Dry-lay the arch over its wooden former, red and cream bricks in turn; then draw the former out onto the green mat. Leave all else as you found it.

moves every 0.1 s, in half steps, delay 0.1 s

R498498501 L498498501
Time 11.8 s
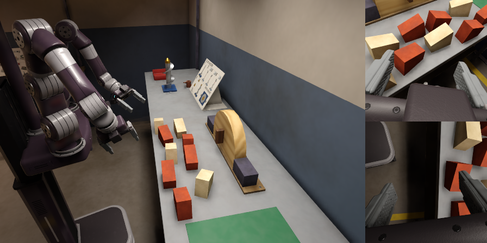C530 R440616415514590541589470534094e389518419 L440618499576550458448508415094e367526517

R498496501 L498496501
R498488501e500490500 L498488501e500490500
R498478501e502478499 L498478501e503478501
R498468501e502466499 L498468501e504468501
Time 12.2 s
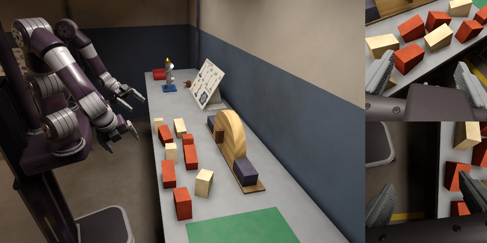C530 R440614415514590541589470534094e388517419 L440616499576550458448508415094e366525517

R498458501e500460500 L498458501e500460500
R500448500e497456503 L500448500e493454498
R500442500e493454504 L499444503e489450497
R498450501e497456503 L499450503e496454499
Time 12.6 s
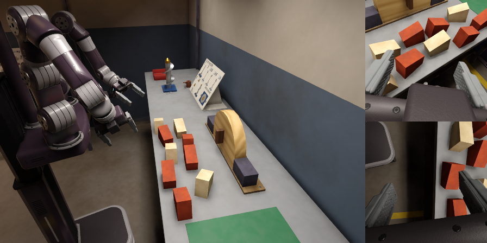C530 R440605415514590541589470534094e388509420 L440607499576550458448508415094e366517517

R497456503e500456500 L498454501e500456500
R499456503e502456499 L500456500e502458499
R500454500e500456500 L498456501e500456500
R498458501e502458499 L498458501e503458501
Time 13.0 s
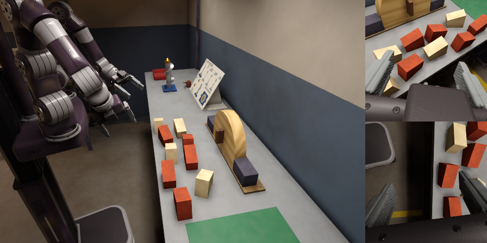C530 R440597415514590541589470534094e387500420 L440598499576550458448508415094e365507516

R498456501e500458500 L498456501e500458500
R498456501e500458500 L498458501e502458499
R498456501e500458500 L498456501e500458500
R498458501e502458499 L498458501e502458499
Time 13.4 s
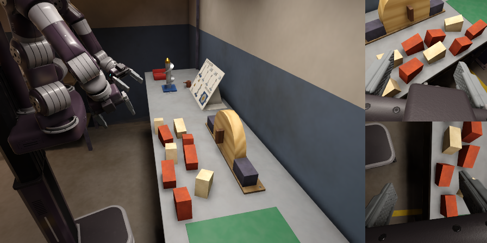C530 R440587415514590541589470534094e387491420 L440588499576550458448508415094e365498517

R498456501e500456500 L499456503e500458500
R498456501e500456500 L499456503e500458500
R499456503e500456500 L498456501e500458500
R499454503e500456500 L498454501e500456500
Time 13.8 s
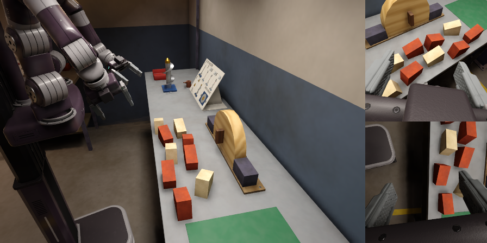C530 R440579415514590541589470534094e387482420 L440581499576550458448508415094e365490517

R498454501e500456500 L500454500e500456500
R498456501e502456499 L498456501e502456499
R498456501e502456499 L498456501e502456499
R498456501e502456499 L498456501e503456501
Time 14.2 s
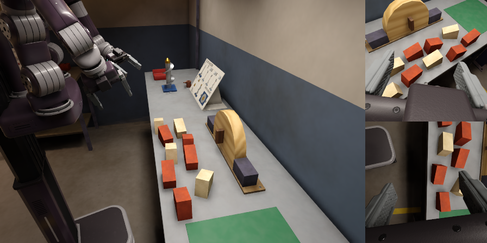C530 R440569415514590541589470534094e388473420 L440570499576550458448508415094e365481517

R498460501e503456497 L498460501e507460502
R498470501e507460496 L498470501e511466503
R498480501e505474496 L499482503e509478501
L501492502
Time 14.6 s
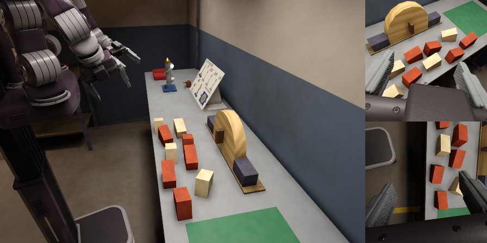C530 R439562415514590541589470534094e388464419 L440563499576550458448508415094e367472517

hold
L498496501
hold
hold
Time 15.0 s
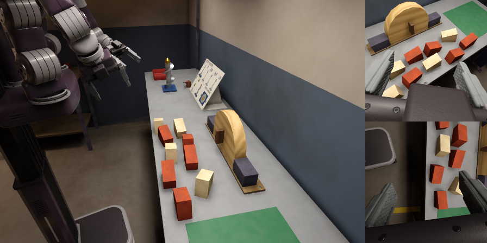C530 R440561415514590541589470534094e389463419 L440563499576550458448508415094e367471517

B501500499
B506497496
R501498502 B516492491
B528487485
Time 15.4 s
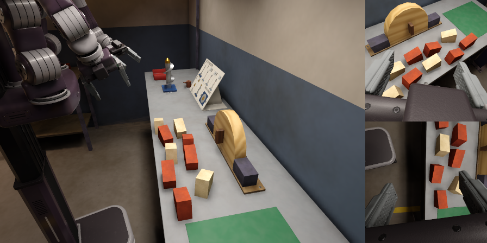C530 R440561414515590541589470533094e389463419 L441562498576550458447508415094e368471517

B538483479
B546478474
B553474470
B559472467
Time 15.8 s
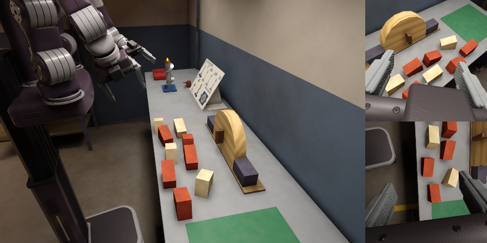C530 R453561410517590540591470529094e403463416 L458563493573550454443508418094e387471515

B561471465
B561470465
B560470465
B557473468
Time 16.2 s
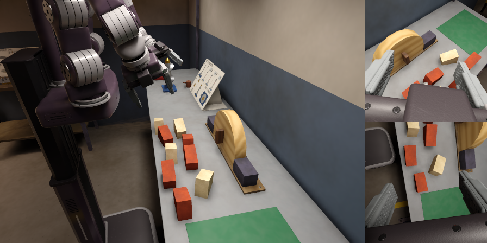C530 R478561396521590538594470518094e425463410 L493563479568550446434508425094e420471510

B551476471
B544479475
B534484480
B524489486
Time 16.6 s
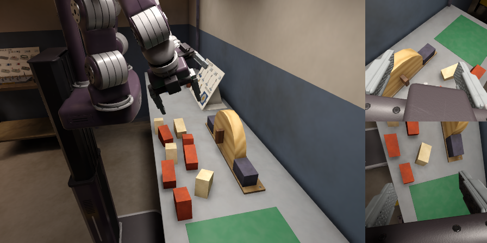C530 R496561385524590537595470511094e445463403 L517563466563550441428508431094e447471503

B513494493
hold
hold
hold
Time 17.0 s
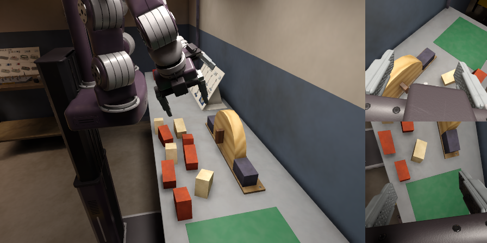C530 R499561382525590536595470509094e450463400 L521563463562550440427508432094e455471500

hold
hold
hold
hold
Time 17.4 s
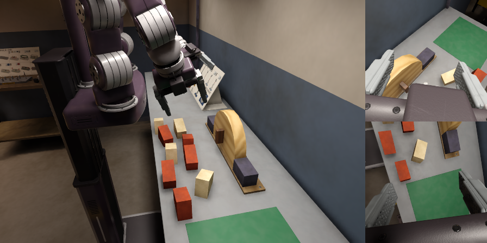C530 R499561382525590536595470509094e450463400 L521563463562550440427508432094e456471500

hold
hold
hold
L502502508500496500500
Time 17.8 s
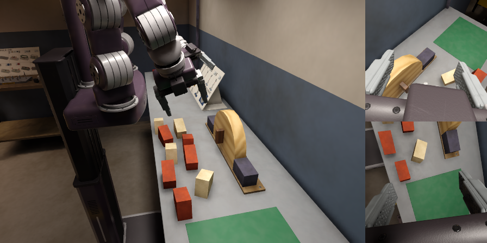C530 R499561382525590536595470509094e450463400 L521563463562550440427508432094e456471500

L510510524503488503500
L517522547506478506500
L523534573507468510500
L521546600511458515500
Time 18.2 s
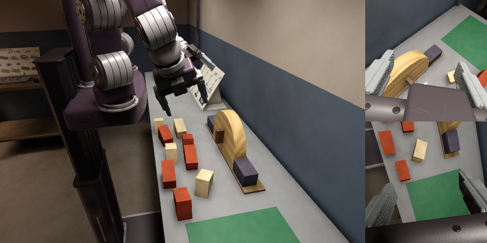C530 R499561382525590536595470509094e450463400 L524566470566554448435508425094e456471501

L512560624513446521500e522510518
L495574644515438527500e527512521
Re502500499 L469584656515430535500e531512524
L439592661512424545500e525516528
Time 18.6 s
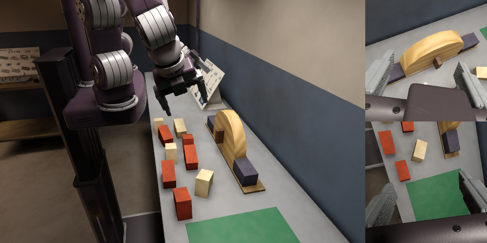C530 R499561382525590536595470509094e451462400 L526577492571566474461507408094e461474504

L404596656508420552500e525518532
L371596637501418558500e525520538
Re500500500 L342588604492416561500e528522544
L328578566484414562500e523524547
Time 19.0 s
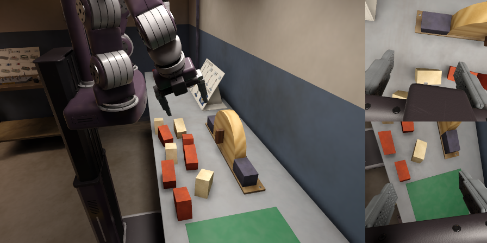C530 R499561383525590536595470509094e451462400 L508596522547588511511507401094e467478512

L327568525475414560500e520528550
L340554483464414553500e519530555
L363540451457414545500e519532561
Re501498497 L395528432456414535500e518534564
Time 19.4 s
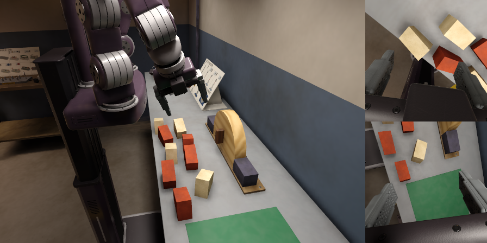C530 R499561383525590536595470509094e450463400 L475610530500600508563506423094e470483523

L432518423457416524500e506534561
L462510426461420514500e500534559
Re500500500 L494506439466424504500e497532558
L513504456472428498500e489530554
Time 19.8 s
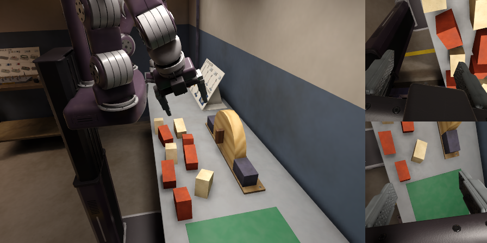C530 R499561383525590536595470509094e451462400 L459614515487596473595504471094e471490535

L523504472478434496500e483528547
L526504488484442495500e483524541
Re500502500 L525504499490452495500e487522538
L522504504494462494500e490516528
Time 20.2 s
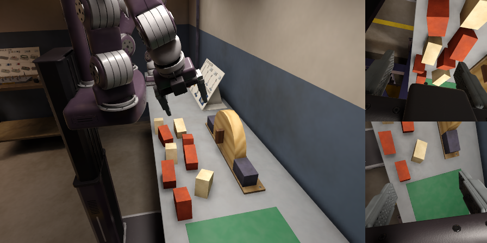C530 R498561383525590536595470509094e450463400 L464616509508589456598502521094e469495544

L515502502496474495500e490512516
L506500498499484496500e492508509
L501500497
L499500498500498500500
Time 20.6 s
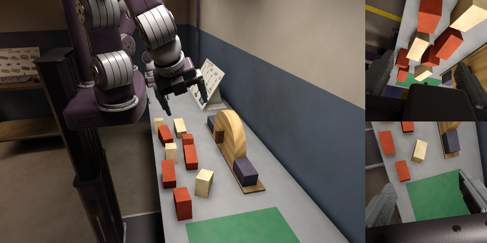C530 R499561383525590536595470509094e450463400 L466616509518588456593500537094e467498548

L500498500
hold
L500500500500500500492
L499508498
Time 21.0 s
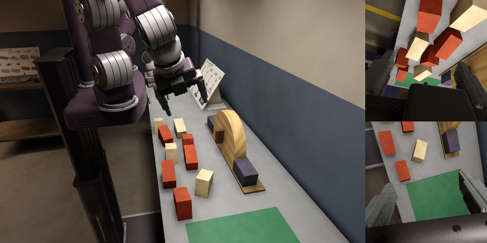C530 R499561383525590536595470509094e450463400 L467616509517588456593500538094e467498548

L502520493
L505538488
L507556483
L509572481
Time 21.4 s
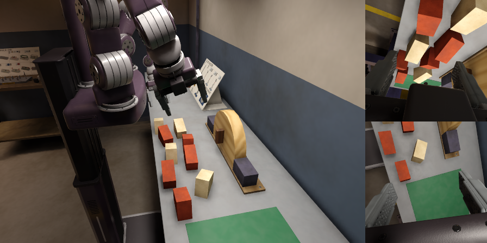C530 R498561383525590536595470509094e450463400 L467622507517588456593500538086e470503548

L509580481
L505578484
L503570489
L500554494e518562503
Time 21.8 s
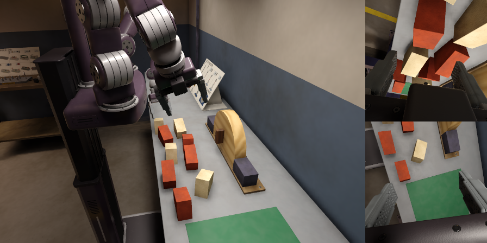C530 R499561383525590536595470509094e450463400 L469639503517588456593501537086e477521547

L499538498e514544504
Re499500498 L500522500e504524501
hold
hold
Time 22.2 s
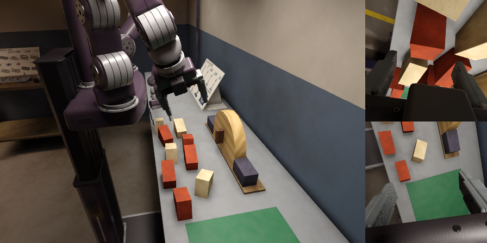C530 R499561383525590536595470509094e450463401 L469646503517588456593501537086e479531548

hold
hold
hold
L502512493
L504526486
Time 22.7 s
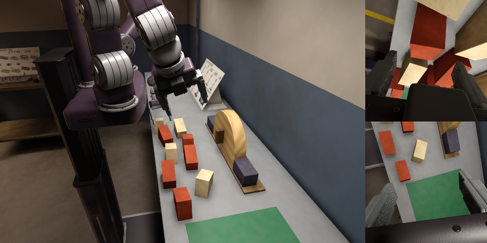C530 R499561383525590536595470509094e450463400 L469646503517588456593500538086e479531548

L504540480500502500500
L507550477
L505554477500502500500
L504550480
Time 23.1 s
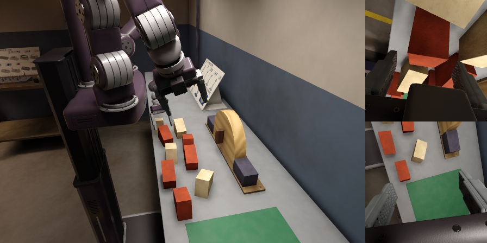C530 R499561383525590536595470509094e450463400 L470654499517588456593501537086e483540543

L503544484
L503536489
L502528493
L501520496
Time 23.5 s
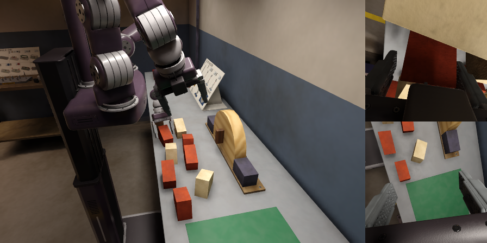C530 R499561383525590536595470509094e450463400 L471663496516588456593501536086e486550537

L499510498
hold
hold
hold
hold
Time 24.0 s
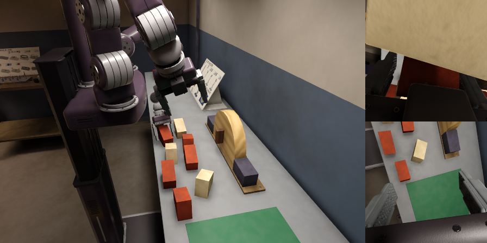C530 R499561383525590536595470509094e450463400 L471667495516588456593501536086e486553536

hold
L498498501
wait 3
R498498501500500500477 L498500501500500500460
L498500501500500500460
L500498500500500500460
L497498499500500500460
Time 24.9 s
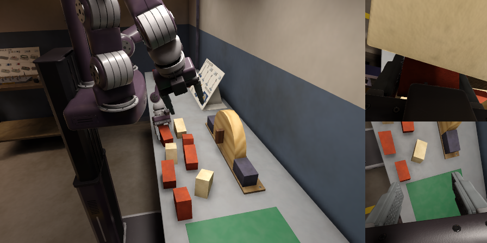C530 R499561383525590536595470509071e450463400 L471667495517588456593501536059e486553537

R497500499 L497498499499500498490
L497498499500500500490
R498506507 L497492499500500500490
R499516523 L497480499
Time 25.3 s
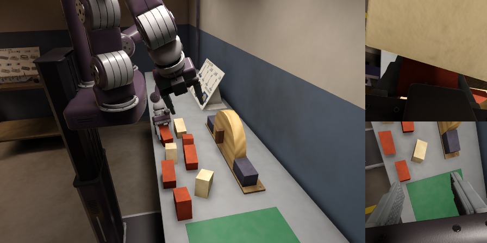C530 R499561383525590536595470509071e450463400 L471667495516588456593501536059e486553536

R499532544501500502500 L500464500
R500546561501500504500 L501450502
R502556575501502504500 L506436505
R501562584503502503500 L510428505
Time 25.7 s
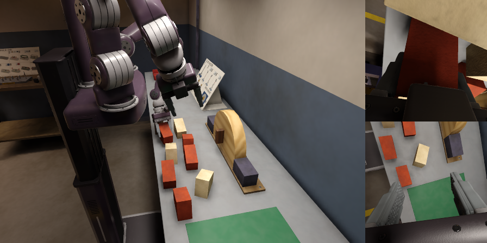C530 R499568391523590536596472509071e452464400 L471661495516589456593501536059e487547536

R500564588503500503500 L517428507
R500564588503500503500 L522430510499502498500
R500566588503502503500 L529436512499504498500
R500566586503502503500 L536442514498506501500
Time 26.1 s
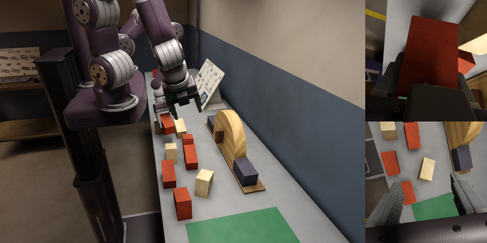C530 R500581409520591537597475508071e460467400 L475646497516589457593500536059e487531536

R500566586503500503500 L541452518498506501500
R500566586503500503500e553550536 L550460524499506498500
R500566586503502503500 L556470526499508498500
R500566586504502505500 L561478527500510500500
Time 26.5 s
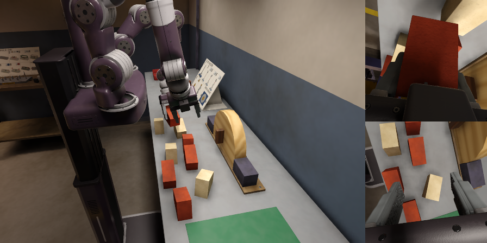C530 R501596427517591538597479507071e471477406 L484637501515588456595501532059e488518535

R500566588506500505500 L565486528500510500500
R500566586506500505500 L566494530499508498500
R499568584506502505500 L566500530499508498500
R499568584504502505500 L568504529499508498500
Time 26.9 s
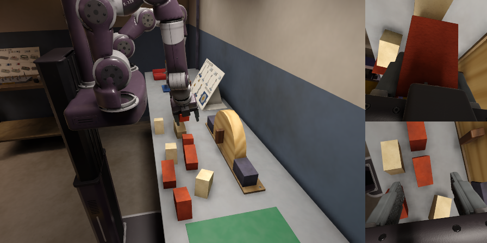C530 R501610445513591539598483506071e479490418 L497635507511588455597501525059e492514535

R499568584504500507500 L565508528499510498500
R501570584506500506500 L563510526501510497500
R500572582507502508500 L557510522502508499500
R500574580507502508500 L550508518500506500500
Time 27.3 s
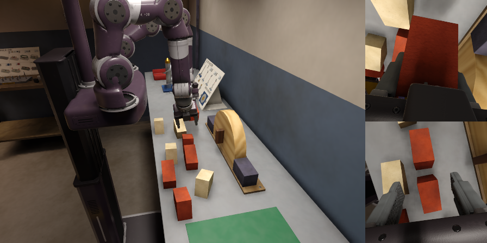C530 R502625462508591541599489506071e485505431 L511638513508588454598501519059e496518535

R499572571507500510500 L535504512
R500566559509500510500 L521498506
R497552539509502510500 L511494503501500497500
R496534520507502508500
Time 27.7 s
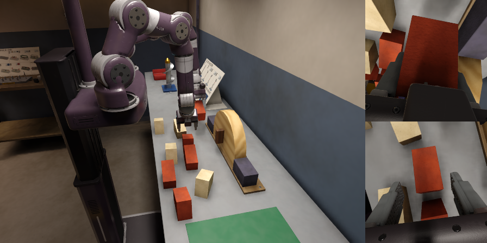C530 R502639476502590543600495505071e491521443 L520640516507588453599501516059e498522535

R498516507506500505500
hold
R499498498
hold
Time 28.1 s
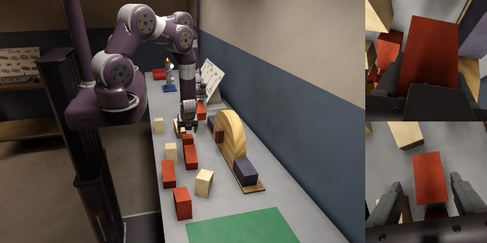C530 R502646480498588547600500504071e493526445 L521640516507588454599500516059e498521535

hold
hold
L497494497
R497496497 L496494495
hold
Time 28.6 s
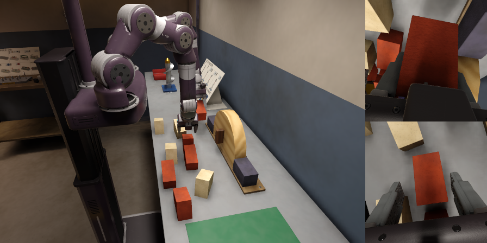C530 R502646480498588547600500504071e493526445 L521640516507588454599500516059e498522535

hold
R497498497
hold
L499494498
R499500496 L510492499
R500504494 L526492502
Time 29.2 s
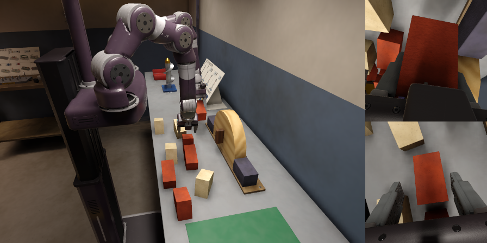C530 R502646480498588547600500504071e493526445 L521640516507588454599500516059e498522535

R500516494 L545492509
R501528496 L560492513
R500538500 L574492515
R501544502 L576496514
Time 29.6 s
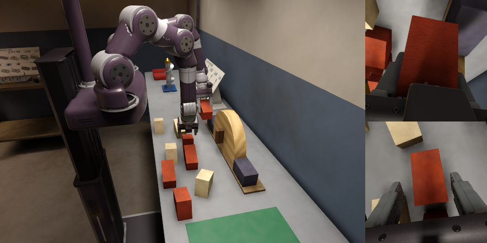C530 R502650479498588547600500504071e494529445 L531639518507588453599501515059e500524533

R499546504500500500500 L562500512499500498500
R497542505 L545504505
R495536506 L527510498
R495530504 L513516494
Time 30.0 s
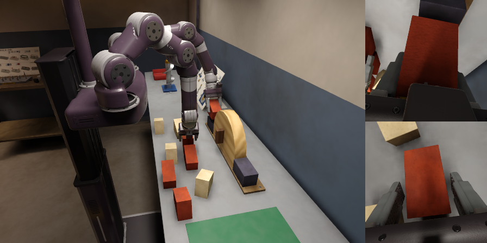C530 R503659481497588547600501504071e495539446 L543641520507588453599501515059e502532532

R497526503 L504522492
R498522501 L501522491
R499518503 L498518492
R498512501 L498512494
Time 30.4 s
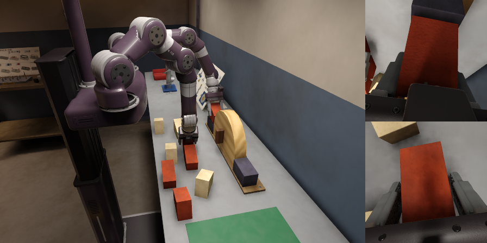C530 R502665482497588547600501504071e495545447 L545647519507588453599500515059e503538531

R497506499
hold
hold
hold
R497498499500500500460 L497500497500500500527
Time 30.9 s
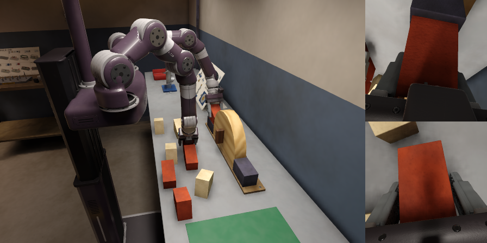C530 R502667482498588547600500504071e494547448 L545648519507588453599500515059e503540531

R497498499500500500460
R497498499500500500460
R497498497500500500490
R497488497500500500490 L499490496
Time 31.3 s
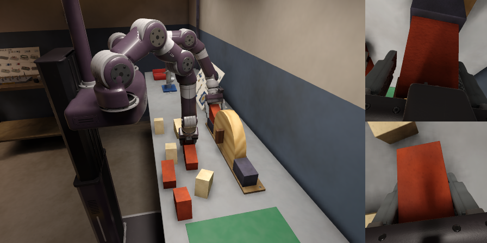C530 R502667483498588547600501504059e495547448 L545649518507588453599500515086e503540531

R497472497500500500490 L498474492
R501444496 L498452488
R501418491 L499432484
R505402482502498499500 L497428482
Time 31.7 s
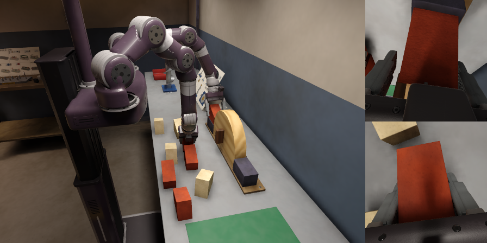C530 R502662482497589546600501504059e494542448 L545644518507588453599500516086e503536530

R509404470 L488438483
R518414457500496500500 L474452483496500499500
R526426442500494500500 L455464485494500500500
R531440425500494500500 L436474489494498500500
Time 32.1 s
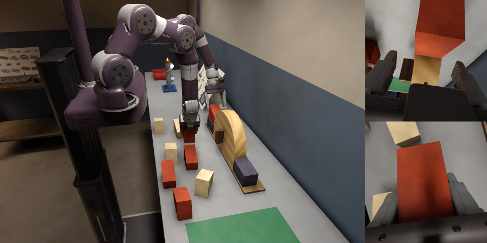C530 R504644476497588547600501505059e495524442 L543632515508588453599500516086e502523529

R536452413500494500500 L418484492491498499500
R540462406500494500500 L406492494489498499500
R542470401 L403500499489498499500
R544480398500496500500 L403510505491498499500
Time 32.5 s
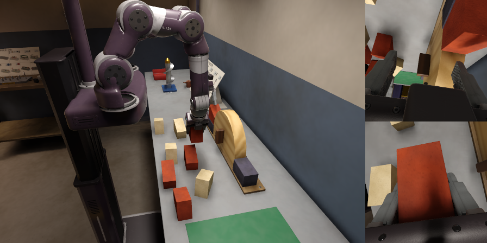C530 R511634460494588547599501510059e502514428 L528628513510585448598499518086e497514532

R546488400499496498500 L404518509491500499500
R550494398499496498500 L406522513489500499500
R551498400499496498500e515502453 L407528517490498501500e474530563
R551506402497496499500e503506461 L414536519492498500500e474540565
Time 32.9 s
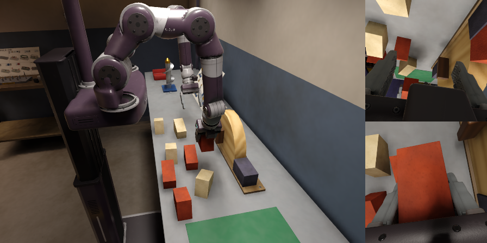C530 R519631442493588547599501513059e508513411 L511630515511582443598499518086e491515542

R554514406500496500500 L421542521491498499500
R550520419 L434544518
R546522440499498498500 L456540514496500501500
R536520461 L475534506498500501500
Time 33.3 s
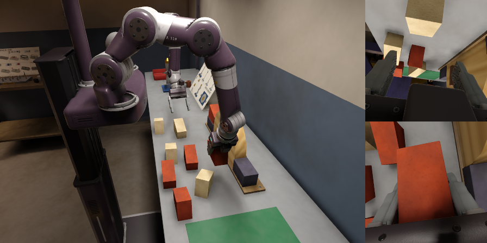C530 R531635422491588547599501516059e511519397 L493639519513577437598499520086e484525555

R526516482 L487526504
R515508493 L492516502
Re526500496
R499496498
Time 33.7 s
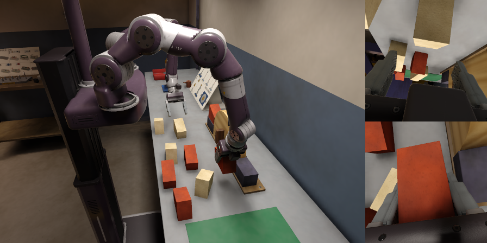C530 R537639417492588546599501517059e514525395 L490645520513576437598500520086e482531558

hold
hold
hold
L498500501
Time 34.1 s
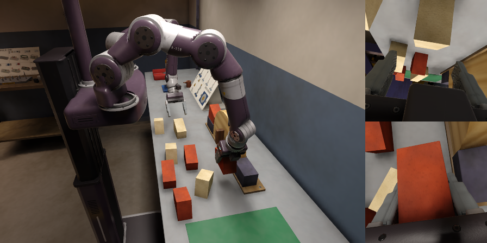C530 R538639417492588546599500517059e514525395 L490645520513576437598500520086e482531558

hold
hold
L498498501
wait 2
R511492501 L499506496
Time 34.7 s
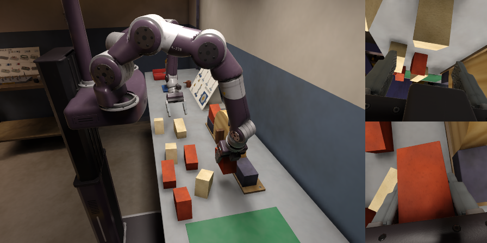C530 R538639417492588546599500517059e514525395 L490645520513576437598500520086e482531558

R526492504 L500514494
R547492508 L501526489
R560492513 L502534487
R570492516 L501540483
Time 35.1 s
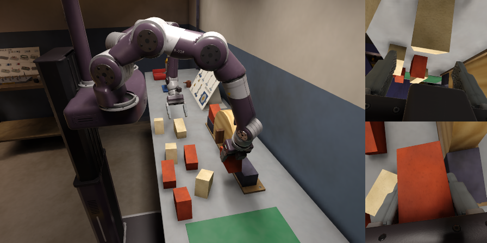C530 R543639418491588546599501517059e515527396 L491648519513576437598500520086e483534558

R572496517 L501542483
R559500515 L502542485500498500500
R544504513503500497500 L502538487
R524510511 L500532487500500500500
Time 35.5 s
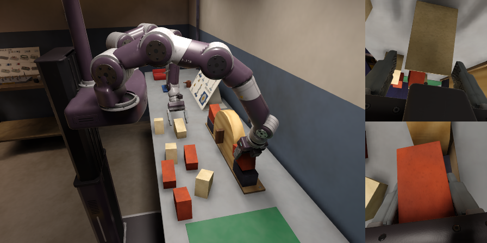C530 R559640421491588546599501517059e519534399 L492658515513576436598501521086e485543556

R509516508 L499528490
R500522506 L500524492
R496524508 L500520492
R497518505 L498516494
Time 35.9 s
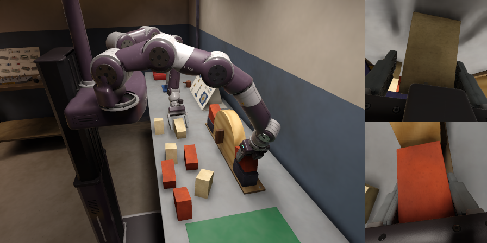C530 R561645423492588547599500517059e520541400 L492664513513576436598501520086e486550554

R498510501 L499512496
R497502499
hold
L497498499
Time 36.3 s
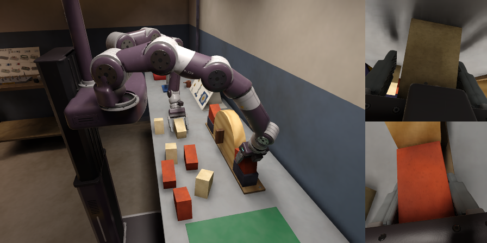C530 R561648424492588547599500517059e520544400 L492667513513576436598501520086e487553553

hold
R496502501500500500512 L497498499500500500460
L497498499500500500460
L497498499500500500460
R497498499 L497500499500500500490
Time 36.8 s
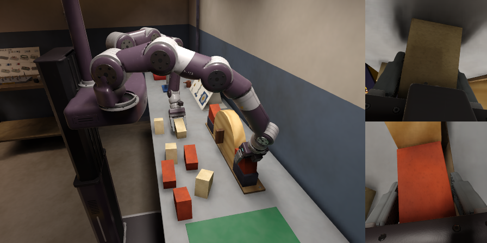C530 R561648424492588547599500517071e520544401 L492667513513576436598501521059e487553553

R497494499 L497498499500500500490
R496476501 L497490499500500500490
R495454506 L499478498
R497426511 L503460497
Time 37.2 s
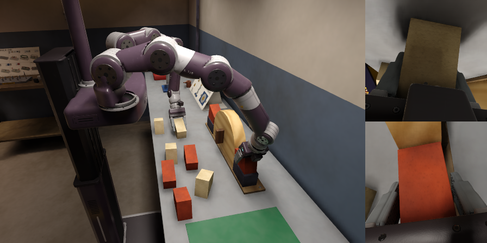C530 R561647424492588547599500517071e520543401 L492666513513576436598501521059e487553553

R492410515 L507450496
R483414514 L513436496502500499500
R470430511503500501500 L519428494506502500500
R444448509505502503500 L527426492509502501500
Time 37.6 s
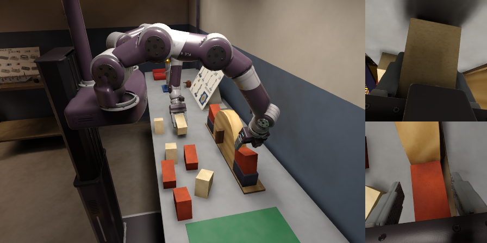C530 R560631427493588547599499516071e519527402 L494658512513577437598501521059e489543551

R421460510507502502500 L532430488511502503500
R401474512507502502500 L534432489513502502500
R390486518509502503500 L536434489513502502500
R386496523509504503500 L539436490513502502500
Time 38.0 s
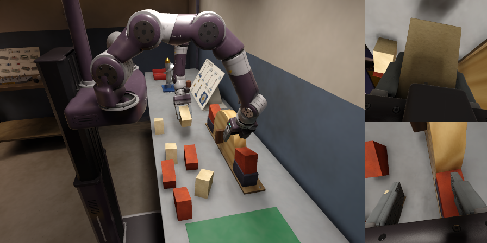C530 R546622430493586550599499515071e512513403 L500644511510583444598501519059e493526543

R385504528509504503500 L541436491515504502500
R386512531507502502500 L543438491515504502500
R387518533507502502500 L548442491517502501500
R392524536507502502500 L546450494517502501500
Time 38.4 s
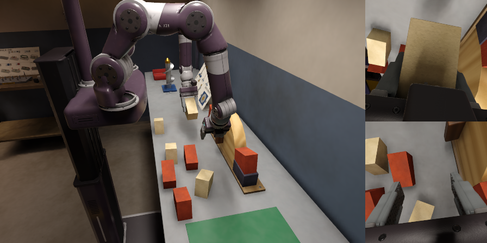C530 R523623436494583555599499512071e505509404 L509631509507588454598501517059e495511532

R394528542509502501500 L542454495515502502500
R397532545509502501500 L535466497513502500500
R400534548509504501500 L527476498508502500500
R405540551507504502500 L517486501
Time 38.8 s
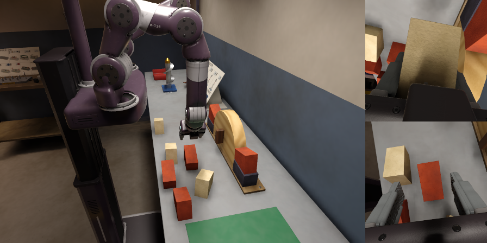C530 R501629444495580560600499510071e498513409 L518623508506593464599500516059e495502523

R411546551507502502500 L511492501
R428548544506502500500e492562547 L504494501500500500500
R447544531506502500500
R468536518
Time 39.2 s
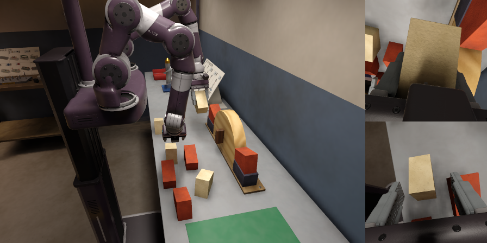C530 R485637453495578563600500508071e493524418 L521622508506594466599500515059e496502522

R483524507
R494512502
R496504499e508508504
hold
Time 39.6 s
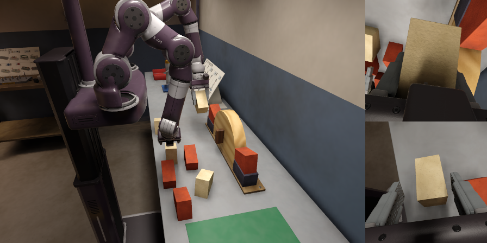C530 R480644457495576564600500507071e493531422 L522622508505594466599500515059e496502522

hold
R500504500 L511494501
R501510502 L526494504
R501522504 L547494508
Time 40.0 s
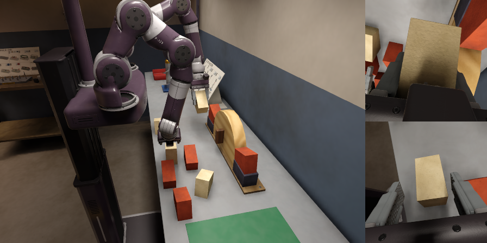C530 R480644457495576564600500507071e494532422 L522622508505594466599500515059e496502522

R500534508 L562496510
R499544511 L574498510
R500546513 L577502512
R497542511 L564506511
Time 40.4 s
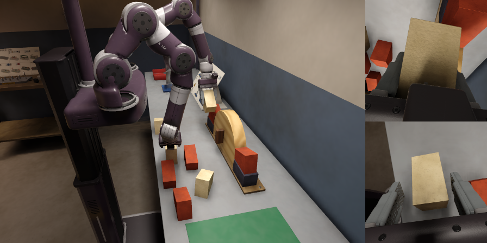C530 R480651459495576564600500507071e494539424 L535623510505594466599501515059e499507521

R497538511 L547508508500500500500
R497534509 L526512504
R496530508 L513518502
R495526506 L503522501
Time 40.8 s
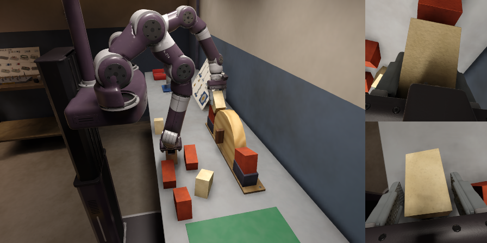C530 R480660462495576564600500507071e493548428 L546626512504594466599501515059e502516521

R497522505 L499524503
R497516505 L497518503
R499512503 L497512503
R498506501
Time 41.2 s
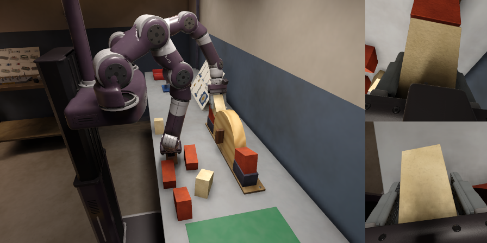C530 R480665463495576564600500507071e492553429 L547632513504594466599501515059e504521522

hold
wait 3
R498498501
hold
R499500503
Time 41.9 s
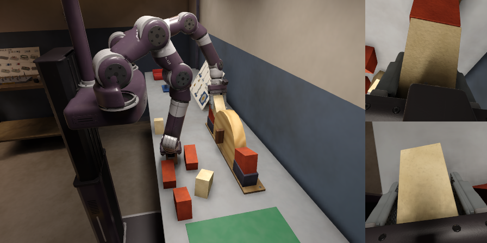C530 R480666463495576564600500507071e492554430 L547632513504594466599501515059e504522522

hold
R498498501
hold
R497498499500500500460 L496504499500500500527
R498498501500500500460
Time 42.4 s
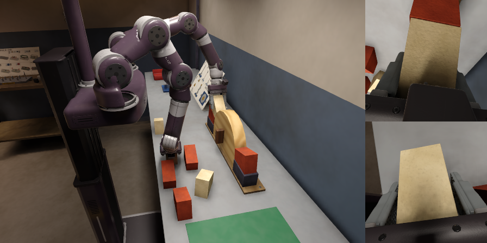C530 R480666463495576564600500507071e492554430 L547632513504594466599501515059e504522522

R498498501500500500460
hold
L497498499
R497500497500500500460
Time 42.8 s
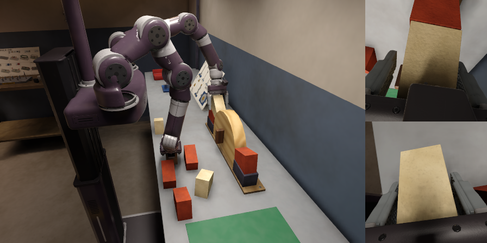C530 R480666464495577564600500507061e492554430 L546633513504594465599501515086e504522522

R497500497500500500490
R497500497500500500490
R497492497500500500490 L500488492
R497476499 L502472480
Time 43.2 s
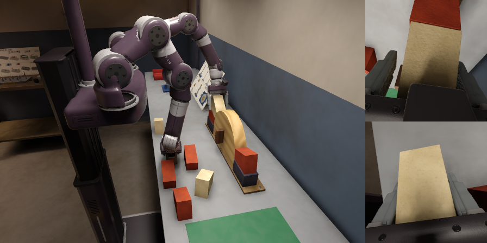C530 R480666464495576564600500507059e492554430 L546633513504594465599501515086e504522522

R499452498 L506454465
R501430497 L505440450
R506414492500500500500 L496440447
R515408487497498499500 L483450451496500499500
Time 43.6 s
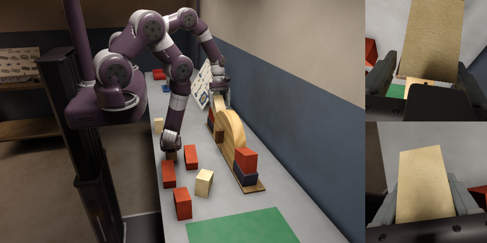C530 R480658463495577564600501507059e492545430 L548625507504594466599501515086e503515518

R523414480493498498500 L462464451491502499500
R536424474489496499500 L438474444487504498500
R548432466487496500500 L421482437483504499500
R558438457487496498500 L415492430482504497500
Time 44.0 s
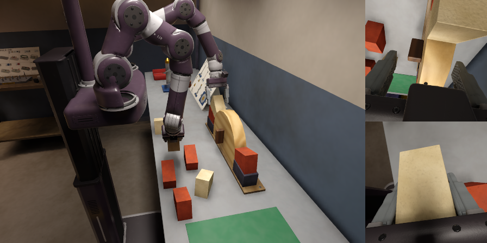C530 R485641459495580559600500508059e493526426 L541617496505592461599500514086e500505513

R564446451486496496500 L414500426482504497500
R571454446486496496500 L417508423483504499500
R575462445487496498500 L422516419483504499500
R579466444487498498500 L427526420483504499500
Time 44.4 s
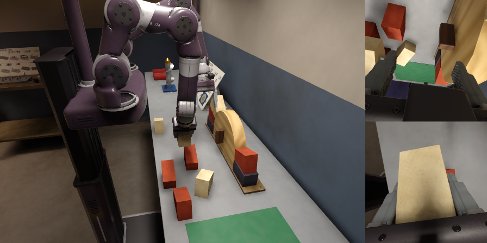C530 R496631451494585552599500511059e497511419 L526616484506587452599500512086e497501509

R583470443487498498500 L431536421483504499500
R583474445486498496500 L438544423485502498500
R583478445486496496500 L448554428487502498500
R583480445486496496500 L458564438487502498500
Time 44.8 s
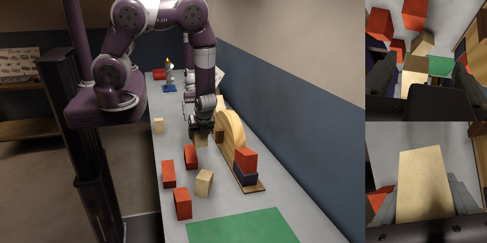C530 R512625439493590544599501514059e503504412 L512622468505582443600501510086e499507500

R579482452489498497500 L467570449489502497500
R572486461492498496500e513498490 L477572465e533584471
R554490473495500497500 L486564481496500499500
R535492485 L491552492
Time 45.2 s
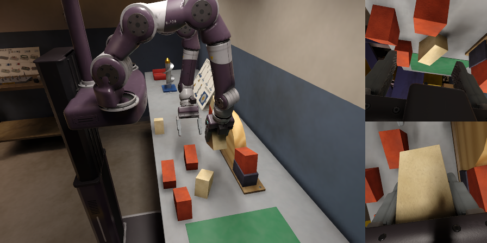C530 R530622428494593535599500516059e508503408 L504638455505577437600501508086e504523492

R516494497497500499500 L495534497
R504492501 L494514502
hold
Re510500499
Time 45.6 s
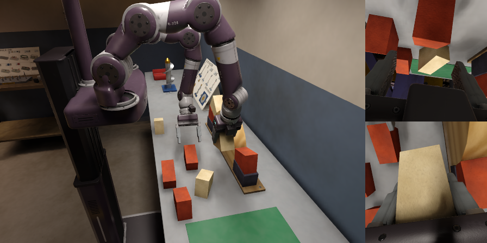C530 R535622426494594534599500517059e510504407 L503645454505576436600501508086e506532491

hold
hold
R498494501
R504494501 L497502499
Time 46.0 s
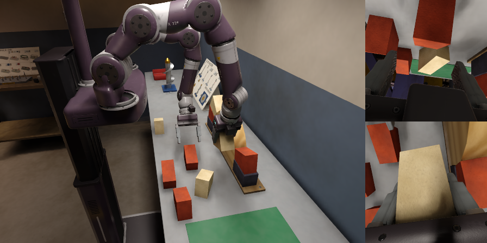C530 R535622426494594534599500516059e510504407 L503645454505576436600501509086e506532491

R516494503 L497510497
R535494506 L498520494
R555494510 L500530494
R569494514 L500538492
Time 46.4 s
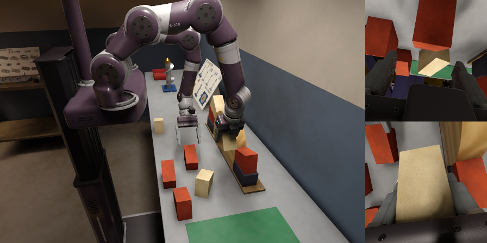C530 R539622427494594534599500517059e512505407 L503648453505576436600501509086e506534490

R578496515 L499542490
R571500513 L499542490
R557504509502500499500 L499540490502500499500
R537510505 L499534490
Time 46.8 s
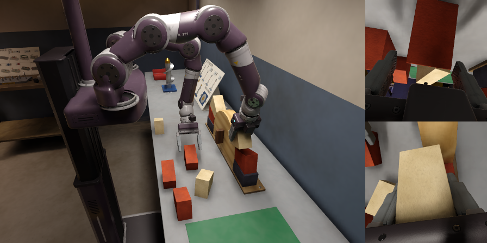C530 R555623429493594533599501517059e517512409 L503657451504576436600501508086e506543488

R520514502 L497530490
R506520500 L498526492
R500524500 L496522495
R497522499 L497518497
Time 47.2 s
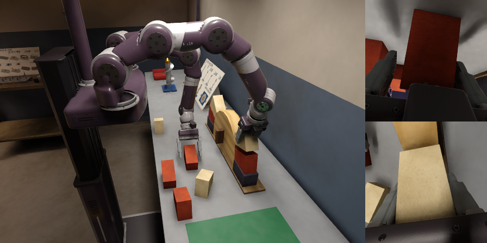C530 R560627430493594534599501517059e519519409 L503664448504577436600501508086e505550485

R497516497 L497514499
R499506498 L497508499
R497500499
hold
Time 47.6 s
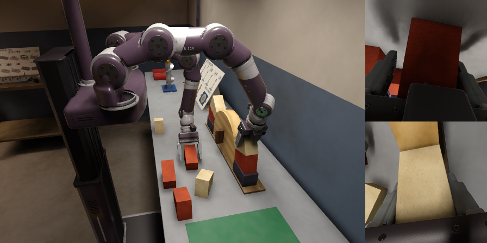C530 R561631430493594534599501517059e520523409 L503667448505577436600501508086e504553485

L500498500
hold
R497504499500502500527 L500498500500500500460
L498498501500500500460
L498498501500500500460
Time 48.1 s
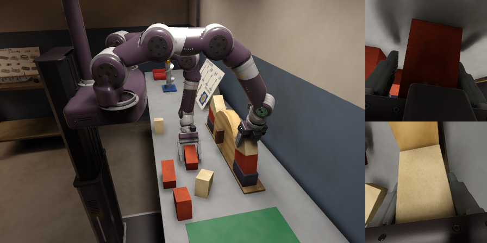C530 R561631430493594534599501517060e520523409 L503667448505577436600501508082e504553485

L496498501500500500490
R495486506 L496490501500500500490
R495466512500498500500 L496476501500500500490
R494440521 L499454503
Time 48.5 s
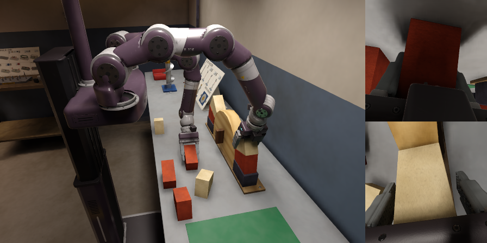C530 R561631430493594534599501516086e520523409 L503667448504577436600501508059e504553485

R492418530 L500434506
R487414531 L502414512
R476426524503500501500 L503404518
R460444513504500501500 L505402524
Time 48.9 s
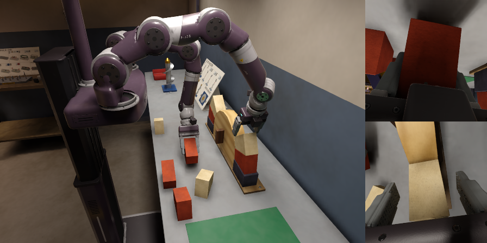C530 R560617434494594534599501517086e517511412 L504655449505577437600501509059e505541485

R441458500507500502500 L510408531
R424474484509500503500 L512410538
R408490468513498502500 L516414545
R402504455514498504500 L518420551500500500500
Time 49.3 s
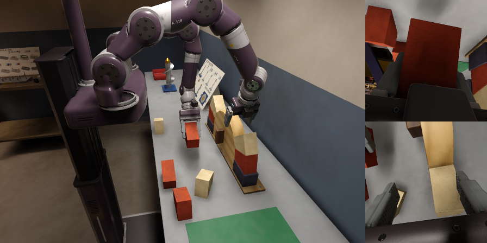C530 R549608435493592538599501516086e510500410 L506636455504577437600501508059e504522492

R404514446514500504500 L522426558502500499500
R408524439512500505500 L524434564508500500500
R411530436509500503500 L525444566519498500500
R416536432509500503500 L522456562528496502500
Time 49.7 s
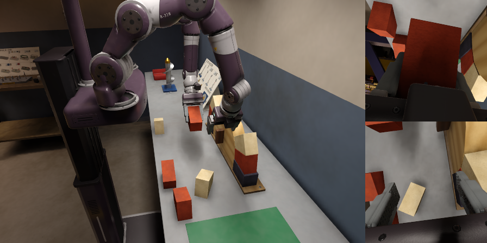C530 R532610426492588546599500517086e505497400 L510623465504578438600501508059e500507503

R419540427509500503500 L520464557530496503500
R422546424509498503500 L521472552533496504500
R426548425509498503500 L520476550533496504500
R430552423509500503500 L519478548532496503500
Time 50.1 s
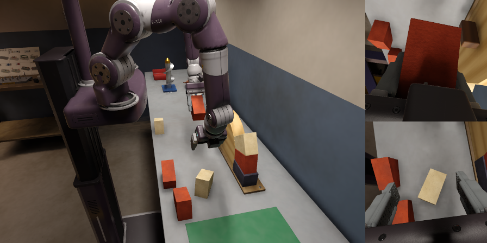C530 R514618410491584554599500517086e503503384 L515615478503590456599502511059e495495504

R434554424509500501500e485560404 L519480548532496503500e487482493
R438558423507500502500 L519484547535496504500e489490485
R445564423507500502500 L519486542534496502500
R451564431505500503500 L520486536532498501500
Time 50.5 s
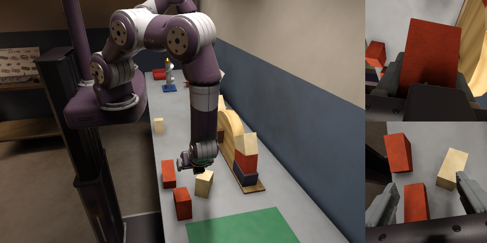C530 R501629394490579560599500516086e499515365 L519612488501598478599502513059e492491501

R461560443505498503500 L518488530526498502500
R473552460 L516490524520498502500
R483540478 L514492519513498500500
R491522492498500501500 L510492512508498500500
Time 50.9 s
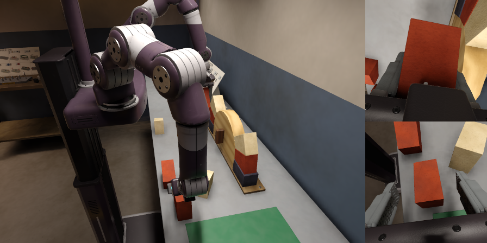C530 R494642382489576564599500517086e493529352 L523611494499600497599501515059e492490498

R496508499 L504494507
hold
hold
hold
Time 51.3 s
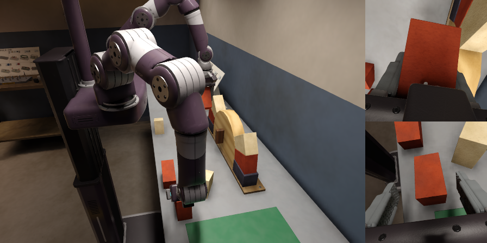C530 R493645381488576564599501517086e492532351 L524611495499600500599501515059e492491497

hold
hold
L497494503
hold
R496498501
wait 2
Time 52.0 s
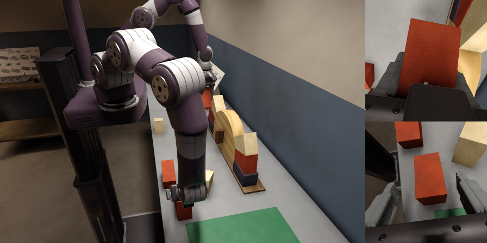C530 R493645381488576564599501517086e492532351 L524611495499600500599501515059e492491497

R497506503 L509494503
R498516507 L527494506
R498526513 L547494510
R498532515 L561494514
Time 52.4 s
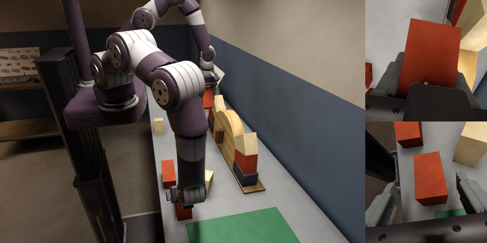C530 R493647381488576564599501517086e493534351 L528611496499600500599501515059e493492498

R497540518 L570494516
R497542518501500497500 L572496517
R497540516 L562500516499500498500
R496536514 L547504515
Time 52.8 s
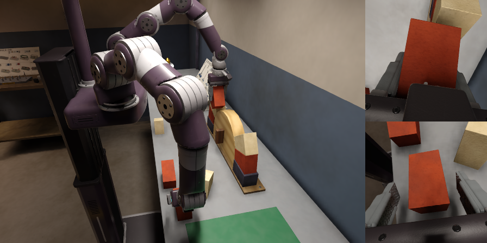C530 R493656385489576564599500517086e494542352 L543611499499600500599501515059e498499500

R493532513 L528508514
R495528512 L510512513
R497524509 L500518515
R497520509 L496522514
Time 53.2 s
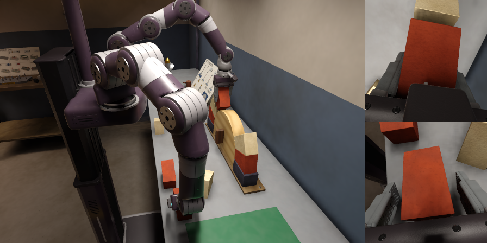C530 R493662387489576565599500517086e494549353 L549614501499600500599501515059e501505501

R498514507 L496518514
R495510506 L495512512
R497506503 L496504508
hold
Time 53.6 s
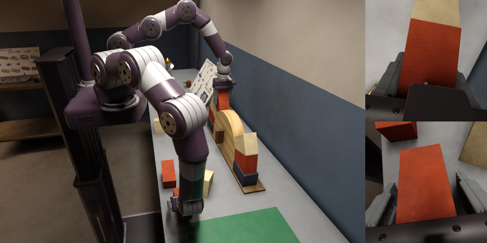C530 R492666388489576564599500517086e495553354 L548619503499600500599501515059e503508503

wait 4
R497496503
hold
hold
hold
R499498503500500500460 L497504503500500500527
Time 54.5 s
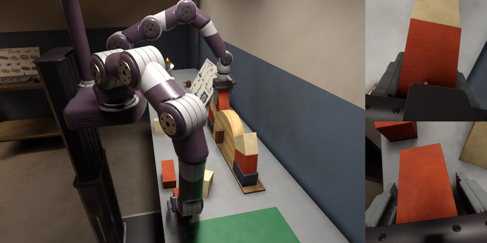C530 R492666388489576564599500517086e495553355 L548619503499600500599501515059e503508503

R499498503500500500460
R499498503500500500460
R497498503500500500490
R497490503500500500490 L498490492
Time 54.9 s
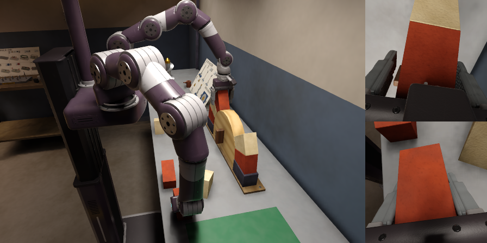C530 R493666388489576564599500517059e495553355 L549620504499600500599501515086e503509503

R497478503500500500490 L502478474
R499460504 L507466454
R500444508 L507458435
R504426513 L495462439500512500500
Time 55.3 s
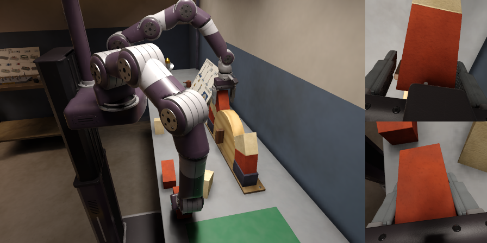C530 R493663389489576564599500517059e495549355 L550616498499600500599501515086e502507500

R507418523 L479472454502532499500
R511414530 L463484474506550500500
R514416538 L454492487508566500500
R514418539502500499500 L446500496506574498500
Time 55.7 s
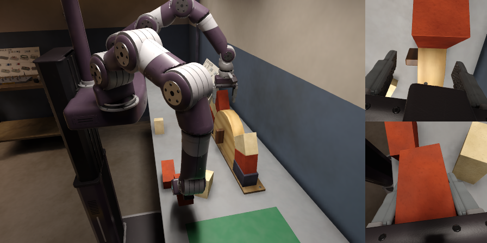C530 R494648392489576564599500517059e498534358 L547610488500600503600500495086e499501493

R518422543 L444504501506576498500
R518424545 L441506506504576499500
R521424546 L438510509502576499500
R524426549 L431514513500576500500
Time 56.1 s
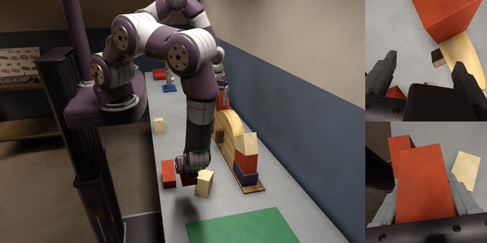C530 R498634400489576564599500517059e500519367 L537611487503600506587500450086e494495491

R526428550500500500500 L426516517499574503500
R527432552496500499500 L423518522497574505500
R529436554491500497500 L420522525497574509500
R531440553486500496500 L417524528498574513500
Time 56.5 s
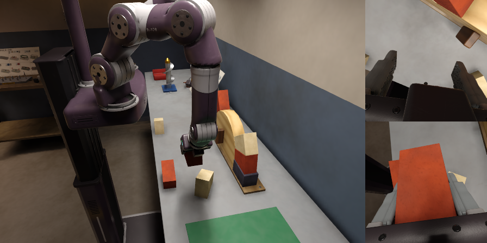C530 R504618411489578562599501517059e501505379 L521614490505600502542500409086e492492493

R532444549480500496500 L413526531498574515500
R533450546475500495500 L412528534500572519500
R533456544475500495500 L411530536503570522500
R533462544475500495500 L412530540508570525500
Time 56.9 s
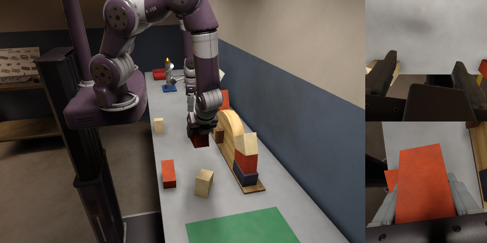C530 R510608421491586550599501517059e498491396 L504620496495600500490500400086e493494498

R534466542475500493500 L417532543512570526500
R533472540473500494500 L420532546516568524500
R535478537474500496500 L423532547520568523500e500548479
R534486535474500496500 L427532548524568522500e496554468
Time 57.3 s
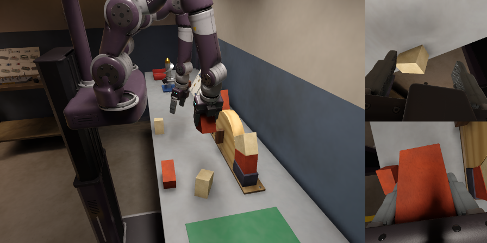C530 R518602429494595531599501517059e494483410 L487627505480597512444499417086e495501498

R535494531473500494500 L431532547527568521500
R536502529475500493500 L433534548531566518500
R535510525477502495500 L436538549534564515500
R534518521480502496500 L441542546532558509500
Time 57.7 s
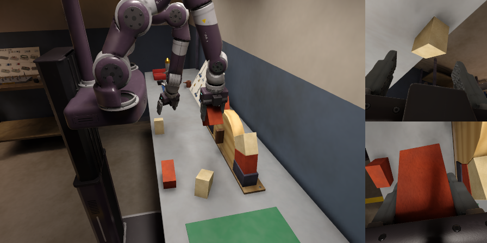C530 R524602435496599514598501518059e496483421 L474633514476590536415498448086e493513491

R530524516486500496500 L448544541527550506500
R524524509493500498500 L461540531520536502500
R516520503 L478532517512520498500
R509512501 L491520505506510498500
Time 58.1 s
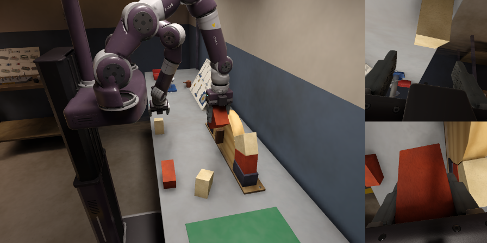C530 R532607439499600501598501518059e500489427 L462642523488579560401498484086e488531481

R503502501499500498500 L496508501
hold
hold
R496494499
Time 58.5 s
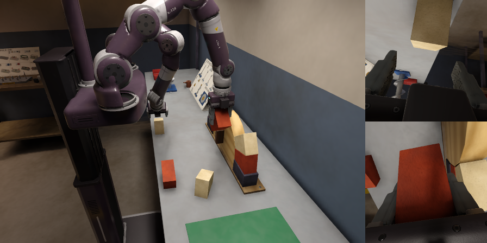C530 R534610439500600500598500517059e502491428 L460645525493577564400499490086e486536479

hold
R497494497 L499498498
R497494497
L499500498
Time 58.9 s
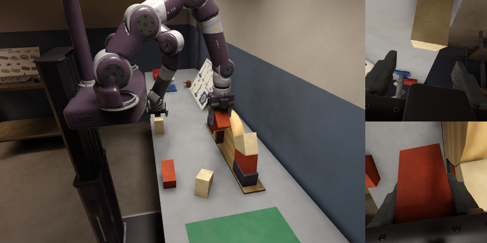C530 R534610439499600500598500517059e502491428 L460645525493577564400499490086e487536479

L497500499
hold
hold
R511494501 L497506503
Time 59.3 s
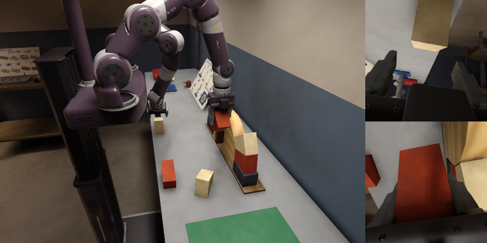C530 R534610439499600500598501517059e502491428 L460645524493577564400499490086e486536478

R526494504 L498516507
R547494508 L497526511
R562494512 L498534513
R571496511 L497540516500498500500
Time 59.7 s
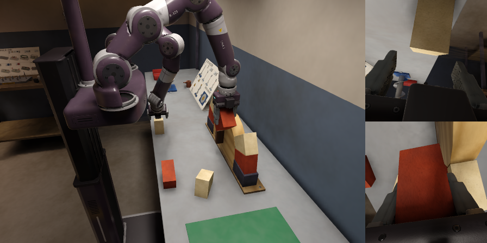C530 R541610440499600500599501517059e504493428 L460649526493577564400499490086e487539480

R573496511 L497542516
R563500508 L496540514
R549504503 L495536512
R529510497500502500500 L495530510501500497500
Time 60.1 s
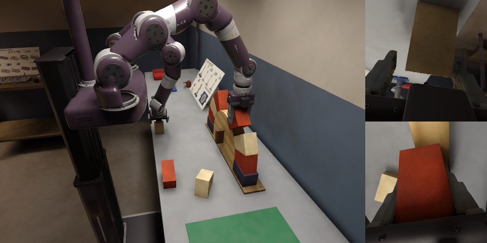C530 R555611442499600500598501517059e510501428 L460658529492577564401498489086e488548485

R513512494 L494526508
R503516489 L496524508500500500500
R502520487 L498520507
R500520487 L497516505
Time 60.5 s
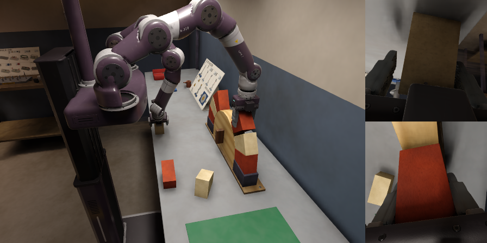C530 R559615441498600500599502516059e513506427 L460664531492576564401499489086e487554488

R500514492 L497512505
L497506503
R496500495
hold
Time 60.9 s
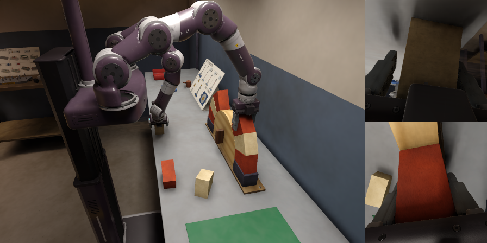C530 R559618440499600500599501517059e514509427 L459666532492576564401499489086e487557490

R496500495500500500500
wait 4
L499498496
hold
hold
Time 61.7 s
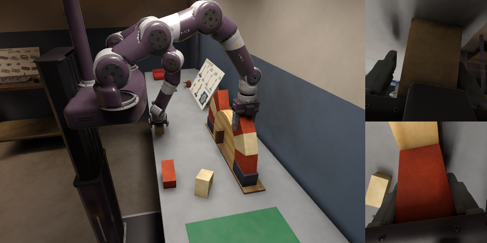C530 R559618440499600500599501517059e514509427 L460666532492576564401499489086e487557490

hold
R496504495500500500527 L497498499500500500460
L497498499500500500460
L499498498500500500460
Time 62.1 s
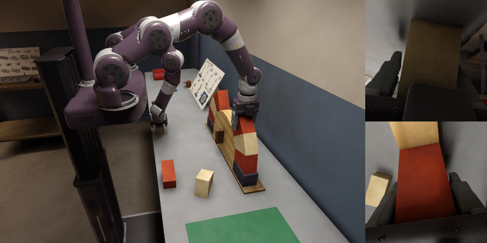C530 R559619439499600500599501517082e514509427 L459666532492577564401499489059e487557490

L499498498500500500490
R496488508 L501490496500500500490
R496472522 L502478493500500500490
R493450538 L510460484
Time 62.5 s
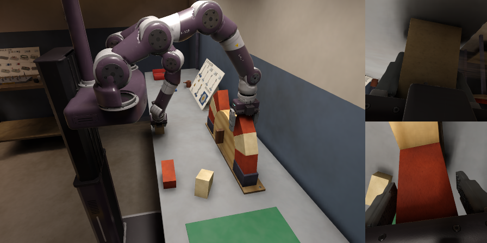C530 R559618440499600500599501517086e514509427 L460666531492577564401498489059e487557490

R488432554 L521440468
R482428556e484476517 L537422451e517422440
R477436547e471466522 L546418440
R463450530e469460514 L554422431497500499500
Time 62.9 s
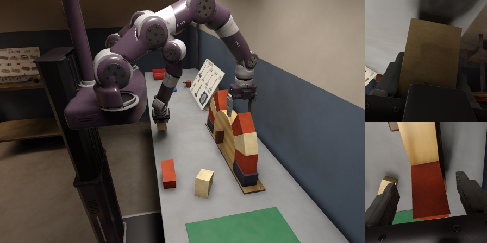C530 R557605451499600500599501517086e509502431 L465653524492577563401499489059e489545482

R445462513e468452506 L559428427493500498500
R429478495507504502500 L560434425487500498500
R418490478514510504500 L560436423479498498500
R415504462520516504500 L560440423472498498500
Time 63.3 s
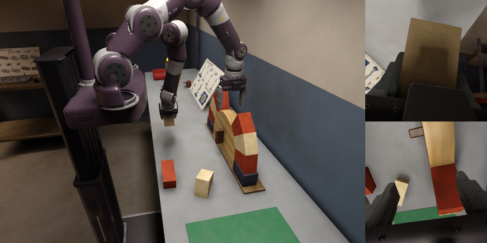C530 R545598452499600503599500515086e502492432 L478639509493581558401499489059e490526471

R420514452526520502500 L560442425470498497500
R426522444528524504500 L560444425469498495500
R434530435528524502500 L560444425467498496500
R442538428527522500500 L560446423465500496500
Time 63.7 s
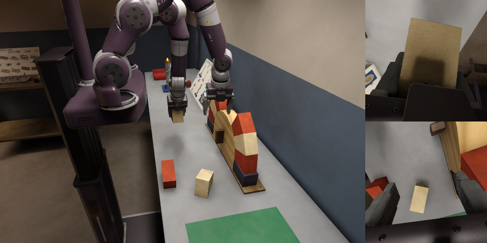C530 R530602443499598522600501500086e497485423 L490628493494592539401499487059e489507473

R447544424527522500500 L562446422465500494500
R453550423527520498500 L562448424465498494500
R459556423526520496500 L561448427463498495500
R466560425524520495500e526564402 L561450428463498495500e495474516
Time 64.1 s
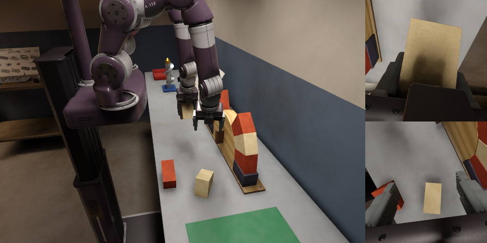C530 R520611427505591541599501484086e496491407 L502618477496599515401498487059e488495476

R472566429524520495500 L560450429462498493500e491480524
R477574434524520495500 L559452433460498494500
R483580438521518493500 L556454438460498492500
R486580448515514493500 L554454443460498492500
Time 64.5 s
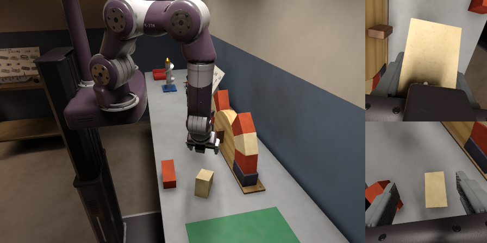C530 R515626412516582555595502470086e499507386 L514610463499599489401498485059e486489480

R490580461509510495500 L550458451464500492500
R493570477505506496500 L542466466473500494500
R496556489 L530476482484500495500
R497536497 L517486495491500497500
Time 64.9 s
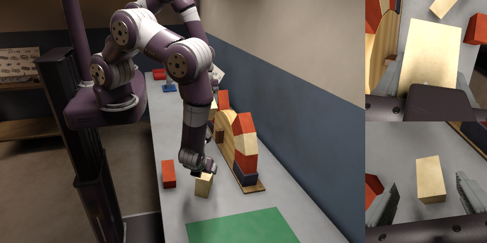C530 R514642405522577560593501464086e499526372 L524604454503595468401498485059e487489483

R498514501498500501500
hold
hold
R496498501 L498494501
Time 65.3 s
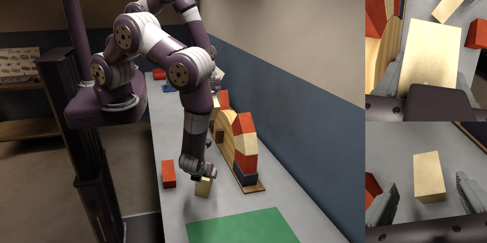C530 R514645405522577560593501464086e499531371 L525603453504594465401499485059e487489484

hold
hold
hold
R497498505
hold
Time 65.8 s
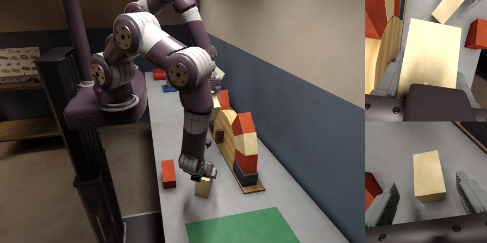C530 R514645405522577560593501464086e499531371 L526603453504594465401499485059e487489484

hold
hold
R499506504 L512494505
R500514508 L530492509
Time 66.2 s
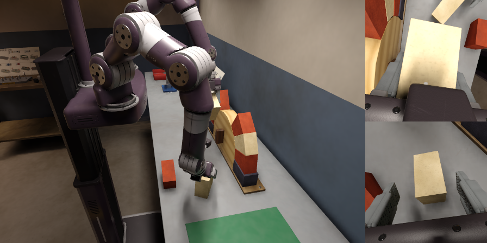C530 R514645405522577560593501464086e499531371 L526603453504594465401499485059e487489484

R502526512 L552494517
R503534516 L567494521
R503540518502500499500 L579496524
R505540517 L584496522
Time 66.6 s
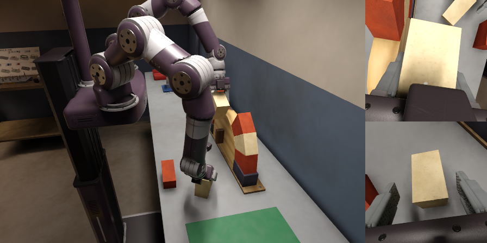C530 R515651408522577560593502464086e501536373 L538603456504594465401498485059e492494486

R503538516 L577498518501498497500
R502536514499502498500 L564502511
R501532510 L543504503
R499526511 L523506493
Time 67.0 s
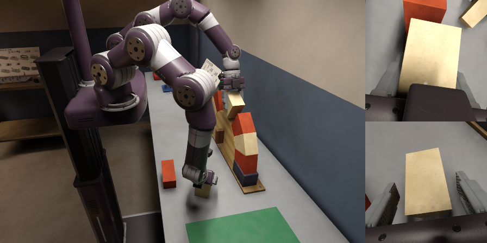C530 R516660410522576561593502464086e502545375 L553605459504594466401499485059e498503488

R499522509500500500500 L512510484499498498500
R500520508 L504516480
R500516506 L502514480
R499510504 L500510485
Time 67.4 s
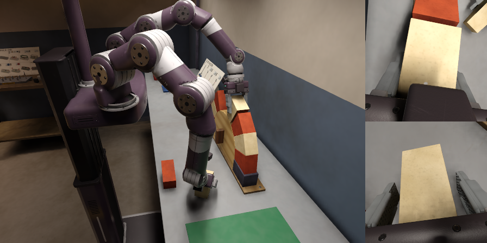C530 R517665412522576561593502464086e503551376 L556608455505594466401499484059e501508486

R499504503 L498502492
R497500503
hold
hold
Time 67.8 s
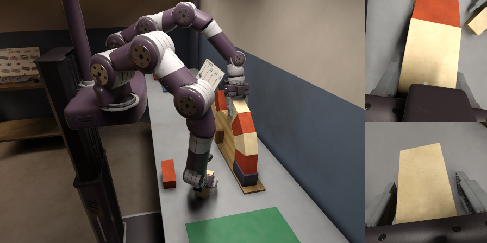C530 R517666413522576561593502464086e503553377 L557610453505594466401499484059e501510485

R498498501 L497496499
L497496497
L496498495
hold
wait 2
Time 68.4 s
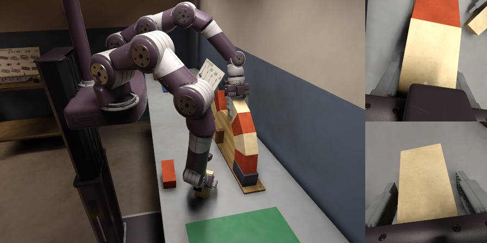C530 R517666413522576561593502464086e503553377 L557610453505594466401499484059e502511485

R497498499500500500460 L498502494500500500527
R497498499500500500460
R497498499500500500460
R498498501500500500490
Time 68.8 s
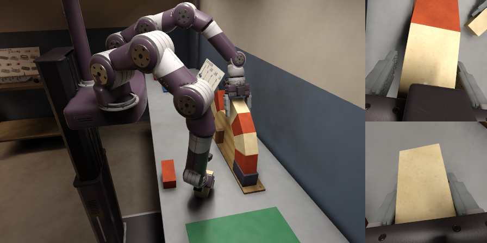C530 R517666412522576561593501464059e503553377 L557610452505594466401499484086e502511484

R496488501500500500490 L494492514
R497470503500500500490 L490478535
R497446509498492501500 L486464557
R493428517494476502500 L482456575
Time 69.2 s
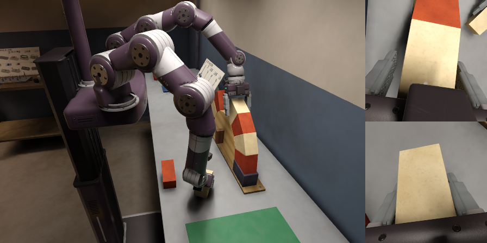C530 R517664412522577560593501464059e503551377 L556609455505594466401499484086e501509486

R490422522490458503500 L476458577502486499500
R491432524486442502500 L467466563504464501500
R491446524483432499500 L459476544508444504500
R492458521482428497500 L456484535508432506500
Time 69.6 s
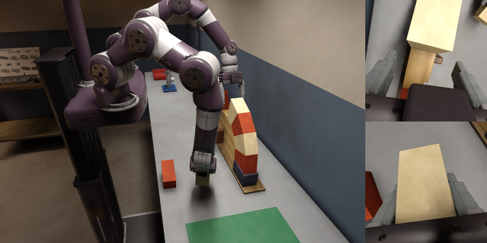C530 R515651416505581558599502490059e508535383 L552601469509594468404500473086e496498494

R492462521482428497500 L455490531511426507500
R495462525484428495500 L457492530509424510500
R496462528484428490500 L456494533510422512500
R497462530484428488500 L453494538508422512500
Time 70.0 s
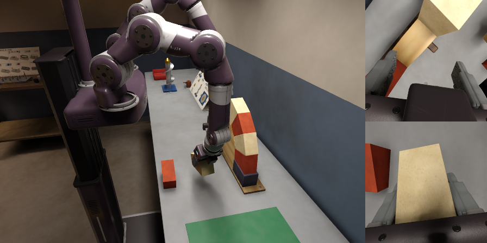C530 R514644420480588543592502540059e513524397 L544598475518597481429499429086e489489493

R497460532485428486500 L449494539507424515500
R501458535487428485500 L445496540505424517500
R499458538489428485500 L444498543503424518500
R502460541492430482500 L445496545502424518500
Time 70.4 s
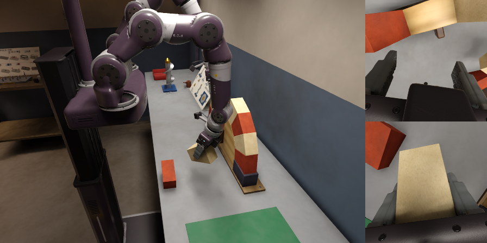C530 R514637426472594520560501580059e513515413 L535598483514599495477499403086e485484493

R504460545494430481500 L445498545498424521500
R504458547496428480500 L443498545496426522500
R505458549498428482500 L443500547493426523500
R505458551500430481500 L443500547490426522500
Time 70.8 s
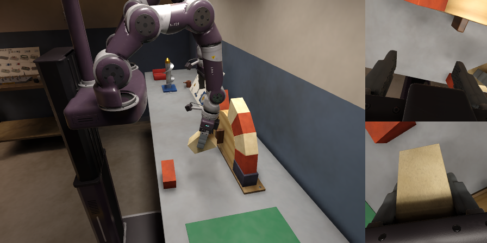C530 R515629434480598502513500599059e507506427 L524597492502600499531499405086e483482496

R506458553504430480500 L445502546486428521500
R506458553506430479500 L449504545483428520500
R507458555509432481500 L452506547481430519500
R505460555512432484500 L455506545478430515500
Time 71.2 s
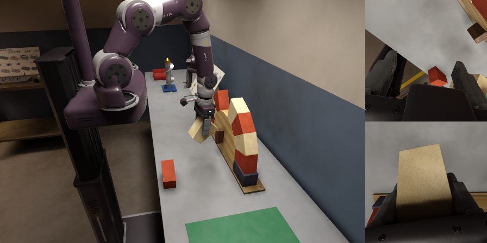C530 R516622445495600498462500593059e498499436 L513598502490599487575499434086e482481506

R507460556514430485500 L459508544474430512500
R507460555514430485500 L461510544471430509500
R505460555517430486500 L466514544470430505500
R505462555520430490500 L468516546469432501500e482522589
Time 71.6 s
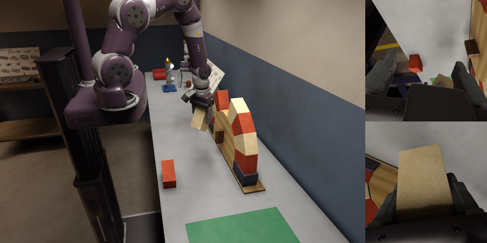C530 R518616455504600505426499567059e492493438 L506599510491594467596499473086e480483521

R505462557520430492500 L471524549470434499500e479532594
R506460559522432495500 L474534552471434494500e475546602
R507460556522436497500 L477546547477442493500
R510462553521444500500 L481552539483458493500
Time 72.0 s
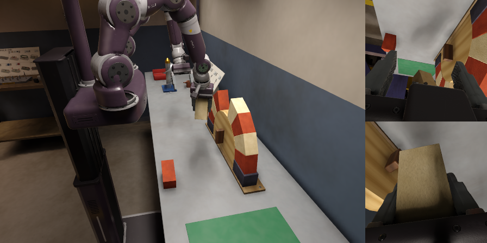C530 R519609468504598521403499522059e487493436 L500604520512584447597500522086e475490541

R513470540515458500500 L487554525490474495500
R512480524508476500500 L493546513497486497500
R509488508 L497532503
R504492499503498501500 L495514497500498500500
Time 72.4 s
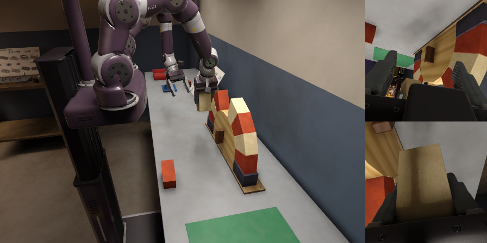C530 R521603479494595532401499485059e488495436 L497616528532576444587500549086e472502554

R499492496503500501500
hold
hold
R515494500 L499498498
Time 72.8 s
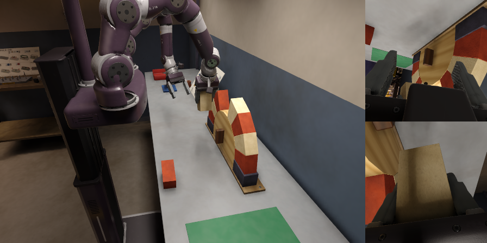C530 R522603479493594533401498484059e488495435 L497618528532576444587500550086e472504555

R532494503 L499498498
R554494504
R569494506
R582494508
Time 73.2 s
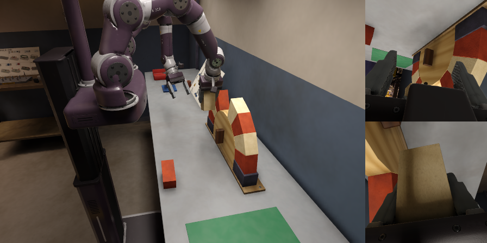C530 R526603480493594533401498484059e492497436 L497618528532576444587500550086e473504555

R585496509
R577498512503500497500
R563500514
R540504515503502497500
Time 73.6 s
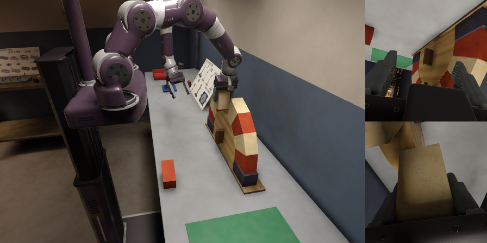C530 R545604482492594533401498483059e501506438 L497618528532576444587500550086e473504555

R519506515
R503510518
R498514520
R495514518
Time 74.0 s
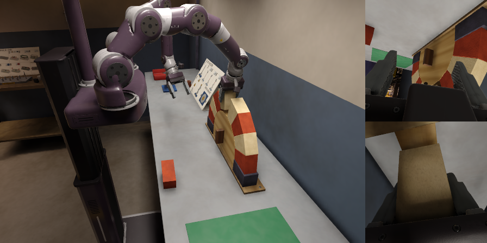C530 R551606486494594534401499484059e505512440 L497618528532576444587500550086e472504555

R496510514
R496502508
hold
hold
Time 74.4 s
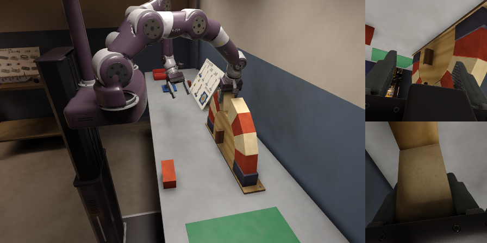C530 R551609489493594534401499484059e505515442 L497618528532576444587500550086e473504555

hold
R497502503500500500527
hold
hold
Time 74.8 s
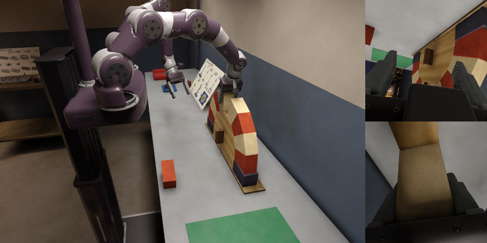C530 R551609489493594534401499484059e505515442 L497618528532576444587500550086e473504555

R497500497
R496496495
R495480504
R493462519
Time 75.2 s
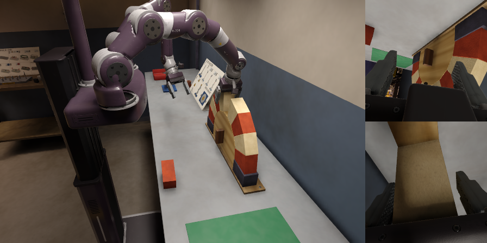C530 R551610490493594534401499484086e505515442 L497618529532576444587500550086e473504555

R492442540
R488428554
R483428553
R476438543497500499500
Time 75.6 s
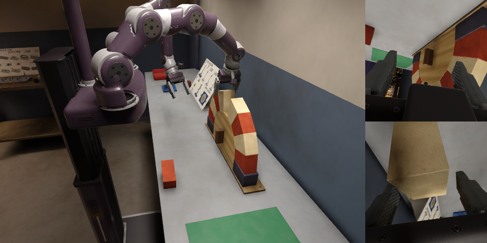C530 R550599498494594534401499484086e502511445 L497618528532576444587500550086e473504555

R463456522489500497500
R446474502480502498500
R430488484472502496500
R418502467463500495500
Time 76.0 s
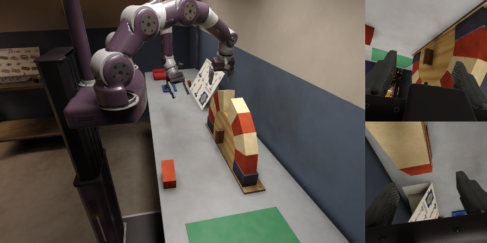C530 R544590504495596529401500484086e496504449 L497618528532576444587500550086e473504555

R414516452459500496500
R414526441459500496500
R416536432461500495500
R418542425463500495500
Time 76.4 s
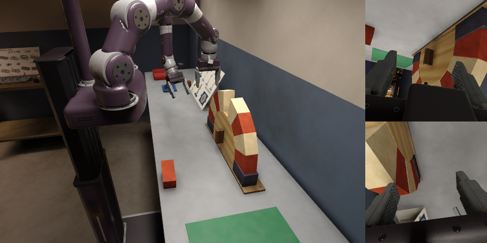C530 R526592495499600500401499485086e486497452 L497618528532576444587500550086e473504555

R419546423465500496500
R422550419468502497500
R426552418470502497500
R431554419470500497500
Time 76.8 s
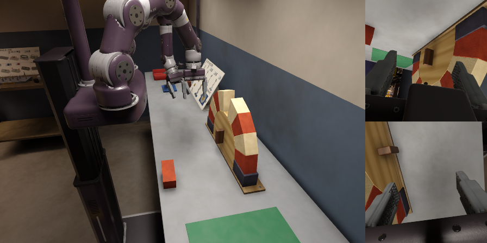C530 R512600482503598479401499486086e479497455 L497618528532576444587500550086e473504555

R435556418470500497500
R436558417470500497500
R438560417470502497500
R443560417472502496500
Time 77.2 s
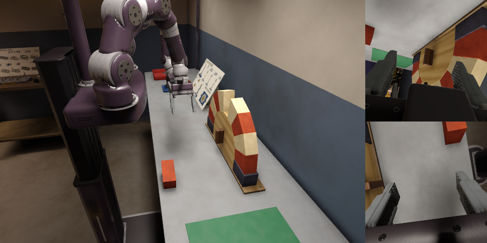C530 R497613464506590456401499486086e475502459 L497618528532576444587500550086e473504555

R447562416472500498500
R447564418472500498500
R452568419474502498500
R455568422476502497500
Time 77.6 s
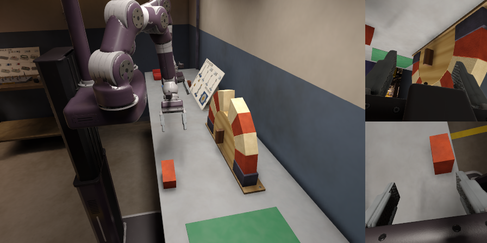C530 R486626447507578438401499487086e472515465 L497618528532576444587500550086e473504555

R462566432480500498500
R471560446487500498500
R481546466493500498500
R490530480
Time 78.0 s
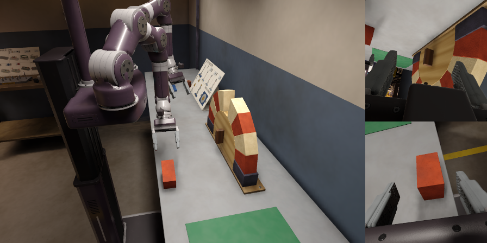C530 R478640433508568427401499488086e470532469 L497618528532576444587500550086e473504555

R495514491500500500500
hold
R497500499
hold
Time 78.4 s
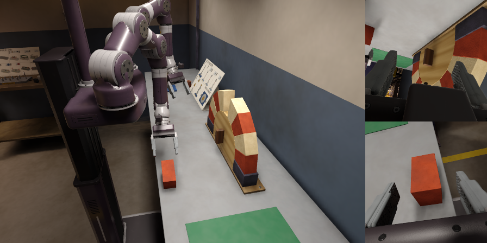C530 R477644431508567426401499488086e470537469 L497618528532576444587500550086e473504555

hold
hold
hold
R501498496
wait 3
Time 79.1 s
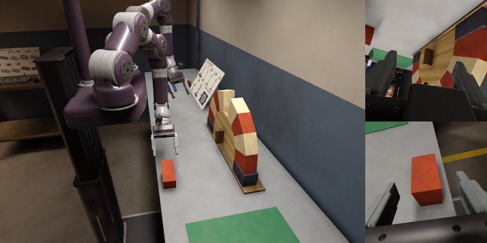C530 R477644431508567426401499488086e470537469 L497618528532576444587500550086e473504555

R497500499
Re505500515 Le499500498
Re509500522
Re510498524 Le500500500
R501504496
R501518489e512520511
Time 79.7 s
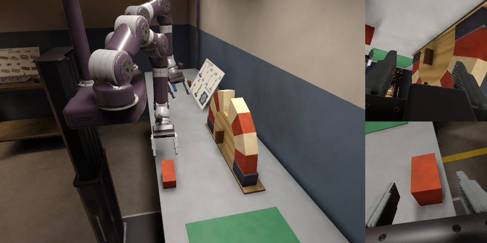C530 R477644431508567426401499488086e471537473 L497618528532576444587500550086e473504555

R503534484e513536508
R505550475e514554498 Le498500501
R506560473500500500500
R504558472
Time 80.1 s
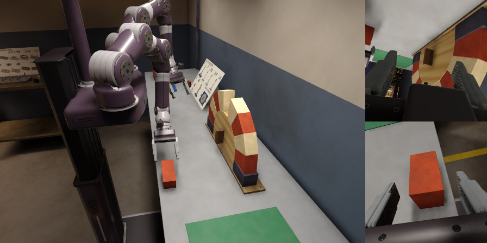C530 R478651428508567426401499488086e474544474 L497618528532576444587500550086e472504555

R503552476
R502544480
R502536485
R499526490
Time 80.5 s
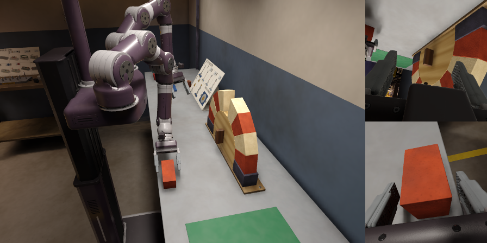C530 R479662423508566425401499489086e476555471 L497618528532576444587500550086e473504555

R500518492
hold
R499502496500500500500
hold
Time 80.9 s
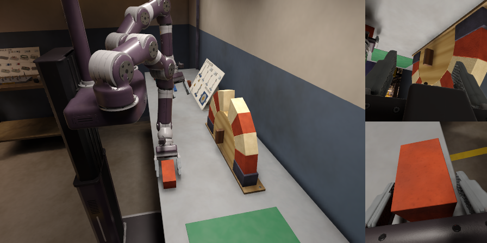C530 R479667422508566426401499488086e477559470 L497618528532576444587500550086e473504555

hold
R497498499500500500460 L499498498502500499490
R497498499500500500460
R499498498500500500460 L497498497
R499500498500500500490
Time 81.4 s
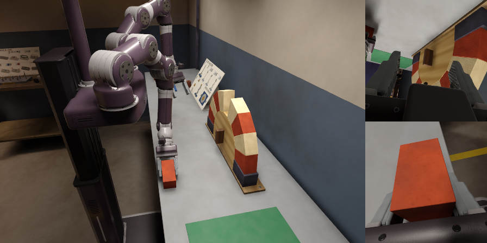C530 R479667422508566425401499489061e476559470 L497618528532577444587500550076e473504555

R501492497500500500490 L498500494500504500500
R503478501500500500490 L499508490503514501500
R508452506 L496514487508530504500
R517426516 L492516488512544505500
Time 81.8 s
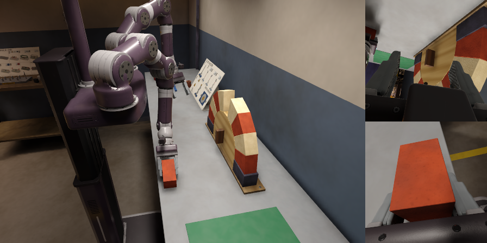C530 R479666422508566426401499488059e477558470 L497618528531577444588500548076e474505554

R529404526 L491514490516556505500
R537396532500500500500 L491512490518562505500
R541400537506500500500 L493512490518564503500
R545406543515500502500 L491512492518564498500
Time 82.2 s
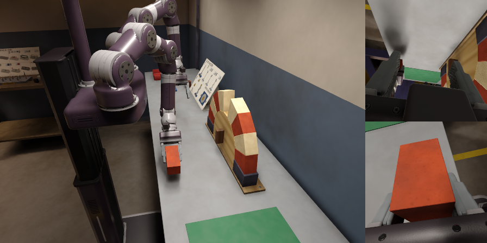C530 R485648428508567427401499488059e480540470 L495622526506583445599500510076e481505548

R545412545526498502500 L492510494518564497500
R543420543535498504500 L492510496518564497500
R538426542539498505500 L494510495517564495500
R538430542539500505500 L497510497517564493500
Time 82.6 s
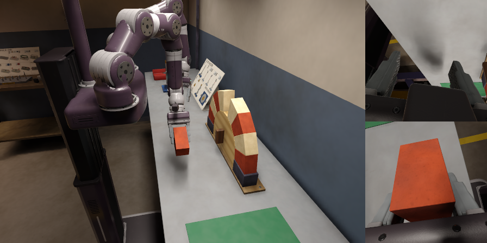C530 R494630437507580441401499487059e484516463 L494625525484589458593500464076e488505540

R538432541541500504500 L497510497516564491500
R538436542542500506500 L499510498513564490500
R537436543542498508500 L501510497513564488500
R538436542542498506500 L501512497510564486500
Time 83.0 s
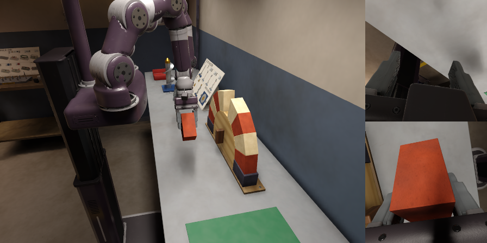C530 R502617446503595468401499487059e485496450 L494627525475594477567500426076e493505531

R538438541544500505500 L505514496514554477500
R538440541544500505500 L511518495517536461500
R537442539544498505500 L515518495521518447500
R535446537544498505500 L518514497523508438500
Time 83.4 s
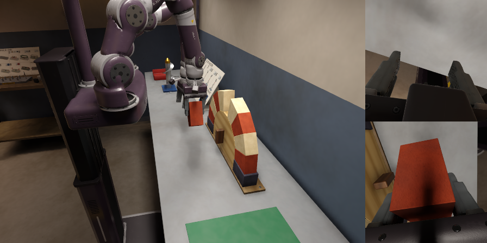C530 R510606455498600498401498486059e486485438 L496631525487599495535500406076e494504525

R534448535544500505500 L518510498521504435500
R534450535546500507500 L518508498521500435500
R534452534544498505500 L517506501520500437500
R532458530541498504500 L517506501519500442500
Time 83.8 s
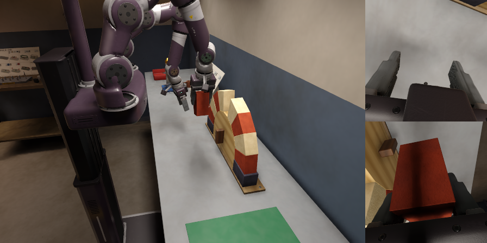C530 R517596463493595530401498484059e487482429 L500634524530595509530500405076e495511523

R529464525533500504500 L513510500515500453500
R522474516522500504500 L510516499508500472500
R514484510511500501500 L506518500
R506492505 L502510499501500497500
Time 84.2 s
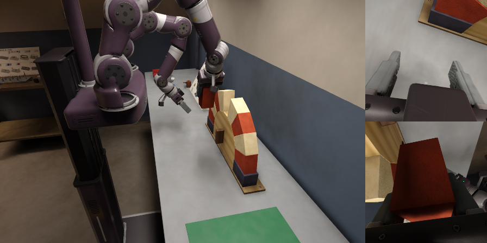C530 R522589468490586550401499483059e490483424 L503636524557580517529500404076e497527523

R500494500502500499500 L498502501
hold
hold
hold
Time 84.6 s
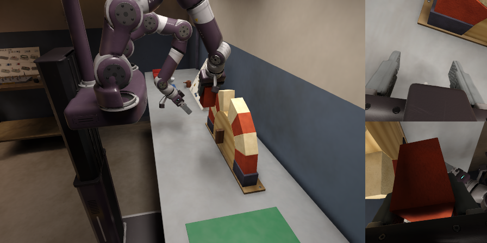C530 R524589469490585552401499483059e490484424 L505638524559579518529500404076e497529523

hold
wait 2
R511492501
R528490504 L496498499
R548490506
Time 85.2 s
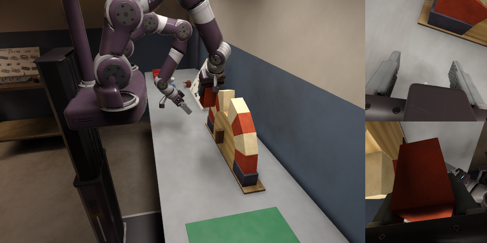C530 R524589469490585552401499483059e491484424 L505638525559579518529500404076e497529523

R561490508
R573492513
R579494513
R575500512
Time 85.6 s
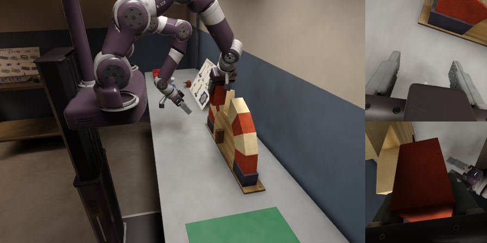C530 R535588471490585552401498483059e497489425 L504638525559579518529500404076e497529523

R566504509 L497498499
R546514507
R526522504503502497500
R511534501
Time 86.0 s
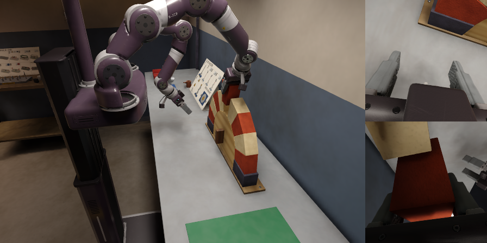C530 R551590474490585552401498483059e505497427 L505638525559579518529500404076e497529523

R501540497
R499540496500500500500
R497534497
R497526499
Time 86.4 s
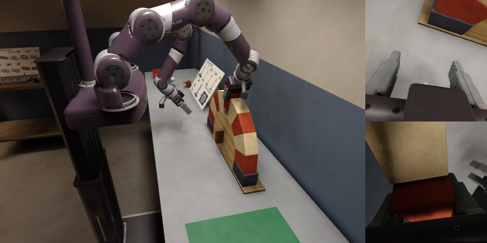C530 R553598474491584553401500483059e509504428 L504638525559579518529500404076e497529523

R497516499
R497506497
hold
hold
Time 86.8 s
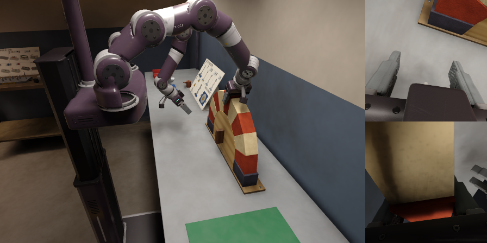C530 R553603474491584553401500483059e510507428 L504638525559579518529500404076e497529523

hold
R495508497500500500527
hold
hold
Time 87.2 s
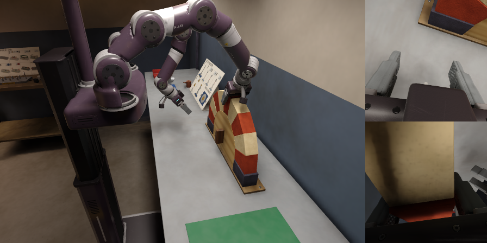C530 R553604474490584553401499483085e510507428 L504638525559579518529500404076e497529523

R497498499
R496494499
R496474495 L496498499
R499448490 L494498502
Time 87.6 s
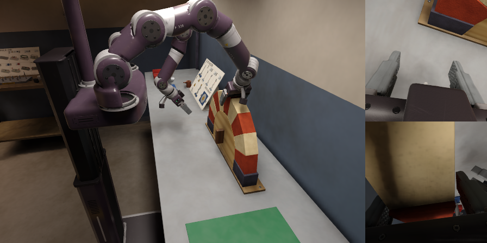C530 R553603474491584553401499483086e510507428 L504638525559579518529500404076e497529523

R501420483
R500406479500502500500
R491414478498510501500
R481432479496524501500
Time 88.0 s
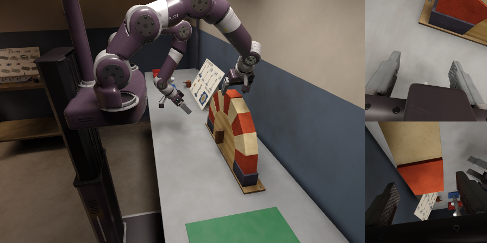C530 R554587471492584553401500485086e506498425 L504638525559579518529500404076e497529524

R468454479494546502500
R459470477492564500500
R457482476490572501500
R459490475489574504500
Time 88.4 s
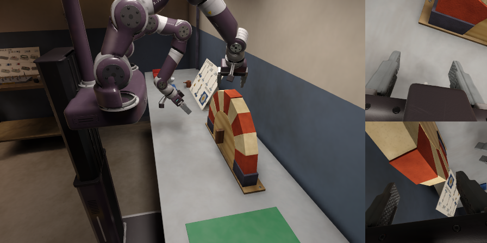C530 R549579467507586550401500514086e494484422 L504638525559579518529500404076e497529524

R461498475488576508500
R463504474488574510500
R464508473489568512500
R465510475489560512500
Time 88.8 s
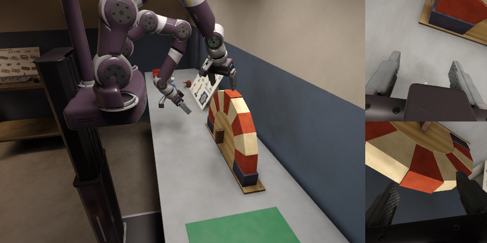C530 R540579461527591530426499568086e482476424 L504638525559579518529500404076e497529524

R466512477490560514500
R463516474491564518500
R459520471490568522500 L500498492
R457524469491570526500 L503498476
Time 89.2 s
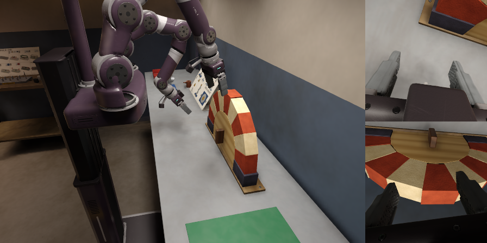C530 R534581457527595514457499590086e479473427 L504638525559579518529500404076e497529524

R459526471494572529500 L512500457501502497500
R461528470499570532500 L519500433
R464530471504570534500 L526500414501504497500
R464532473509568535500 L530500403501504496500
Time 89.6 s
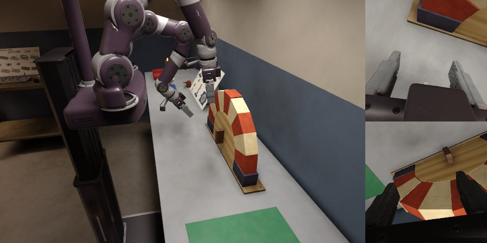C530 R524587450508600499513500599086e481475429 L507638515560578518528500404076e500530510

R466532477513566536500 L531502398501504496500
R469530482519566534500 L531504398501504496500e487500366
R472530486523566533500 L530504401501506496500
R479532488526564530500 L532506400501508496500
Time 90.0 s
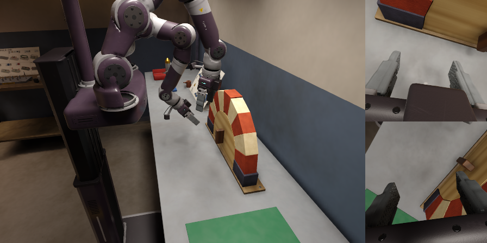C530 R518594446485598512559499581086e489479426 L514639495563576517526501403076e499530481

R482534491530562528500 L534510401500508494500
R487534492535562525500 L535514405500508494500
R489538491536562520500e547544443 L533518418500508494500
R493542490536556514500e547550441 L528518441500508494500
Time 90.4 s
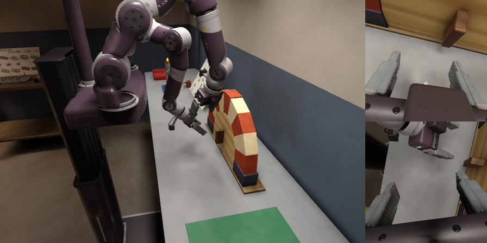C530 R515600445477590538586500551086e499486417 L521641477566573515521501402076e493531462

R497544490530546509500e544556446 L520516464500508494500
R498542494520532504500 L512512486500506494500
R497532499511518501500 L507508496501504496500
hold
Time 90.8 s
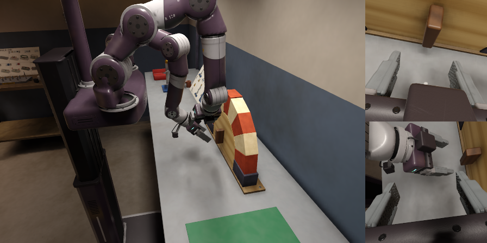C530 R515610443488577563598500518086e507497407 L526645468571570512516501401076e491536457

hold
R496498501
hold
hold
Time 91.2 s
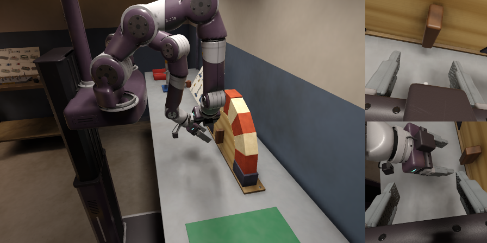C530 R515611443489577563599500517086e508499406 L526646468571570512516501401076e491537457

hold
R497498505 L499498504
hold
hold
R497498503
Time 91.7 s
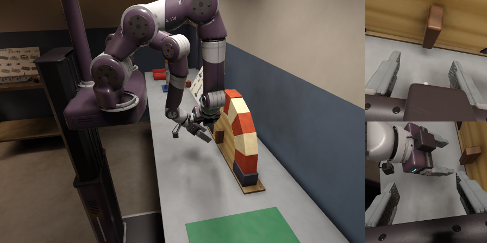C530 R515611443489577563599500517086e508499406 L526646468571570512516501401076e491536457

hold
hold
L509504503
L525510507
L540516508
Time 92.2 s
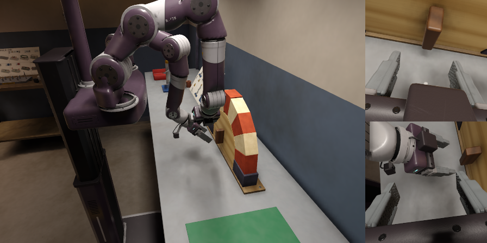C530 R515611443489577563599500517086e508499406 L528647468571570512516501401076e491537457

L549518510
L550516512
L543512510
L531508507
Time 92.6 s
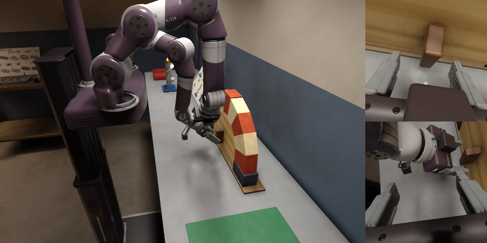C530 R515611443489577563599500517086e508499406 L537650470571570512516501401076e496540463

L523506505
L514502504
hold
L499498503500500500500
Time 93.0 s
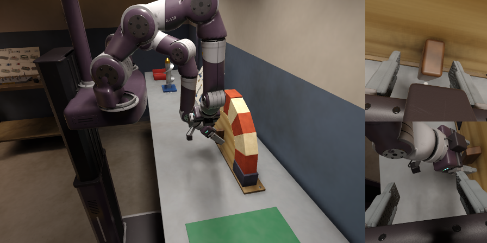C530 R515611443489577563599500517086e508499406 L543652471571570512516501401076e498542466

L496498501
L496498501500500500460
L498498501500500500460
L498498501500500500460
L498498501500500500460
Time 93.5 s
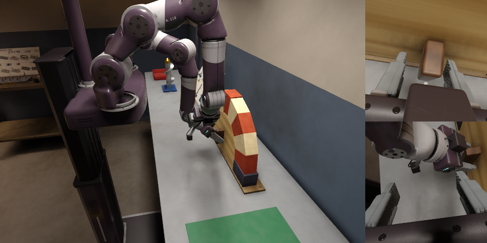C530 R515611443489577563599500517086e508499406 L543652471571570512516501401044e498542466

L497498503500500500465
hold
hold
L493498504
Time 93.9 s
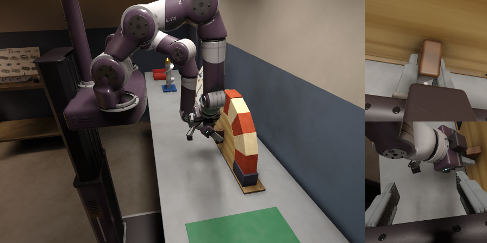C530 R515611443489577563599500517086e508499406 L543652470571570512515501401026e498542466

L489498504
L477498501
L466498500
L453498498
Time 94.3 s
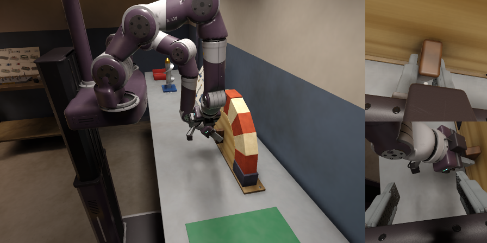C530 R516612443489577563599500517086e508499406 L542652470571570512515501401026e497542465

L446498496
L442498495
L444498495
R503492516 L448500495
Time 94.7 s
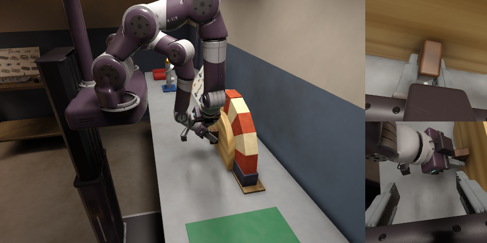C530 R515611443489577563599500517086e508499406 L534652469571570512516500401026e494542461

R514486531 L453500496
R527478552 L457504497
R537472570 L461508495
R539476578 L465508494
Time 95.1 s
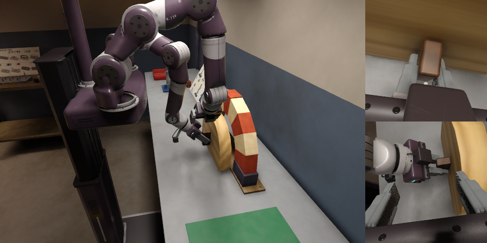C530 R517610447489577563599500517086e507497411 L526652468571570512516501401026e490543456

R536488575503500501500 L465510496
R529502558 L470506497
R518516536 L474504498
R508522518 L480500498
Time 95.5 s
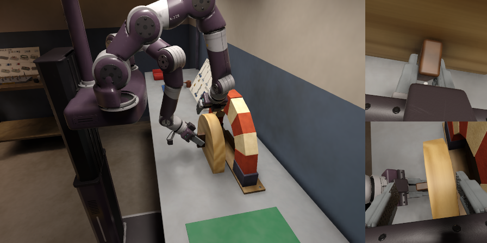C530 R526607463488577563598501517086e508498421 L519654467571569512516501401026e486546452

R500522508 L482500497
R499512503500502500500 L489500499
R496504501
hold
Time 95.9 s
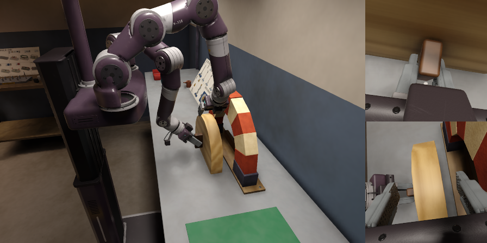C530 R527611465488576563599501517086e510502423 L516655467571569512516501401026e484546450

hold
L496500501501500502540
L496500501501500502540
L498498501500500500530
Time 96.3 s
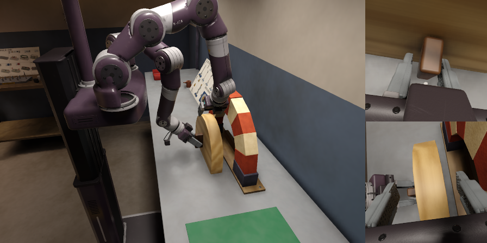C530 R527611465489576563599501517086e510502423 L516655467570570512516502401056e484546450

hold
L494496500500502500500
L482492497499504503500
R497504503 L470488497498508507500
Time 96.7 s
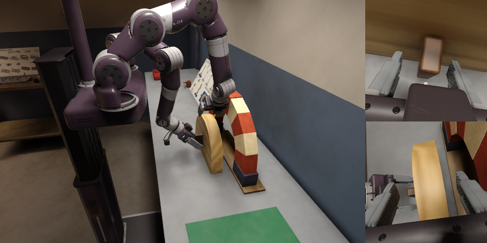C530 R527611465489576563599501517086e510502423 L515654467570570512515502401070e484546450

R497514509 L463486495500516513500
R498526513 L461486497499522517500
R500542519 L463484501498524521500
R498552520 L462482512501524523500
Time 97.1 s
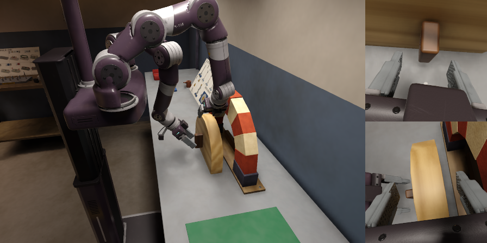C530 R527614467488576563599501517086e511505424 L509652465565575505505502400070e484541450

R496552520 L462478525502524520500
R495546516501500497500 L461476542501518516500
R496538514 L464472566
R495532512 L469472581
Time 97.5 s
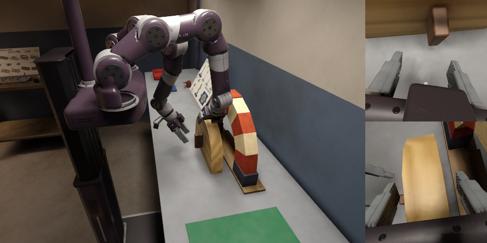C530 R527626471488576564599501517086e514515428 L500647471553585495488502401070e489534458

R497524509 L474476584500500500500
R498516507 L481482573e540508601
R499506503 L488488556e531508587
L493492538
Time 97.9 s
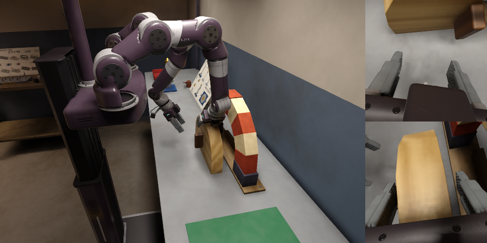C530 R527631473489576564599501517086e515520429 L496642487552585495488501401070e497533477

L493496519
R497498499
hold
hold
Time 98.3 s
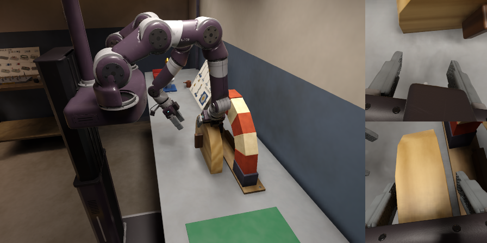C530 R527631473489576564599500517086e515520429 L495642490553585495488501401070e500534486

hold
R498498501500500500460
R498498501500500500460
R496498499500500500460
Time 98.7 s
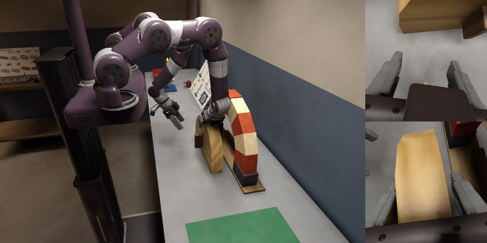C530 R527631473489576564599500517072e515520429 L495642490553585495488501401070e499534485

R498498501500500500490
R498498501500500500490
R499492496500500500490
R497484490
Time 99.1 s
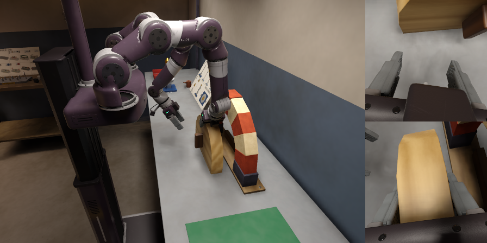C530 R527631472489576564599501517059e515520430 L495642490553585495488501401070e499534485

R496474474
R495468451
R495466422
R494472399
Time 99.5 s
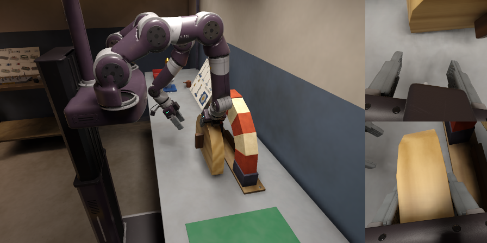C530 R526627465489576564599501517059e515516425 L495642490553585495488501401070e499534485

R496480388500500500500
R500486385
R502490386
R504492386
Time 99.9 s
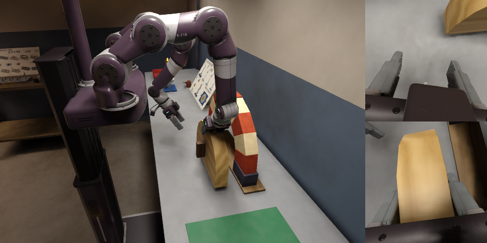C530 R526623443488576564598501517059e516512408 L495642490553585495488501401070e499534485

R505494387499502498500
R509494388499506498500
R509496388499512498500
R513496387499518498500
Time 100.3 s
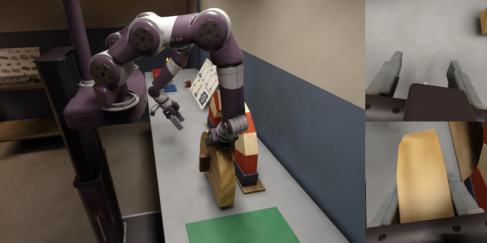C530 R528623422489576564599501516059e514512390 L495642490553585495488501401070e499534485

R515498388497524499500
R518498390498530501500
R520496391500536500500
R520496391499538498500
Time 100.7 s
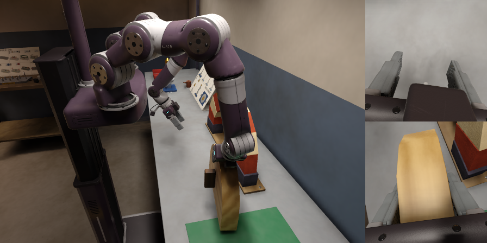C530 R532623396502576565600501496059e509514373 L495642490553585495488501401070e499534486

R521498393497538499500
R523498392498540501500
R527496391500540500500
R527496393497540499500
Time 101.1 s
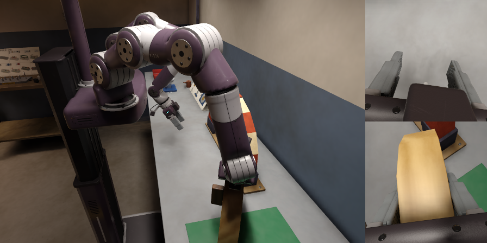C530 R537624374519576562595501469059e502518360 L495642490553585495488501401070e500534486

R528498395497542499500
R529498397497544499500
R530496401497544499500
R531496404497546499500
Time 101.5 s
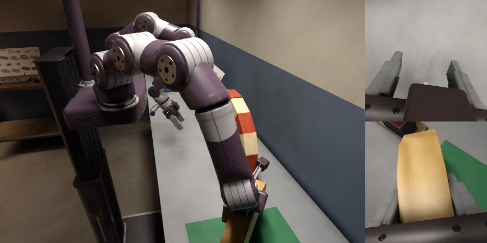C530 R544625352537577553581501442059e496523351 L495642490553585495488502401070e500534486

R527498412500544500500
R526498421500540500500
R523498438497528499500
R518496457497518499500
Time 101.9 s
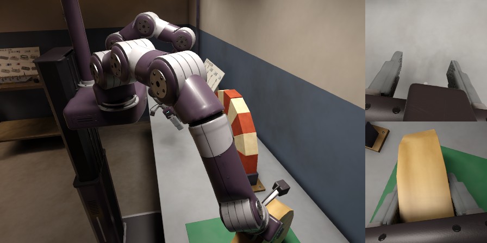C530 R550626335550577540561501421059e493528346 L495642490553585495488502401070e500534486

R509494476
R502494493500504500500
hold
R497492503
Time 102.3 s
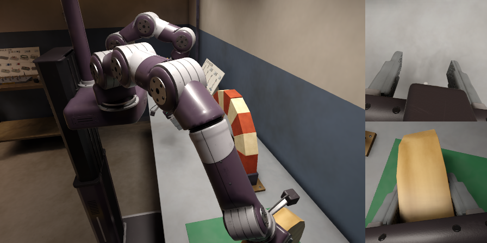C530 R552627330552577537557501418059e492530345 L495642490553585495488502401070e500534486

hold
R496500501
R496510501
R496514501
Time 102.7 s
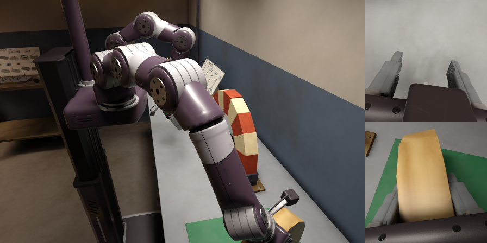C530 R552628330553577537557501418059e492531345 L495642490553585495488502401070e500534486

R496512501
R496506501
R495500504
hold
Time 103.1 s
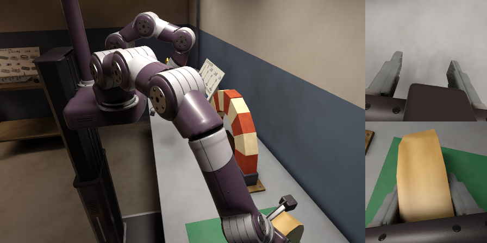C530 R552630330553576537557501418059e492534345 L495642490553585495488502401070e500534486

hold
R499502504499500503527
hold
hold
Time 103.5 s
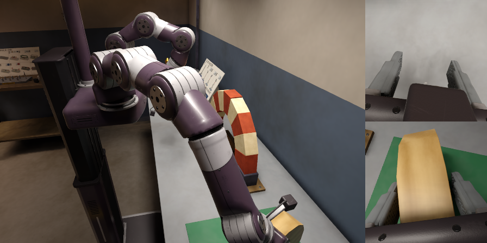C530 R552631330553577537556501417086e492535345 L495642490553585495488502401070e500534486

hold
hold
R491482497499500498500
R484462490501500497500
R474440485
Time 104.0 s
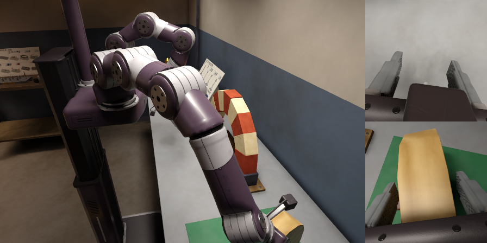C530 R552630330553577536556500417086e492534345 L495642490553585495488502401070e500534486

R466424485
R459422496
R453428510
R442436531
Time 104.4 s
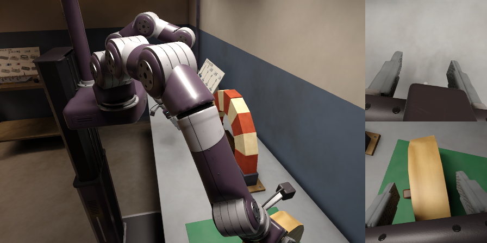C530 R547618327554576536556500417086e488521344 L495642490553585495488502401070e500534486

R436444549
R431456568
R428466579
R433476582
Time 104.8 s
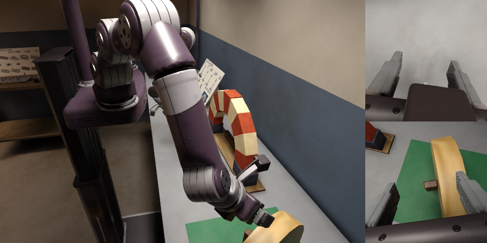C530 R534605335554576536556500417086e481504348 L495642490553585495488502401070e500534486

R440482575
R453488563
R464494547
R479498527
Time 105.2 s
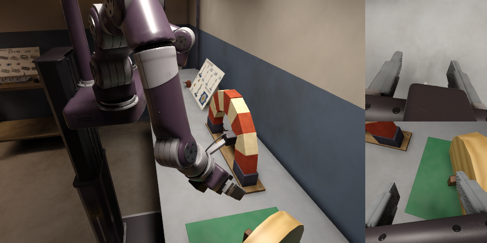C530 R522601350554576536556500417086e475494354 L495642490553585495488502401070e500534486

hold
R497498505
hold
hold
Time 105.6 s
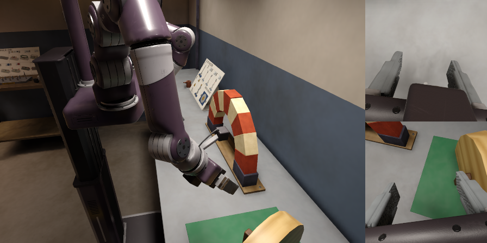C530 R520601353554576537556500417086e475493355 L495642490553585495488502401070e500534486

hold
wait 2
R496496501
hold
hold
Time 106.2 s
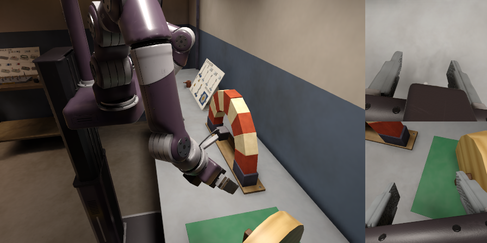C530 R520601353553576537556501417086e475493355 L495642490553585495488502401070e500534486

hold
hold
hold
hold
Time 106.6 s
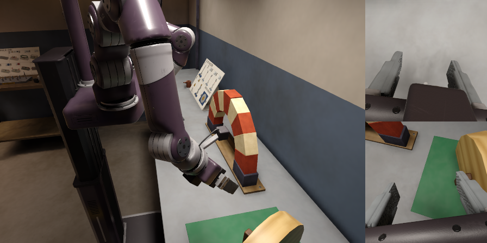C530 R520601353553576537556501417086e475493355 L495642490553585495488502401070e500534486

hold
hold
hold
hold
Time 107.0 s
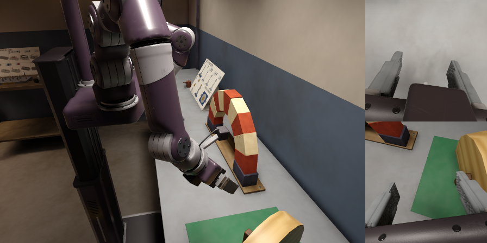C530 R520601353553576537556501417086e475493355 L495642490553585495488502401070e500534486

done
